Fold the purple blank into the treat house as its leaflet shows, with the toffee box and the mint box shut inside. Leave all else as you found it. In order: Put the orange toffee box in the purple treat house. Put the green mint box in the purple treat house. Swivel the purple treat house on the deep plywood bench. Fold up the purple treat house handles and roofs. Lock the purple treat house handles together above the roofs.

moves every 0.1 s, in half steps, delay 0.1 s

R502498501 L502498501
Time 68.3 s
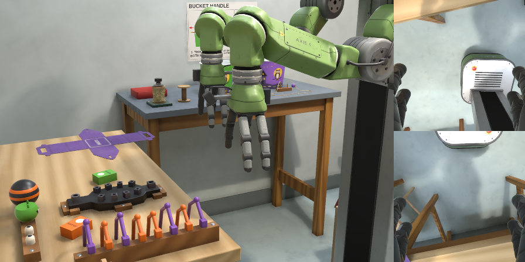C517 R511576544500600500518500402126t518426647i518574647m482574647r482426647e574529586 L525576465500600500482500598126t518574647i518426647m482426647r482574647e595531491

R502494501 L502492501
R502480501e500482500 L502480501e500482500
R502464501e500466500 L502464501e500466500
R502452501e500456500 L502452501e500456500
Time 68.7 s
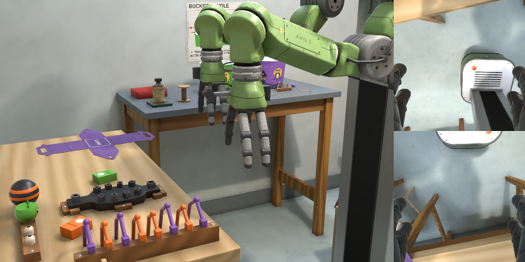C517 R511572545500600500518500402126t518426647i518574647m482574647r482426647e574525586 L525572465500600500482500598126t518574647i518426647m482426647r482574647e595528491

R502452501e500456500 L502452501e500456500
R502460501e500458500 L502460501e500458500
R502476501e502470501 L502476501e502470501
hold
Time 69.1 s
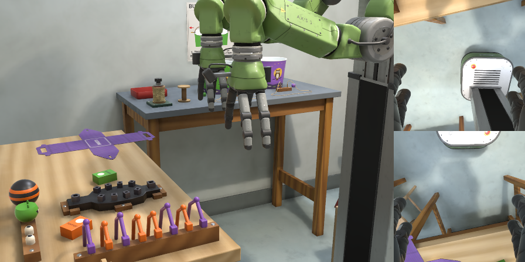C517 R511564545500600500518500402126t518426647i518574647m482574647r482426647e574517586 L525564465500600500482500598126t518574647i518426647m482426647r482574647e595519491

R502498501
hold
hold
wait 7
B502498501
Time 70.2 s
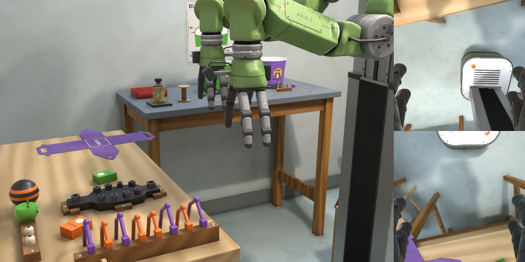C517 R511564545500600500518500402126t518426647i518574647m482574647r482426647e574517586 L525564465500600500482500598126t518574647i518426647m482426647r482574647e595519491

B507494504
B514487509
B522479513
B529472518
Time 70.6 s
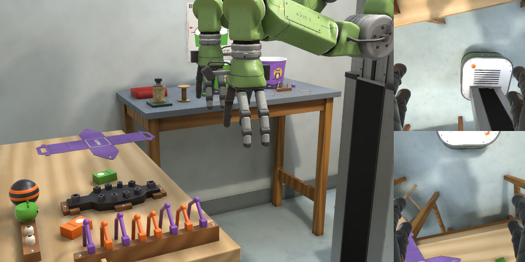C517 R507564545500600500520500402126t518426647i518574647m482574647r482426647e567517589 L523564465500600500480500598126t518574647i518426647m482426647r482574647e590519495

B535466521
B541461525
B546458527
B549456529
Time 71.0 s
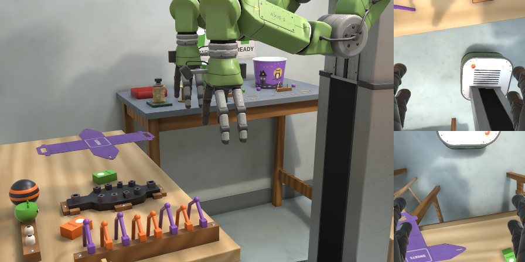C517 R488564551500600500526500403126t518426647i518574647m482574647r482426647e544517598 L509564473500600500474500597126t518574647i518426647m482426647r482574647e574519506

B550454530
B551453531
B551453531
L502498501 B549455530
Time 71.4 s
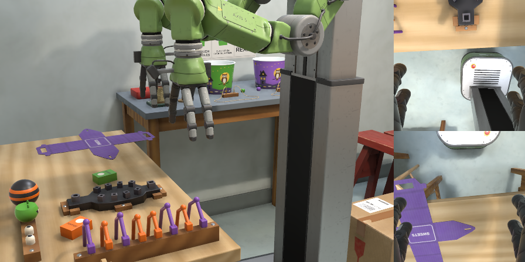C517 R463564555500600500534500406126t518426647i518574647m482574647r482426647e515517607 L491564479500600500466500594126t518574647i518426647m482426647r482574647e553519518

B545458528
B541461525
B536466522
B530471518
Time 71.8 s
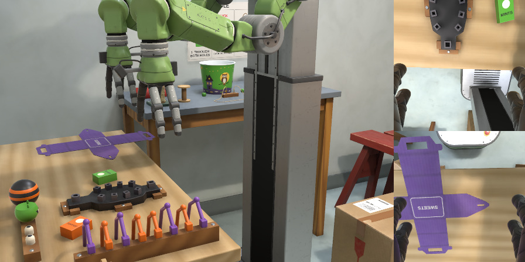C517 R440564557500600500542500409126t518426647i518574647m482574647r482426647e489517613 L474564484500600500458500591126t518574647i518426647m482426647r482574647e534519527

B523478514
B516485510
B508492505
hold
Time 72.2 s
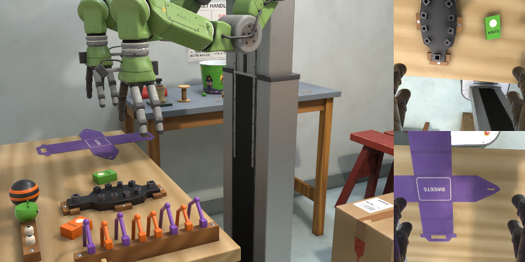C517 R430564558501600500545500411126t518426647i518574647m482574647r482426647e479517615 L466564485501600500455500589126t518574647i518426647m482426647r482574647e526519531

hold
hold
hold
hold
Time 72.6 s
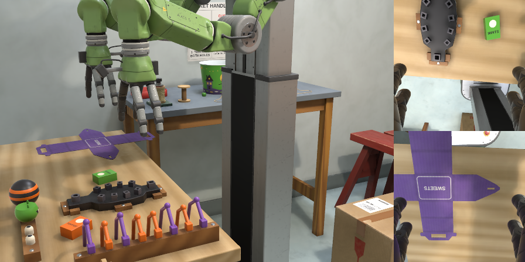C517 R431564558500600500545500411126t518426647i518574647m482574647r482426647e479517615 L467564485500600500455500589126t518574647i518426647m482426647r482574647e526519531

hold
hold
hold
hold
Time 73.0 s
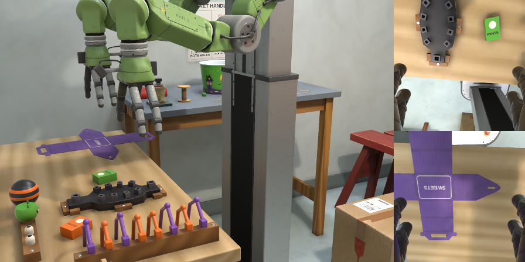C517 R430564558500600500545500411126t518426647i518574647m482574647r482426647e479517615 L466564485500600500455500589126t518574647i518426647m482426647r482574647e526519531

L503498502500516500500t500497500i500504500m500504500r500496500
L502498501500534500500t500491500i500509500m500509500r500491500
L500500500500554500500t500488500i500512500m500512500r500488500
L500500500500570500500t500489500i500511500m500511500r500489500
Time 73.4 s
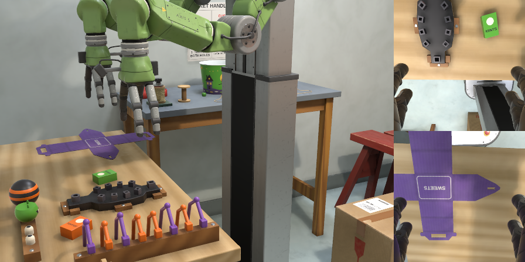C517 R430564558500600500545500411126t518426647i518574647m482574647r482426647e479517615 L467564485500600500470500595120t518568647i518432647m482432647r482568647e526520530

L500498500500588500500t500492500i500511500m500511500r500489500
R503500499t500503500i500498500m500498500r500502500 L502498501500600500500t500494500i500511500m500511500r500489500
R506504485500498500500t500508500i500492500m500492500r500508500 L502498501500606500500t500495500i500511500m500511500r500489500
R511508465500496500500t500512500i500488500m500488500r500512500 L503500502500608500500t500495500i500511500m500511500r500489500
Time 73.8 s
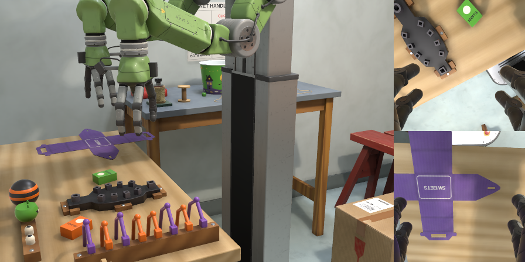C517 R430564557500600500545500411126t518428647i518572647m482572647r482428647e478517614 L467564485500600500536500593095t518557647i518446647m482446647r482554647e525522530

R516516435500494500500t500511500i500489500m500489500r500511500 L502500501500608500500t500493500i500511500m500511500r500489500e500502500
R520524411500492500500t500508500i500489500m500489500r500511500 L502500501500606500500t500492500i500511500m500511500r500489500
R524528396499490502500t500506500i500489500m500489500r500511500 L502500501501594498500t500491500i500512500m500512500r500488500e500496500
R524528392497488501500t500504500i500489500m500489500r500511500 L498500495501580498500t500491500i500510500m500510500r500490500
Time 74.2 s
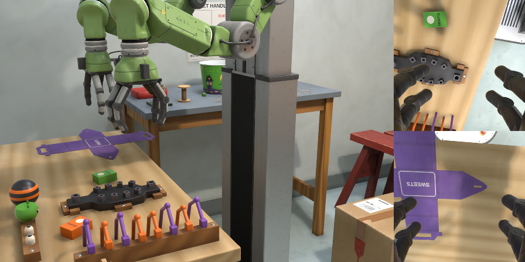C517 R433569542500600501550501413101t518441647i518558647m482558647r482442647e473519604 L467564485500600499591500542074t518549647i518459647m482459647r482541647e525523530

R525526395497490501500t500505500i500489500m500489500r500511500 L487510470502558501500t500491500i500505500m500505500r500495500e477498480
R525528395497490501500t500507500i500489500m500489500r500511500 L473518441502542501500t500492500i500503500m500503500r500497500
R525530395496490500500t500508500i500489500m500489500r500511500 L463526419500536500500t500500499i500502500m500502500r500498500
R522532395496490500500t500509500i500489500m500489500r500511500 L456530407497536501500t500491498i500517496m500517496r500483496
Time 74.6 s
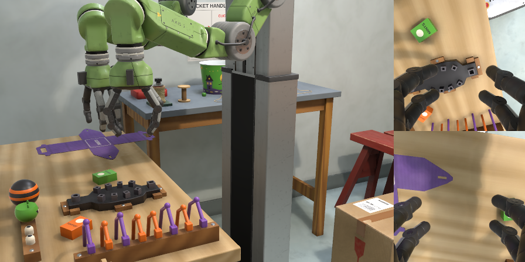C517 R438575519500600502556502417081t518448647i518545647m482545647r482455647e469518586 L463567476501600501600499502057t518538647i518466647m482466647r482534647e517524523

R521540402497488501500t500509500i500490500m500490500r500510500 L456532402499538502500t500498500i500501500m500501500r500499500
R522546412497490501500t500509500i500495500m500495500r500505500 L455530404499538502500t500495500
R518540435496492500500t500508500i500496500m500496500r500504500 L457530405497538501500
R512526458496494500500i500499500m500499500r500501500 L458534407496538503500t500498500
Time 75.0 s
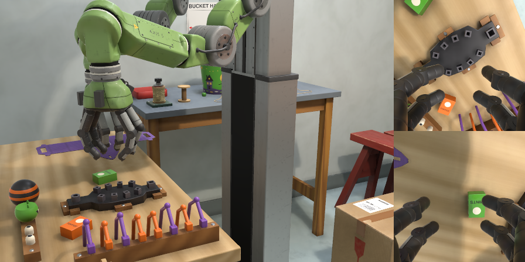C517 R443584499499600502562502422060t518459647i518535647m482535647r482465647e467514570 L453575455501600502597499474049t518535646i518469647m482469647r482531647e504524507

R505512482t500509499i500484497m500484497r500516497 L458540412496538503500
Rt500502500i500499500m500499500r500501500 L461546418496536503500
R501500503t500505499i500495499m500495499r500505499 L469540437496530503500
Rt500501500i500506501m500506501r500494501 L481528457496520503500
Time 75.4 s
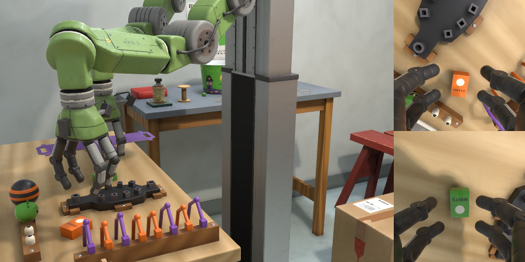C517 R444587495500600500564501423046t518466647i518528646m482528646r482472646e467513568 L445584437501600502586500449050t518533646i518467647m482467647r482533647e494518493

Rt500501500 L490514481496510503500
hold
Ri500502500m500502500r500498500
L503496504
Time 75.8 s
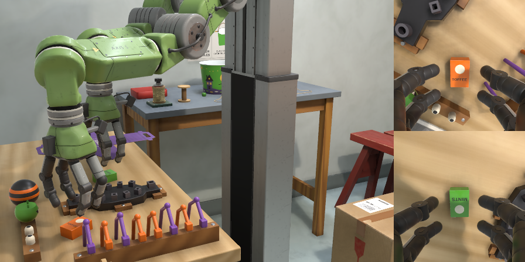C517 R444587495500600500564500423049t518467647i518532647m482532647r482468647e467513568 L443587433500600501582500443050t518533646i518467647m482467647r482533647e493517491

hold
hold
R500498504
L500496504
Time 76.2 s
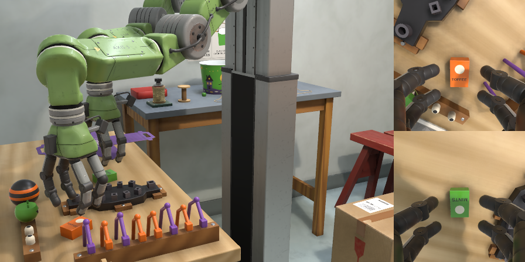C517 R444587495500600500564500423050t518467647i518533647m482533647r482467647e467513568 L443587433500600500582500443050t518533646i518467647m482467647r482533647e493517491

R500498504 L500496504
hold
hold
hold
R500514500 L502512501t500499500i500503499m500503499r500497499
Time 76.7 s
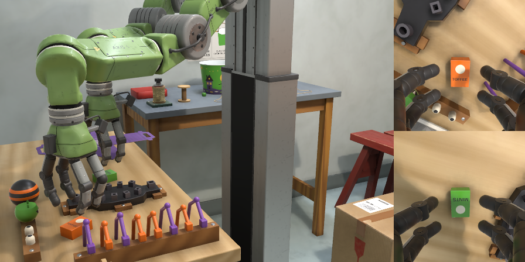C517 R444587495500600500564500423050t518467647i518533647m482533647r482467647e467513568 L443587433500600500583500444050t518533646i518467647m482467647r482533647e493517491

R497530498500502500500 L500528500t500495499i500508498m500508498r500492498
R497542498 L500544500t500499500i500502499m500502499r500498499
R497548498t500503500i500497500m500497500r500503500 L500548500t500495499i500507499m500507499r500493499
R500540500498502499500t500508500i500492500m500492500r500508500 L501538503t500500501i500500501m500500501r500500501
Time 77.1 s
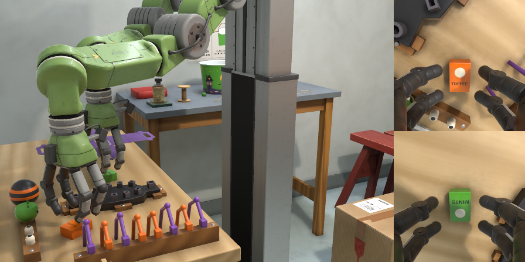C517 R443594494500600501563501422050t518467647i518533647m482533647r482467647e466513565 L443594432500600500583500444043t518530646i518472645m482472645r482528645e492517490

R500522500t500512500i500488500m500488500r500512500 L501522503t500494501i500506501m500506501r500494501
R501508503t500512500i500488500m500488500r500512500 Lt500490501i500508501m500508501r500492501
Rt500503499i500495499m500495499r500505499 L503500504t500489500i500504500m500504500r500496500
Rt500506498i500490497m500491497r500509497 Lt500495500i500505500m500505500r500495500
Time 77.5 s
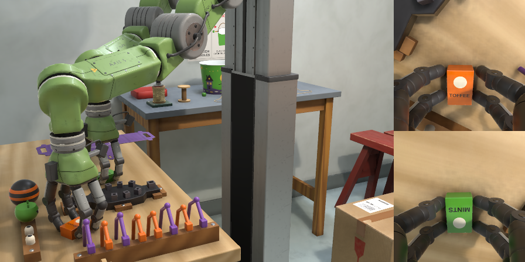C517 R443599494500600500563500422029t518478647i518523647m482523647r482477647e465513564 L442599432500600500583500444030t518523647i518477647m482477647r482523647e491517489

Rt500510496i500484494m500485494r500515494 Lt500497499i500505499m500505499r500495499
Rt500512496i500484494m500484494r500516494 Lt500494497i500513496m500512496r500489496
R501498503m500485495 L501498503t500489496i500518494m500518494r500483494
R501496503i500485495 L501494503i500518493m500518493
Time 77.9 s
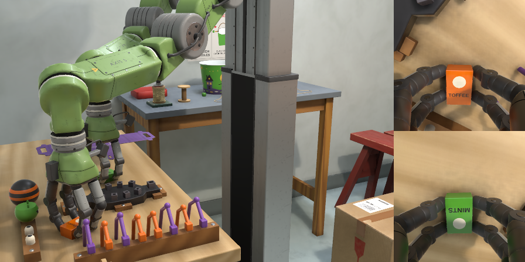C517 R443599494500600500562500422027t518478646i518521646m482521646r482478646e465513565 L443599432500600500583500444028t518522647i518478647m482478647r482522646e491517489

R501482503500496500500 L501472503t500489496i500517494m500517494
R500468509500490500500r500515495 L501444503500504500500
R492456530499480502500e503504531 L502416505500508500500e500498500
R482454556500472500500e502514554 L498400515500510500500e500498500
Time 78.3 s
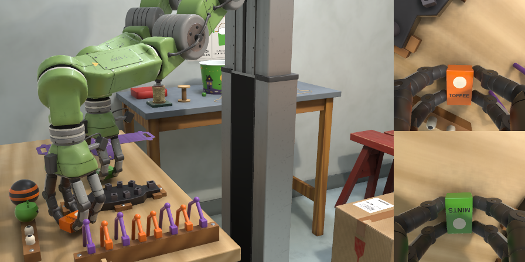C517 R442595495500600500566500425027t518479646i518521646m482521646r482478646e466514569 L442591432500600500581500442027t518522646i518479646m482479646r482521646e493517491

R472468583500468500500 L494416547500512500500
R464488601502468501500 L491446582501512498500
R462498609502468501500 L487474605501510498500
R460500608502470501500 L483490612501510498500
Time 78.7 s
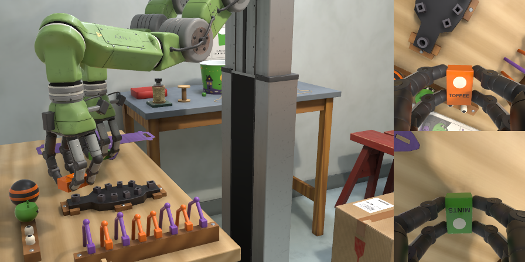C517 R436589512500600499582500442027t518479646i518521646m482521646r482478646e467520586 L441576443500600499577500436027t518522646i518479646m482479646r482521646e496521501

R460500608503470499500 L484500615503512499500
R461500606503468499500 L485500613503510499500
R463500607502468501500 L484500615503510499500
R462500609502468501500 L483500616502510501500
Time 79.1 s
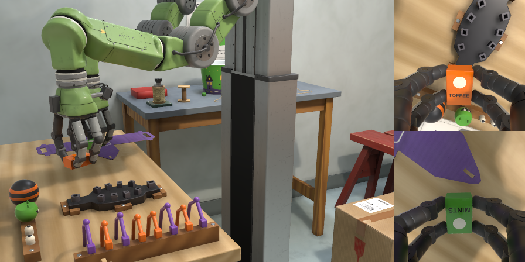C517 R427589534500600499593499462027t518479646i518521646m482521646r482478646e470524601 L437576467500600499572500430027t518522646i518479646m482479646r482521646e500526513

R462500609502468501500 L485502616500510500500
R461500606502470501500 L485506616501510498500
R461500606502470501500 L484510615503512499500
R460500608502468501500 L484512615503512499500
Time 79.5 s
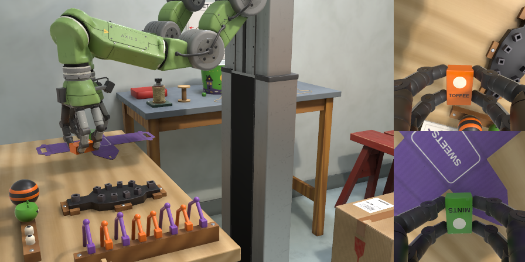C517 R419589557500600499599500484027t518479646i518521646m482521646r482478646e475524612 L434577491500600499566499425027t518522646i518479646m482479646r482521646e504528522

R460500608502468501500 L483514612502510501500
R461500606502468501500 L484514610502510501500
R463500607502468501500 L486516611503510499500
R463500607503468502500 L485514613503510499500
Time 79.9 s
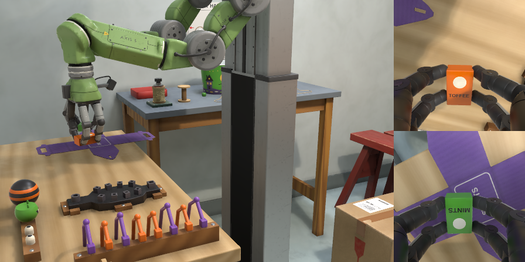C517 R410589579500600498600500507027t518479646i518521646m482521646r482478646e478523617 L430580514500600499560499420027t518522646i518479646m482479646r482521646e505528529

R463500607503470502500 L485514613502510501500
R461498606502470501500 L486514611502510501500
R463500603502470501500 L486514611502510501500
R464500597502472501500 L486512611502510501500
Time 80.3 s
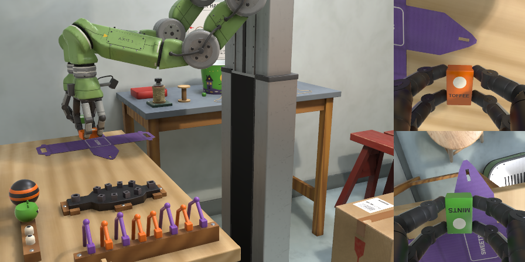C517 R402588601500600498596500529027t518479646i518521646m482521646r482478646e477522619 L426583538501600499554499416027t518522646i518479646m482479646r482521646e502527534

R474498575502478501500 L486512611502510501500
R484498548502486501500e485480503 L485512609502510501500e485496519
R494500522 L487514609502510501500e467496539
R501498507503498502500 L486512607502510501500e462490543
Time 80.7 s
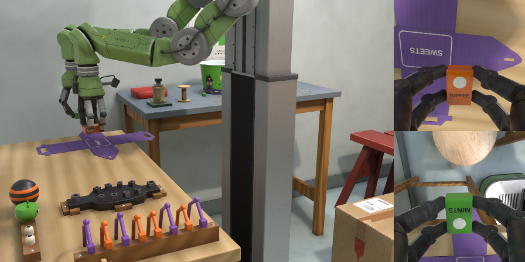C517 R397588615500600499591500542027t518479646i518521646m482521646r482478646e474519620 L422586562500600499548499412027t518522646i518479646m482479646r482521646e496526542

L488510590502508501500
L492504567502506501500
L497502535
L500500512502502501500
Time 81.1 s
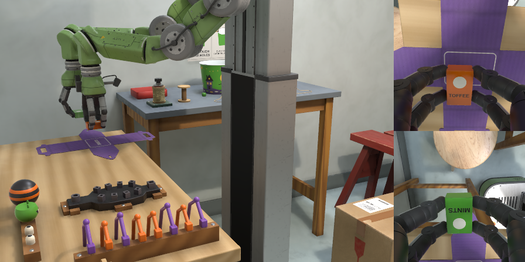C517 R397588615500600500591500542027t518479646i518521646m482521646r482478646e474520619 L420588579500600499543499410027t518522646i518479646m482479646r482521646e490523549

hold
L502498497
L502498497502500501500
hold
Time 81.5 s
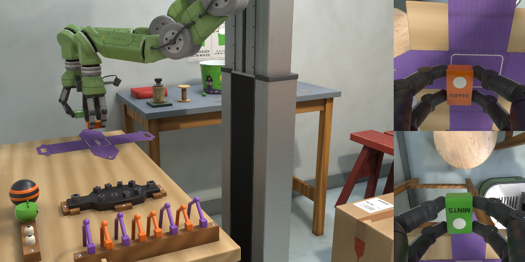C517 R397588615500600500591500542027t518479646i518521646m482521646r482478646e474520619 L420588579500600500542500409027t518522646i518479646m482479646r482521646e490524548

R504498497
hold
R504498497
L503498499
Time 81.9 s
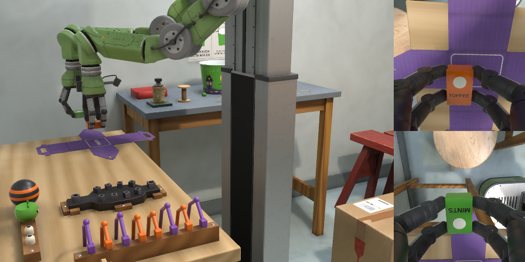C517 R397588615500600500591500542027t518479646i518521646m482521646r482478646e474520619 L420588579500600500542500409027t518522646i518479646m482479646r482521646e490524548

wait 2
L502510497
L502524497
L502536497
L502538497
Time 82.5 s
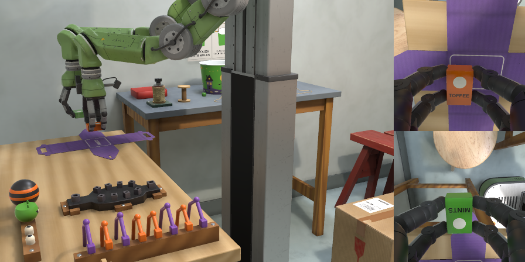C517 R397588615500600500591500542027t518479646i518521646m482521646r482478646e474520619 L420592579500600500542500409027t518522646i518479646m482479646r482521646e490524548

L502530497
L503516499t500492497i500513496m500512496r500487496
L503508499t500497499i500504499m500504499r500496499
Lt500501500i500499500m500499500r500501500
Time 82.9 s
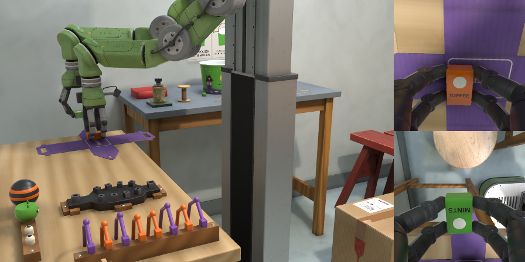C517 R397588615500600500591500542027t518479646i518521646m482521646r482478646e474520619 L419598579500600500542500409027t518522646i518479646m482479646r482522646e490525548

Lt500501500m500499500r500501500
Lt500502500i500498500m500498500r500502500
Lt500502500i500498500m500498500r500502500
R504498497 L503496499500502500500t500505500i500494500m500495500r500506500
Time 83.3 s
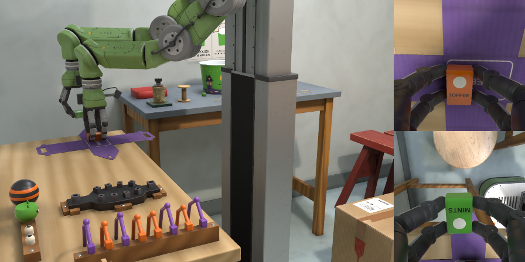C517 R397588615500600500591500542027t518479646i518521646m482521646r482478646e474520619 L420598579500600500542500409032t518524647i518477647m482476647r482524647e490525548

R512498484 L503478499502508505500t500508500i500491500m500491500r500509500
R521498466 L507458499505514512500t500507500
R537498438 L525454493506522517500
R550498416 L546462487506528522500t500502500
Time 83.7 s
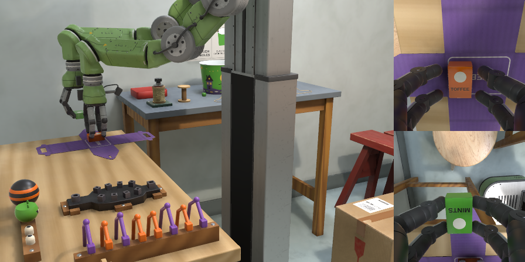C517 R400588610500600500591500542027t518479646i518521646m482521646r482478646e478520619 L420592579494600502535504407047t518532647i518468647m482468647r482532647e497527545

R558500404 L570480482504530525500
R558500402498500499500e520498502 L586496477504530525500
R558500402e512496502 L593506477502530524500
R558500402 L593510477501530526500
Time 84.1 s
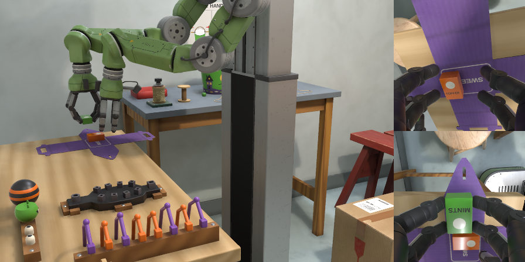C517 R411588590500600501591500542027t518479646i518521646m482521646r482478646e483520620 L435589575478597509513512402050t518533647i518467647m482467647r482533647e521533535

R556500401 L592512476500530528500
R553504406 L593510477499530530500
R538526432 L593508477498528529500
R523548463 L593508477496528528500
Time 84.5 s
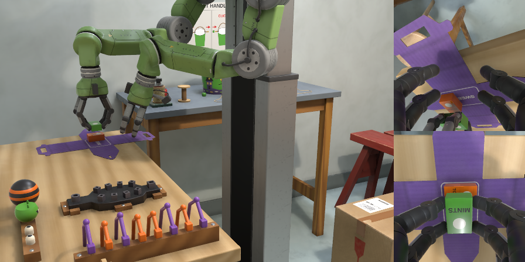C517 R422590570499600501591500542027t518479646i518521646m482521646r482478646e482522619 L453591570462591515489512401050t518533647i518467647m482467647r482533647e547532520

R509544484 L592508476495528529500
R502528497t500508497i500489496m500489497r500511497 L591510478495528529500
R499514502t500503499i500496499m500496499r500504499 L577508481495522525500
R500506500t500499500i500501500m500501500r500499500 L561506486497516521500
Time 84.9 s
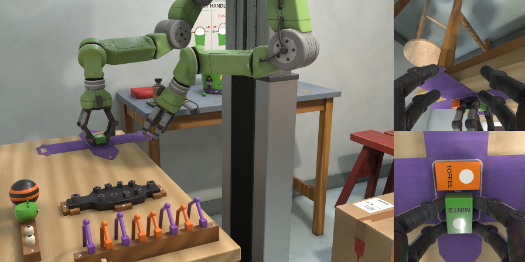C517 R425598567500600500591500542027t518478646i518522646m482522646r482478646e481524618 L472592566448583520469503405050t518533647i518467647m482467647r482533647e560523500

Rt500499500i500501500m500501500r500499500 L533504494499510513500
Rt500498500i500502500m500502500r500498500
Rt500498500i500502500m500502500r500498500
Rt500494500i500506500m500506500r500494500 L502500501
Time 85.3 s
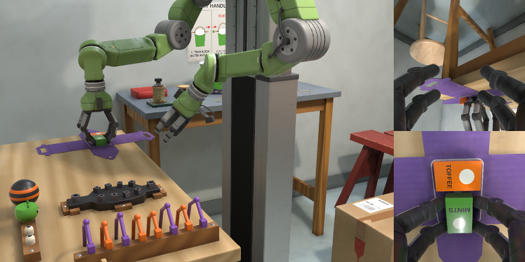C517 R424598567500600500591500542032t518476646i518524646m482524646r482476646e481524618 L477593564443579523463500407050t518533647i518467647m482467647r482533647e558520492

Rt500489500i500511500m500511500r500489500 L502500501
Rt500485500i500515500m500515500r500485500
Ri500512500m500512500r500488500
Ri500508500m500508500r500492500
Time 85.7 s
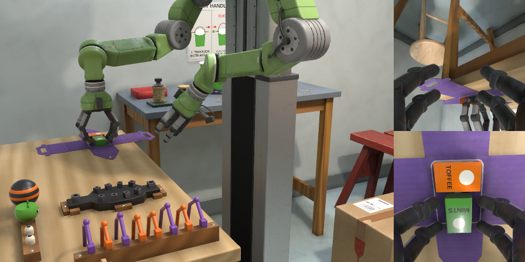C517 R424598567500600500591500542056t518464646i518535646m482535646r482465646e481524618 L477593564443579523463500407050t518533647i518467647m482467647r482533647e558520492

R499500502
R498500503 L500500500
hold
hold
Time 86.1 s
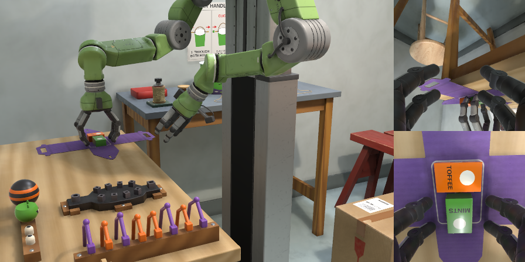C517 R424598567500600500591500542065t518460646i518540646m482540646r482459646e481524618 L477593564443579523463500407050t518533647i518467647m482467647r482533647e559520492

hold
R511500476
R523500451
R533502429
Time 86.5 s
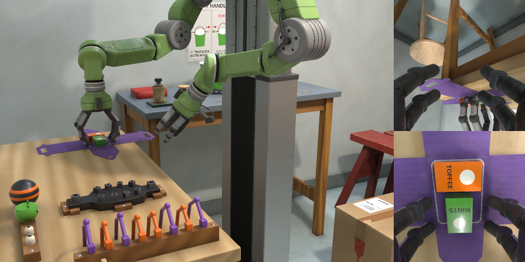C517 R426598564500600500591500542065t518460646i518541646m482540646r482459646e480524617 L477593564443579523463500407050t518533647i518467647m482467647r482533647e559520492

R536504424
R524508449
R510510483
L501500503
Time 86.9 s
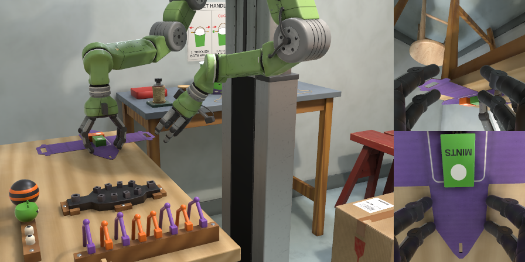C517 R431600552500600500591500542065t518460646i518541646m482541646r482459646e477525612 L477593564443579523463500407050t518533647i518467647m482467647r482533647e559520492

hold
hold
Rt500503501i500497501m500497501r500503501
Rt500509500i500492500m500492500r500509500
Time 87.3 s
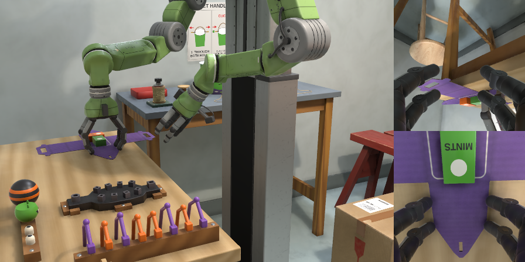C517 R431600552500600500591500542064t518460646i518540646m482540646r482459646e477525612 L477593564443579523463500407050t518533647i518467647m482467647r482533647e558520492

Rt500512500i500488500m500488500r500512500
Rt500510500i500488500m500488500r500512500
Rt500501500i500499500m500499500r500501500
Rt500504499i500493499m500493499r500507499
Rt500508498i500488498m500488498r500512498
Rt500510497i500485497m500485497r500515497
hold
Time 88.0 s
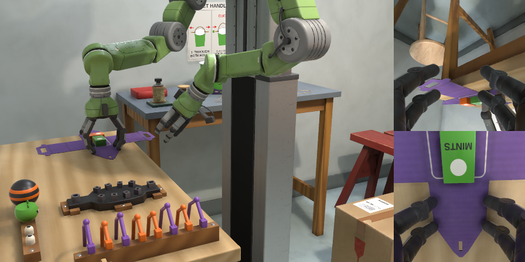C517 R431599552500600500591500542055t518466647i518537647m482537647r482463647e477525612 L477593564443579523463500407050t518533647i518467647m482467647r482533647e558520492

hold
R497502505500506500500
R493500508500514500500
R487498511500524500500
R481496513502532501500
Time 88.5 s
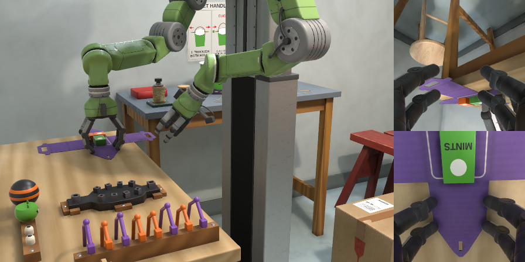C517 R430599553501600499594500533055t518466646i518537647m482537647r482463647e477525613 L477593564443579523463500407050t518533647i518467647m482467647r482533647e558520492

R479496513502536501500
R480498516500538500500
R479498520500540500500
R478498522500540500500
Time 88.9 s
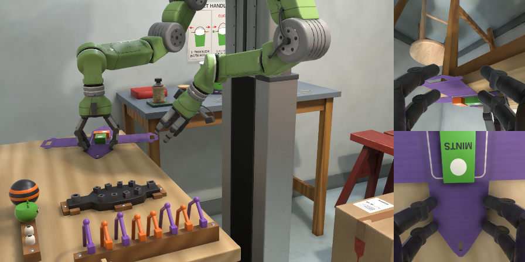C517 R425599556500600500600500506055t518466646i518537647m482537647r482463647e476525612 L477593564443579523463500407050t518533647i518467647m482467647r482533647e558520492

R478498522500540500500
R479500525499540502500
R480500528501538503500
R482500529502534501500
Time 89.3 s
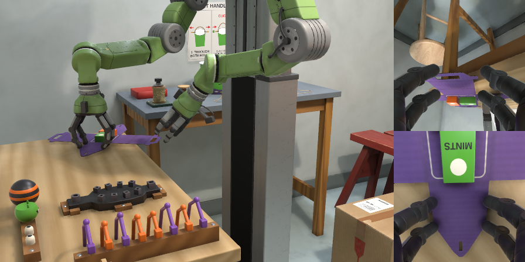C517 R421599561500600500597500477055t518466646i518537647m482537647r482463647e476526614 L477593564443579523463500407050t518533647i518467647m482467647r482533647e558520492

R486498520500526500500
R493498512500516500500t500510498 Lt500503500i500497500m500497500r500503500
R496500507500508500500t500505499i500490498m500490498r500510498 L502504501t500505500i500495500m500495500r500505500
R497500505500504500500t500497500i500499500m500499500r500500499 L502510501501500503500i500495500
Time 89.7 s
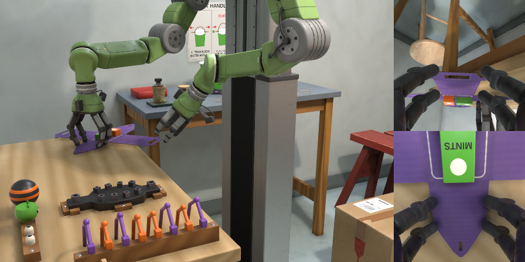C517 R419599564500600500593500463055t518466646i518537647m482537647r482463647e476526614 L477593564443579523463500407054t518535647i518465647m482465647r482535647e558520492

Rt500491500i500506500m500506500r500494500 L502520501502500505500
R501496503t500490500i500508500m500508500r500493500 L500528500502500508500
R501484503498500495500r500493500 L502532501502500508500
R495470509496500491500i500504500m500504500 L502532501503500506500
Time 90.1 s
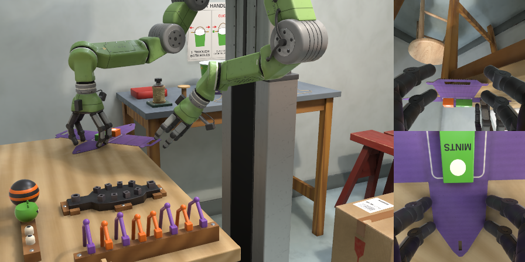C517 R418598564501600499593498463070t518457646i518543647m482543647r482457647e476526614 L477598564439575524463500407059t518538647i518462647m482462647r482538647e555521491

R472468533494500483500i500501500m500501500r500499500 L501524503503500506500
R450474561490500474500 L502516501
R433478579487500470500
R428484588488500468500e412468494 Le500502500
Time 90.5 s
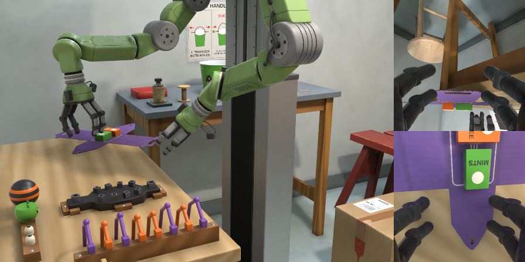C517 R410592575518598492591480464072t518456646i518544647m482544647r482456647e468523613 L478602564437573525464500407059t518538647i518462647m482462647r482538647e553522490

R424486590490498469500
R424486590490498469500 L499500502
R429488586491500472500
R437494579491500475500
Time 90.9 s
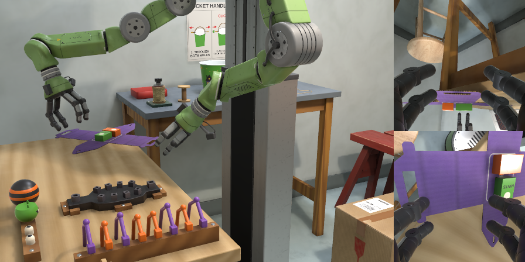C517 R394589593540590484584457467073t518456646i518544647m482544647r482456647e444514614 L477602564437573525464500407059t518538647i518462647m482462647r482538647e554522490

R462510552494500485500
R484522521498500495500
R500518504
hold
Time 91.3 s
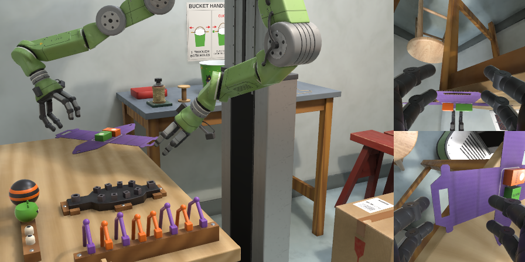C517 R389592600547586481580449468073t518456646i518544647m482544647r482456647e432511616 L477602564437574525464500407059t518538647i518462647m482462647r482538647e553522490

hold
hold
R500500500
Re503508499
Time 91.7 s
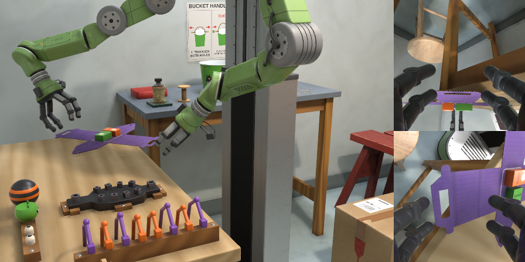C517 R389592600547587481580450468073t518456646i518544647m482544647r482456647e432511616 L477602564437573525463500407059t518538647i518462647m482462647r482538647e554522490

Re507520499 Le501502498
Re509526500 Le500498500
Re507524499 Le499494502
R503502499
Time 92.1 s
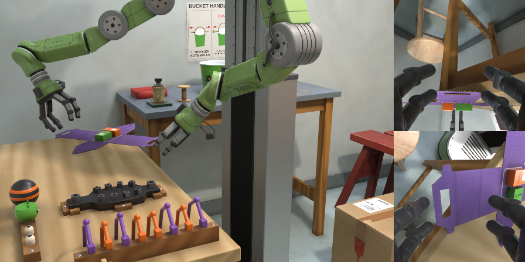C517 R389592600546587482580450468073t518456646i518544647m482544647r482456647e434516616 L477602564437573525464500407059t518538647i518462647m482462647r482538647e554522490

R503510499
R502520501 L498506503501500503500
R502532501 L494518506
R515532497 L479528513503500504500
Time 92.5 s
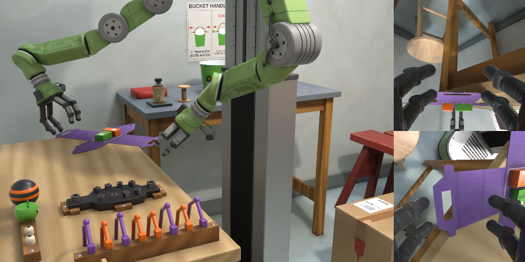C517 R389597599547586482580450468073t518456646i518544647m482544647r482456647e433517616 L476604565436573525463500407059t518538647i518462647m482462647r482538647e553523492

R535524487 L453532522502500505500
R537506487 L453514522
R525484493 L477488512
R515458494 L493462505
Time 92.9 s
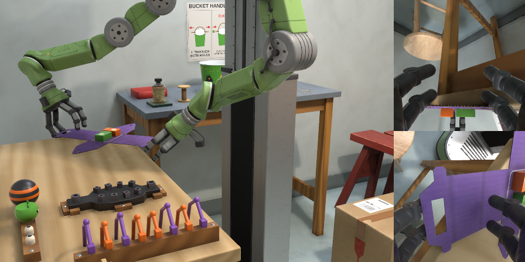C517 R395598597546587481581450468073t518456646i518544647m482544647r482456647e439521616 L468607569434571526463500407059t518538647i518462647m482462647r482538647e555527501

R517438491 L492440502
R525424489t500501500 L483428506503500504500
R535420487 L473426512503500506500
R547422483 L460430519504500509500
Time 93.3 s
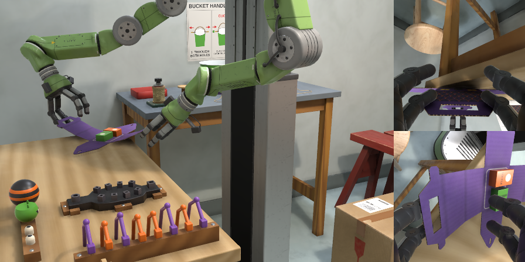C517 R400584595545587482581451468073t518456646i518544647m482544647r482456647e447518616 L465593570433569527463500407059t518538647i518462647m482462647r482538647e558525501

R556430479 L451438523504500514500
R565440475502500501500 L440450526506500515500
R571450471503500504500 L431462528506500515500
R577464470503498506500 L429476529506500515500
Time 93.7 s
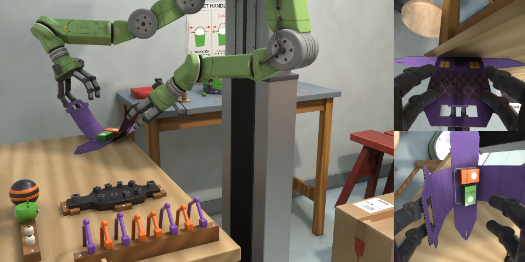C517 R412571590543589482582454467072t518456646i518544647m482544647r482456647e461513616 L452582575427562529463500407059t518538647i518462647m482462647r482538647e556528509

R578478471503498506500 L431488528506500515500
R568488474503500506500 L443498523505498512500
R548496481503500504500 L461502517502498508500
R532504488504500509500e536506509 L479502509502500505500
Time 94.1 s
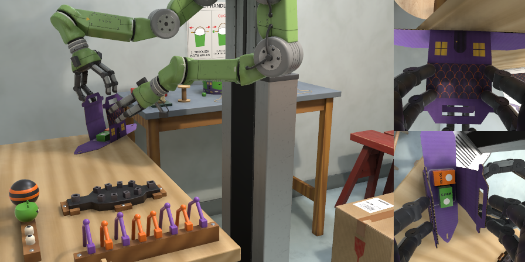C517 R426568585537592485585460466072t518456646i518544647m482544647r482456647e475515618 L439581580422554531463500407059t518538647i518462647m482462647r482538647e549532516

R523512492509500521500i500499500e548514513 Le497502505
R515518494513500530500t500505500i500495500m500495500r500505500e552526518 Le500496500
R508520498513500535500i500494500
R503520499513500535500t500510500i500490500m500490500r500510500 L502498501
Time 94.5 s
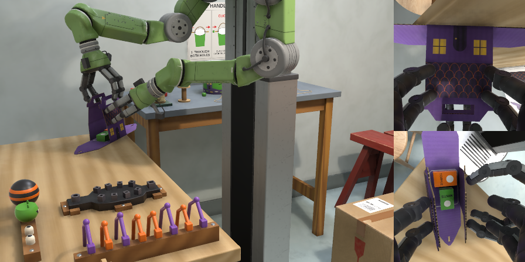C517 R428571584518598493591481464066t518459646i518541647m482541647r482459647e486520621 L438581580421553531463500407059t518538647i518462647m482462647r482538647e549532517

R502520501514500536500t500505500i500495500m500495500r500505500
R499516502510500526500t500509500i500491500m500491500r500509500
R496510503t500505500i500495500m500494500r500505500
R497504501501500503500t500510500i500490500m500490500r500510500 L508502498
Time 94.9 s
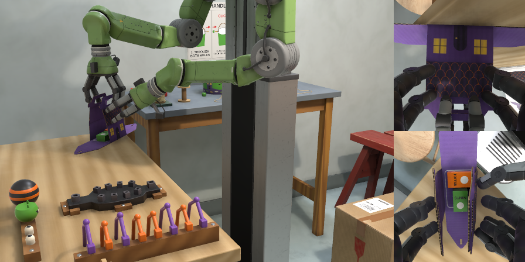C517 R427574585500600500593500463048t518468647i518532647m482533647r482467647e491523625 L438581581421553531463500407059t518538647i518462647m482462647r482538647e549532517

R497502501t500502500i500499500m500498500r500501500 L521504491499500497500
Rt500503500i500495499m500495499r500505499 L536506486497500496500
Rt500508498i500487497m500487497r500513497 L545504482497500496500
Rt500511497i500484496m500484496r500516496 L538504485499500497500
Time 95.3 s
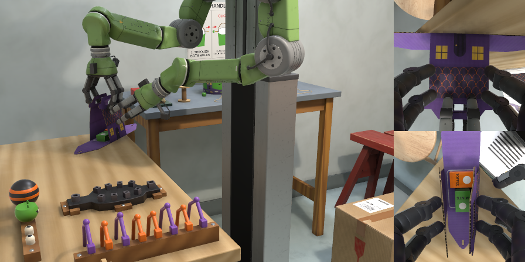C517 R427575585500600500593500463037t518473646i518526646m482526646r482474646e491523625 L445582578422555530463500407059t518538647i518462647m482462647r482538647e552530512

L518502492
Rt500507499i500491498m500491498r500509498
Rt500505500i500494499m500493499r500507499
Rt500505500
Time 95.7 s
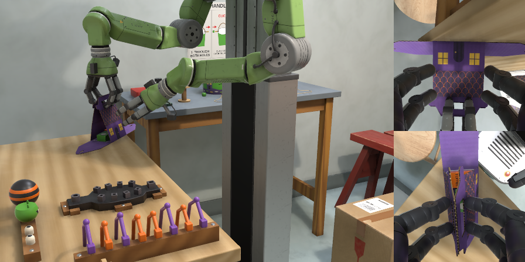C517 R427575585500600500593500463013t518484644i518513643m482514644r482486643e491523625 L447582577423556531463500407059t518538647i518462647m482462647r482538647e554529511

Rt500502500i500498501m500497500r500503500
Rt500501501i500500502m500499501r500501501
Rt500499501i500502502m500501501r500499501
R503500499t500498501i500503501m500503501r500498501 Lt500495500i500504500m500504500r500495500
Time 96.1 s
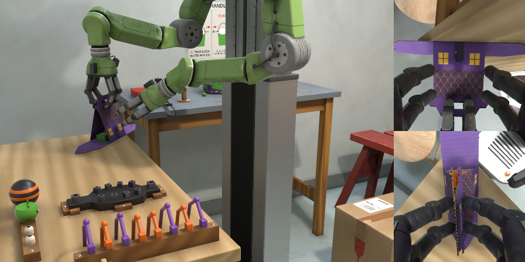C517 R427575585500600500593500463011t518485645i518512645m482513645r482486645e491523625 L447582577423556531463500407059t518538647i518462647m482462647r482538647e554529511

R507498499500496500500t500498501i500503501m500503501r500497501 Li500505500m500505500
R509498500500494500500t500504499i500494498m500494498r500507498 L500502500t500495500i500505500m500505500r500495500
Rt500517493i500477489m500477489r500524489 L501504498499500497500t500495500i500505500m500505500r500495500
R503502499t500528484i500463475m500462475r500538475 L502506497499498497500t500495500i500505500m500505500r500495500
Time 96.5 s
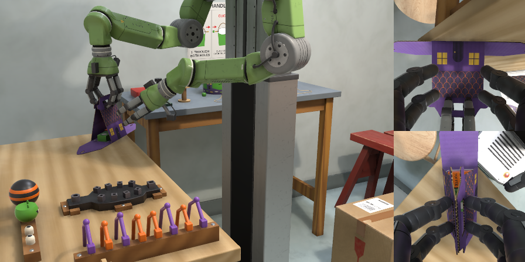C517 R428575584500600500594500465005t518488644i518509643m482510644r482490644e492523626 L447583577423556530463500407049t518532647i518467647m482467647r482533647e554529511

Rt500527483i500464473m500463473r500537473 L502506497499498497500t500495500i500505500m500505500r500495500
R500502500t500523485i500469478m500467477r500533477 L502510497498498495500t500495500i500505500m500505500r500495500
R500502500i500470479m500468478r500532477 L500510496498498495500t500495500i500505500m500505500r500495500
R502502501 L500510496498498495500t500495500i500505500m500505500r500495500
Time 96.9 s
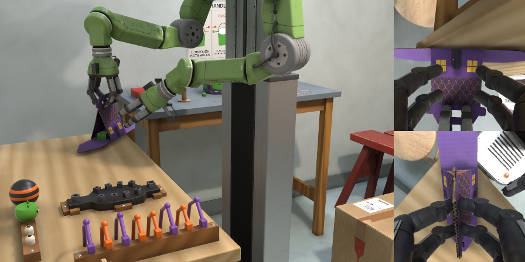C517 R428575584500600500594500465000t518492642i518505641m482506641r482493642e492523626 L447585576424559529465500406037t518526647i518473647m482473647r482527647e554529512

R502502501 L503510495498498495500t500495500i500505500m500505500r500495500
R495502493500494500500 L503510495497498494500t500495500i500505500m500505500r500495500
R483500470500480500500 L503512495497498494500t500495500i500505500m500505500r500495500
R477498459500464500500 L500510496498496495500t500495500i500505500m500505500r500495500
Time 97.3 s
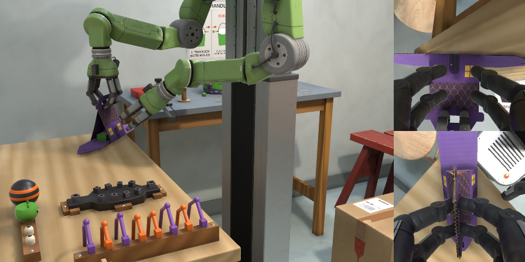C517 R426576582500600500596500471000t518492642i518505641m482506641r482493642e489524624 L448587574427563527466500406025t518520647i518479647m482478647r482521647e553530513

R485498473500448500500 L500510496t500495500i500505500m500505500r500495500
R495500493500434500500 L500510496497498496500t500495500i500505500m500505500r500495500
R502498501497422501500 L503510495497498494500t500495500i500505500m500505500r500495500
R503498502497412501500 L504510497498498495500t500495500i500505500m500505500r500495500
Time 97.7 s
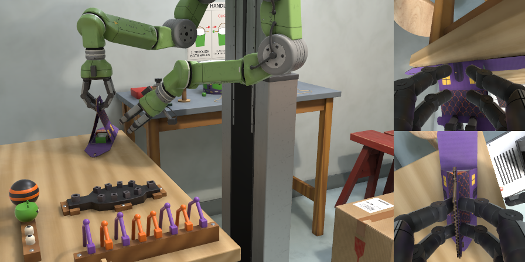C517 R424576578500600500599500517000t518492642i518505641m482506641r482493642e487522623 L448589573428565524468500405013t518513647i518484647m482484647r482516647e552530513

R502498501500408500500 L502510497498498495500t500495500i500505500m500505500r500495500
R500500500500408500500 L503510495498496495500t500495500i500505500m500505500r500494500
R500500500500408500500 L501510494498496495500t500495500i500505500m500505500r500494500
R500500500500412500500 L501512494497498496500t500495500i500505500m500505500r500494500
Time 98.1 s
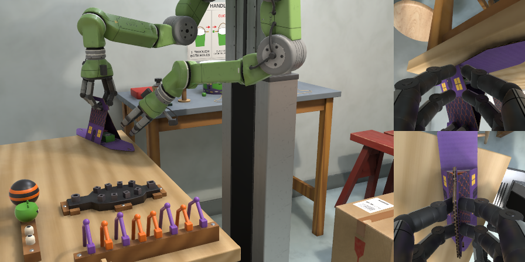C517 R425576578501600500566500575000t518492642i518505641m482506641r482493642e487520623 L448592572430568522470501405002t518507647i518490647m482490647r482510647e552530514

R500498500499422502500 L500510496496498495500i500505500m500505500r500494500
R502498501499442502500 L497510498t500498499i500504499m500503499r500496499
R502498501500470500500 L481506505499498497500t500487494i500519491m500518491r500482491
L469506510t500488494i500517491m500517491r500483491
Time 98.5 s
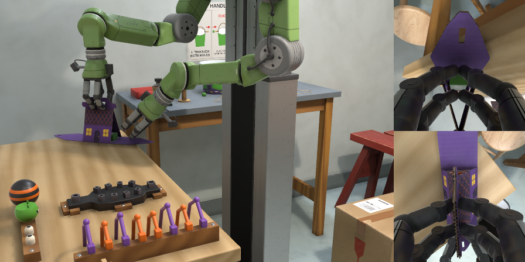C517 R425576578500600500529500596000t518492642i518505641m482506641r482493642e487518623 L446594572432570520471500404000t518505647i518493647m482493646r482505647e550531516

L466502511t500496499i500506498m500506498r500495498
L473502508t500497499i500505498m500504499r500496498
L483502506t500497498m500504498
L491500504t500498498i500504498m500503498r500497498
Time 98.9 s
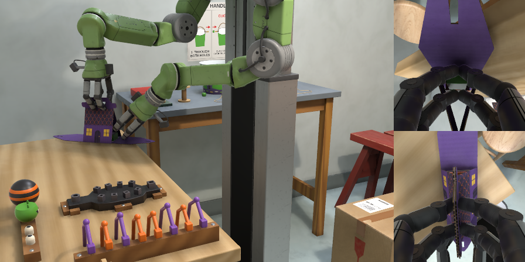C517 R424576578500600500529500596000t518492642i518505641m482506641r482493642e487518623 L440595574432571520472500404000t518505647i518493647m482493647r482506647e546533520

Lt500505499i500498499m500497499r500503499
L497498501m500498500
R502502501i500471480 Lt500511500i500491500m500491500r500511500
R502506501 L499500502t500514501i500486501m500485501r500517501
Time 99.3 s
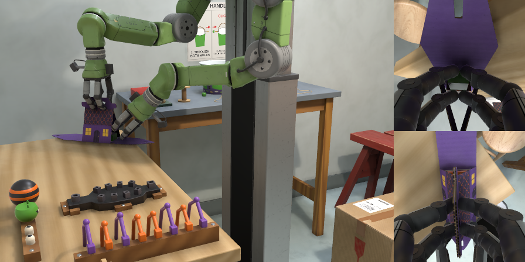C517 R424576578500600500529500596000t518493642i518505641m482506641r482493642e487518623 L440595574432571520472500404004t518511646i518490646m482491646r482508645e545533521

R502510501 Lt500517501i500482501m500477501r500524501
R504512500 Lt500513500i500486500m500476500r500525500
R504516500 L500498500m500478500r500523500
R505516503 Lt500502500m500483500r500519501
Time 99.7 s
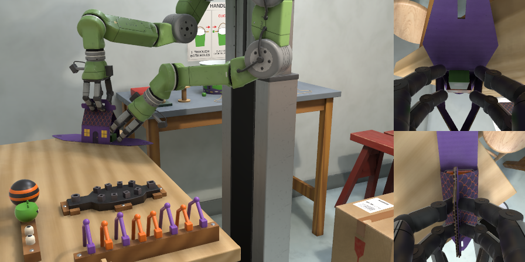C517 R424577578500600500529500596000t518493642i518505641m482506642r482493642e487519623 L440595574432571520472500404039t518528647i518473647m482472645r482527645e545533520

Lm500487500r500514501
Lm500491501
Ri500470479m500468477r500534476 Lm500493501r500510502
Lm500494502
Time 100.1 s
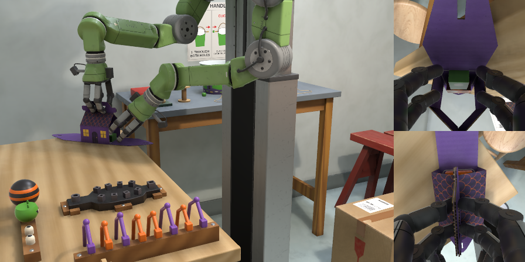C517 R424578578500600500529500596000t518493642i518505641m482506642r482493642e487519623 L440595574432571520472500404040t518528647i518472647m482467645r482531645e545533520

Lm500495502r500509503
Lm500496502r500508503
L504500500m500497502
L516498495m500498502r500507502
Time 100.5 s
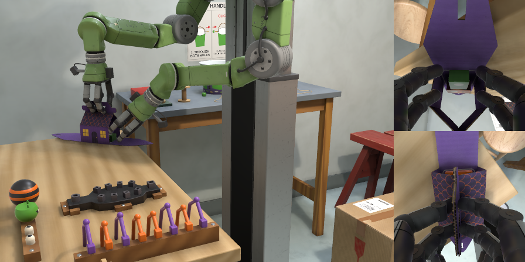C517 R424578578500600500529500596000t518493642i518505641m482506642r482493642e487519623 L440595574432571520472500404040t518528647i518472647m482468647r482532647e546533520

L536498488t500495500i500504500m500501500r500499500
R502502501 L565498479t500494500i500505500m500506500r500495500
R503504502499498502500 L585498475t500494500i500505500m500507499r500493499
R504506505494498503500 L595500471t500494500i500505500m500506499r500494499
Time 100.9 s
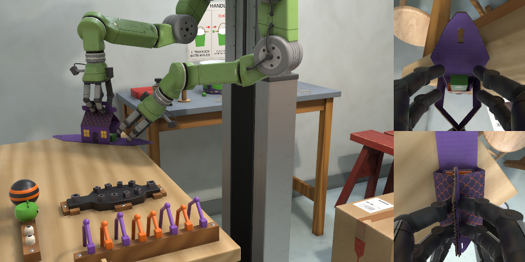C517 R424578578500600499529501596000t518493642i518505641m482506642r482493642e487519623 L452594570432571520472500404030t518522647i518476647m482472647r482529647e553529512

R505506507491500504500 L598504473t500494500i500505500m500506499r500493499
R503506506494500503500 L598506473t500494500i500505500m500506500
L588516474t500494500i500505500m500505500r500495500
R502506501 L559544481t500494500i500505500m500505500r500495500
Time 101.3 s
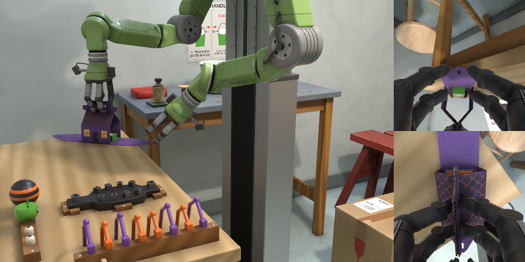C517 R425578579498600494528507596000t518493642i518505641m482506642r482493642e490520624 L473596564432571520472500404018t518515647i518481647m482478647r482523646e553522492

L523564492t500494500i500505500m500505500r500495500
L482560508t500494500i500505500m500505500r500495500
L453528517t500494500i500505500m500505500r500495500
L444476519t500494500i500505500m500505500r500495500
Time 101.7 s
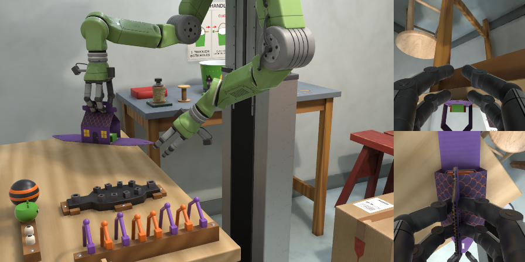C517 R424578579499600494528506596000t518493642i518505641m482506642r482493642e490520624 L471607564432570520472500404005t518508647i518487647m482483647r482518647e552526497

L444436519501502503500i500505500m500505500r500495500
L441422519502502508500i500505500m500505500r500495500
L434430520506500515500i500505500m500505500r500495500
L426444521508498523500i500506500m500505500r500495500
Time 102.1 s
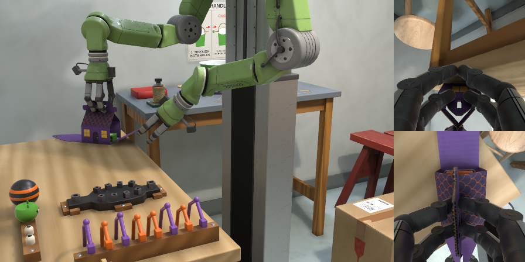C517 R425578579498600494528506596000t518493642i518505641m482506642r482493642e490520624 L458592569428566522471500404000t518505647i518491647m482489647r482512647e556526506

L431460521508500527500m500505500r500495500
L450478515506500522500t500499499m500505500r500495500
L470490508504500514500m500504500r500495500
L488496505t500496498i500507497m500504498r500497498
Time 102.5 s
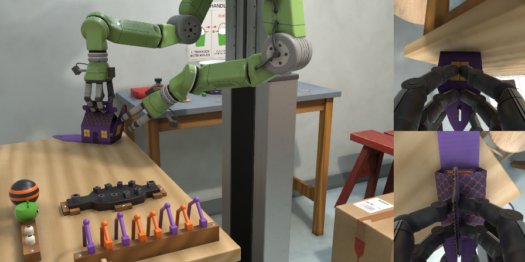C517 R425578579499600494528506596000t518493642i518505641m482506642r482493642e490520624 L446587572419554524471500404000t518506648i518493648m482493647r482507647e554529511

Ri500471480r500534475 Lt500495498i500507497r500497498
hold
Lt500495498i500508497m500504498r500496498
L498500499
R501504498 L496500500
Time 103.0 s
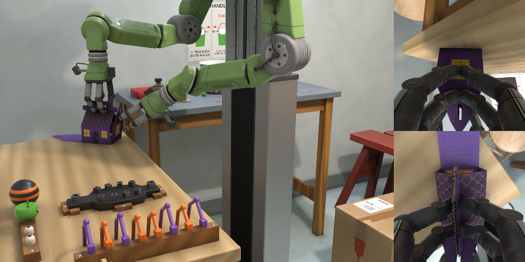C517 R425578579499600494528506596000t518493642i518505641m482506642r482493642e490520624 L446586572419553524471500404000t518506647i518494648m482494646r482507646e554530511

R499504497 L492500502
L489500503i500507496
L488500505
R502504501 L488500505t500496497
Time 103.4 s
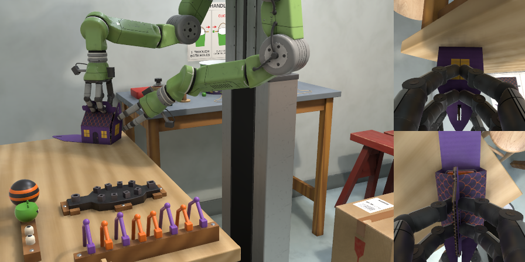C517 R424578578499600494528506596000t518493642i518505641m482506642r482493642e489520624 L444586572419553524471500404000t518506647i518494647m482494646r482507646e553530513

L488500505i500506497
L489500503
L492500502t500496498
hold
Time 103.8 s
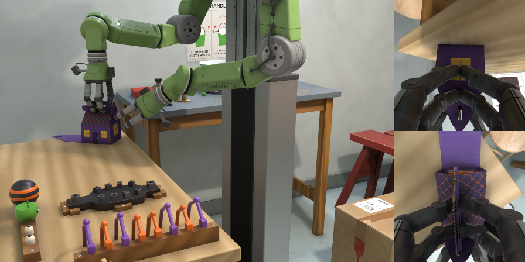C517 R424578578499600494528506596000t518493642i518505641m482506642r482493642e489520624 L442586573419553524471500404000t518506646i518494647m482494646r482507646e552531514

hold
L508500498i500505498
R502502501 L522500494499500497500t500497499
R502496501507500499500 L549502486498500492500
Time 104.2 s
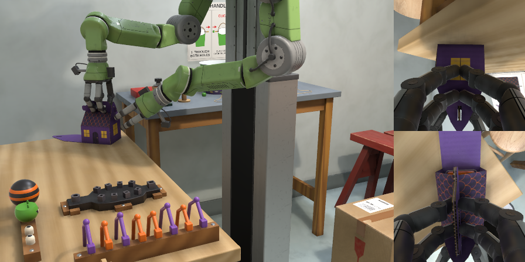C517 R424578578499600494528506596000t518493642i518505641m482506642r482493642e489520624 L443587573419553524471500404000t518506646i518494647m482494646r482507646e553530513

R500488500513506498500 L568504481497500489500t500497498
R501488498511530497500 L565510479497500489500
R501494498505558498500 L550514485498500492500
R500498500500580500500 L544518488498500492500r500497499
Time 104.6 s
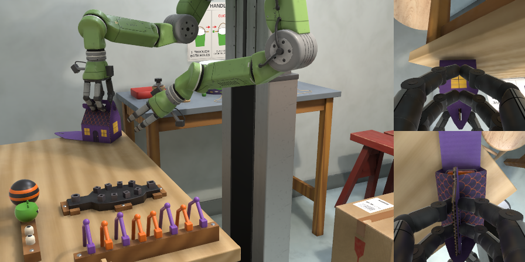C517 R425577578500600500542500591000t518493642i518505641m482506642r482493642e487520623 L455588569423560523471500404000t518506646i518494647m482494646r482507646e557526504

R499500502499594502500 L543518490498500492500
R499500502500600500500 L544518488498500492500i500504498
R502500501500602500500 L544518488497500494500
R500498500500602500500e498506499 L544518488497500494500t500497499
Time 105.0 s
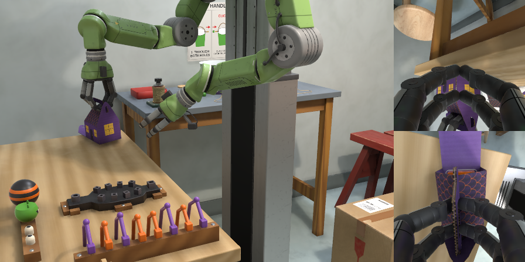C517 R424577578500600500590500543000t518493642i518505641m482506642r482493642e487523623 L464592566427564522471500404000t518506646i518494647m482494646r482507646e556523496

R500500500500602500500 L543518490498500492500
R500500500500602500500i500471481r500534474 L543520490498500492500
R502500501500602500500 L541522489498500492500
R502498501500602500500 L533530491498500495500
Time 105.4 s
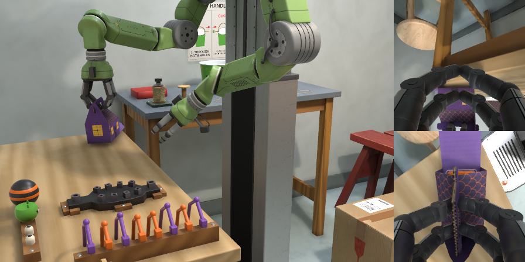C517 R424577578499600500595501470000t518493642i518505641m482506642r482493642e487525623 L474596564430568521471500404000t518506646i518494647m482494646r482507646e550521489

R500498500500602500500 L524538495497500496500
R499500502498602499500 L513540498499500497500t500498498
R501500503498600499500 L503538499
R502500501500602500500 L498532503
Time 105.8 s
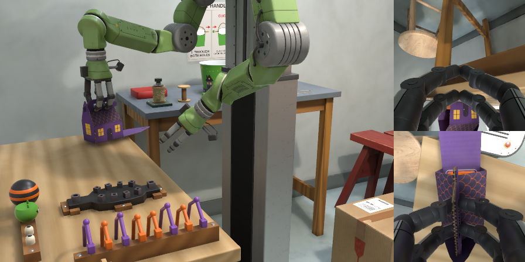C517 R424577578500600500550500413000t518493642i518505641m482506642r482493642e486528622 L478604562432570520471500404000t518507646i518494647m482494646r482507646e546523488

R502498501500600500500 L499526502m500503498
R500498500500590500500 L501518503
R500500500500572500500 L498510503
R500504500500542500500 L482502508
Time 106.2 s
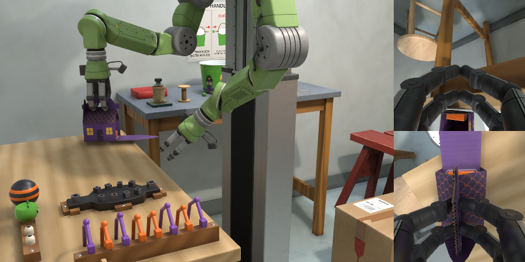C517 R424577578500600500483500401000t518493642i518505641m482506642r482493642e486530622 L477609563432570520471500404000t518507646i518494646m482494646r482507646e546524490

R502506501 L461490512
R501506503 L446460518
R503506504500500500500 L438432520499500502500
R501506503 L433420522502500508500
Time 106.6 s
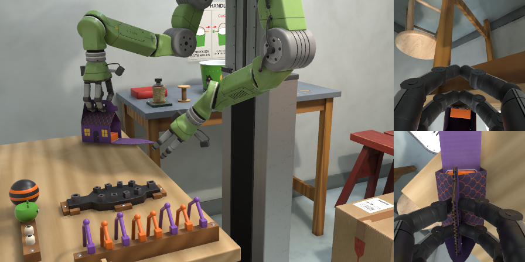C517 R424578578500600500471500404000t518493642i518505641m482506642r482493642e486531622 L468604565432570521471500404000t518507646i518494646m482494646r482507646e555525500

L428420522503500515500m500504499
L424436521506500522500
L423456523508500527500
L438476520506500522500
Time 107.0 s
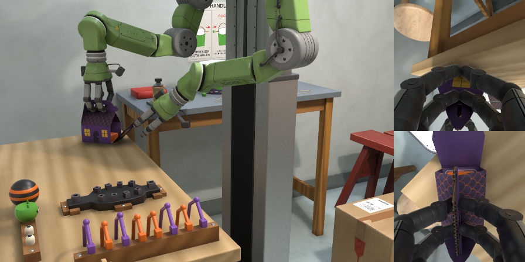C517 R424578578499600500471500404000t518493642i518505641m482506642r482493642e486531622 L453589570424561523471500404000t518507646i518494646m482494646r482507646e555528509

L457488515504500514500
L472496509502500508500
L480500507
L488500505
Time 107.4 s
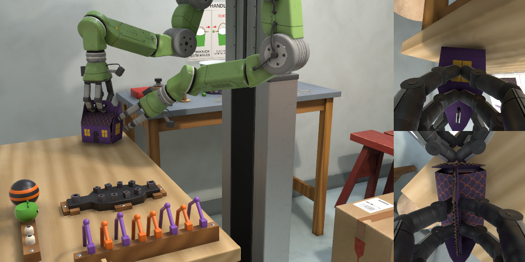C517 R424578578499600500471500404000t518493642i518505641m482506642r482493642e486531622 L444586573419553524471500404000t518507646i518494646m482494646r482507646e552530513

L492500502
hold
hold
hold
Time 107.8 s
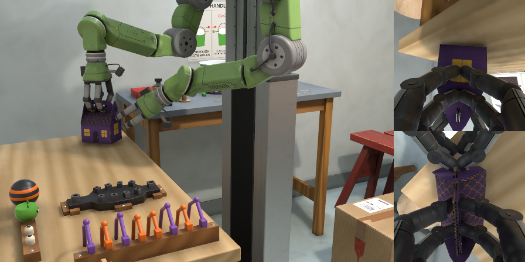C517 R424578578499600501471500404000t518493642i518505641m482506642r482493642e486531622 L443587573419553524471500404000t518507646i518494646m482494646r482507646e552530513

R500500500500500500500
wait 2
Ri500472482m500468476r500535473
Rt500520487i500474484m500471479r500532476
R502500501t500509495i500487494m500485492r500516491 L506496501
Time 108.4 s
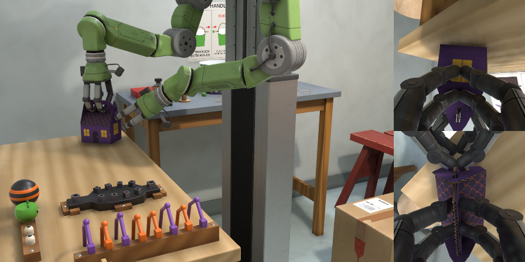C517 R424578578499600501471501404000t518493642i518505641m482506642r482493642e485531622 L442587573419553524471500404000t518507646i518494646m482494646r482507646e552530514

Rt500499500i500499500m500500501r500500501 L515492497499500497500
Ri500501500m500501500r500499500 L533486491498500495500
Rt500499500i500502500m500501500r500498500 L550478485498500492500i500503498
Rt500499499m500501499r500499499 L564472481496500491500t500501500i500500499m500500499r500500499
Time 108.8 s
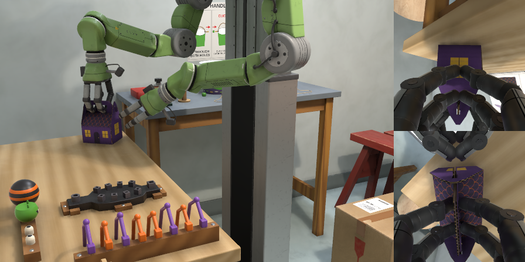C517 R424578578499600501471500404001t518490643i518507642m482508643r482491643e486531622 L449584571421556524471500404000t518507646i518494646m482494646r482507646e555527509

Rt500497500i500503500m500503500r500497500 L566470480496500491500t500510500i500490500m500492500r500508500
R502480501498500499500t500486502i500516502m500516502r500486502 L565472482497500489500t500518501i500481501m500484501r500515501
R503456502t500482503i500519503m500519503r500482503 L563474482499500490500t500517501i500481501m500484501r500515501
R492430502t500485503i500517503m500517503r500484503 L549478486498500492500t500510501i500487501
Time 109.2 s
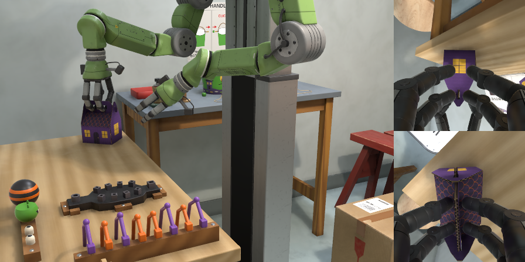C517 R424574578500600500471500404024t518479644i518519644m482519644r482481644e485529622 L463578567425562523471500404027t518522646i518480647m482482647r482518647e558520496

R473412499t500492502i500510502m500510502r500490502e469452478 L533484491t500503500i500495500e493492459
R458416497i500506501 L518492496t500499500i500499500e492500477
R453436499i500503501e461440476 Li500501500e498500492
R466464499m500502501e474458485 Le498502499
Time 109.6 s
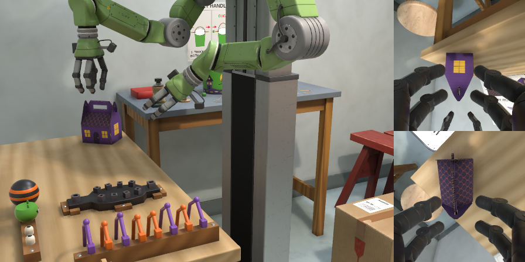C517 R417557577500600500471500404042t518471646i518529646m482529646r482471646e478519617 L467575566426564522471500404034t518525647i518475647m482477647r482523647e557519490

R486486501t500499500
Rm500501500 Li500501500
Lt500499500
R502498501 Li500501500
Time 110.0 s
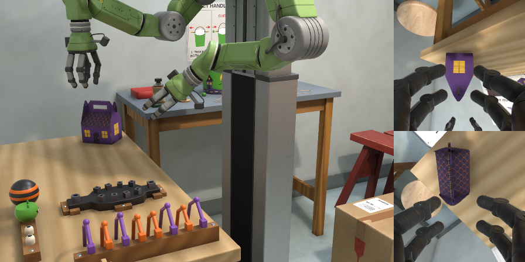C517 R415556578500600500471500404044t518470646i518530646m482530647r482471646e477517616 L467576566426564522471500404032t518524647i518476647m482477647r482523647e557519490

hold
hold
hold
hold
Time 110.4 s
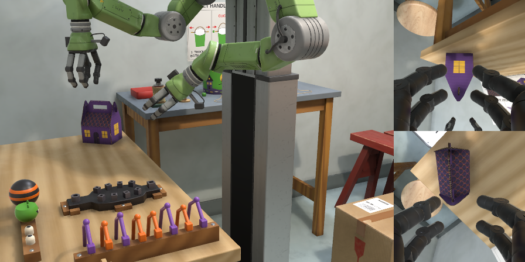C517 R415555577500600500471500404044t518470646i518530646m482530646r482471646e477517616 L467576566426564522471500404031t518523647i518477647m482477647r482523647e557519490

hold
hold
hold
hold
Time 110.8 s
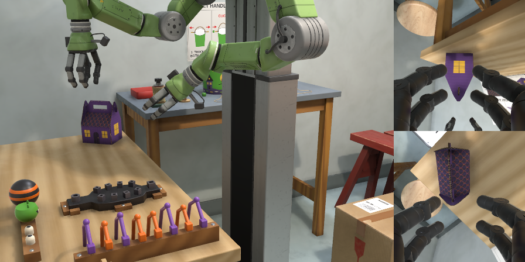C517 R415555577500600500471500404044t518470646i518530646m482530646r482471646e477517616 L467576566426564522471500404031t518523647i518477647m482477647r482523647e557519490

done
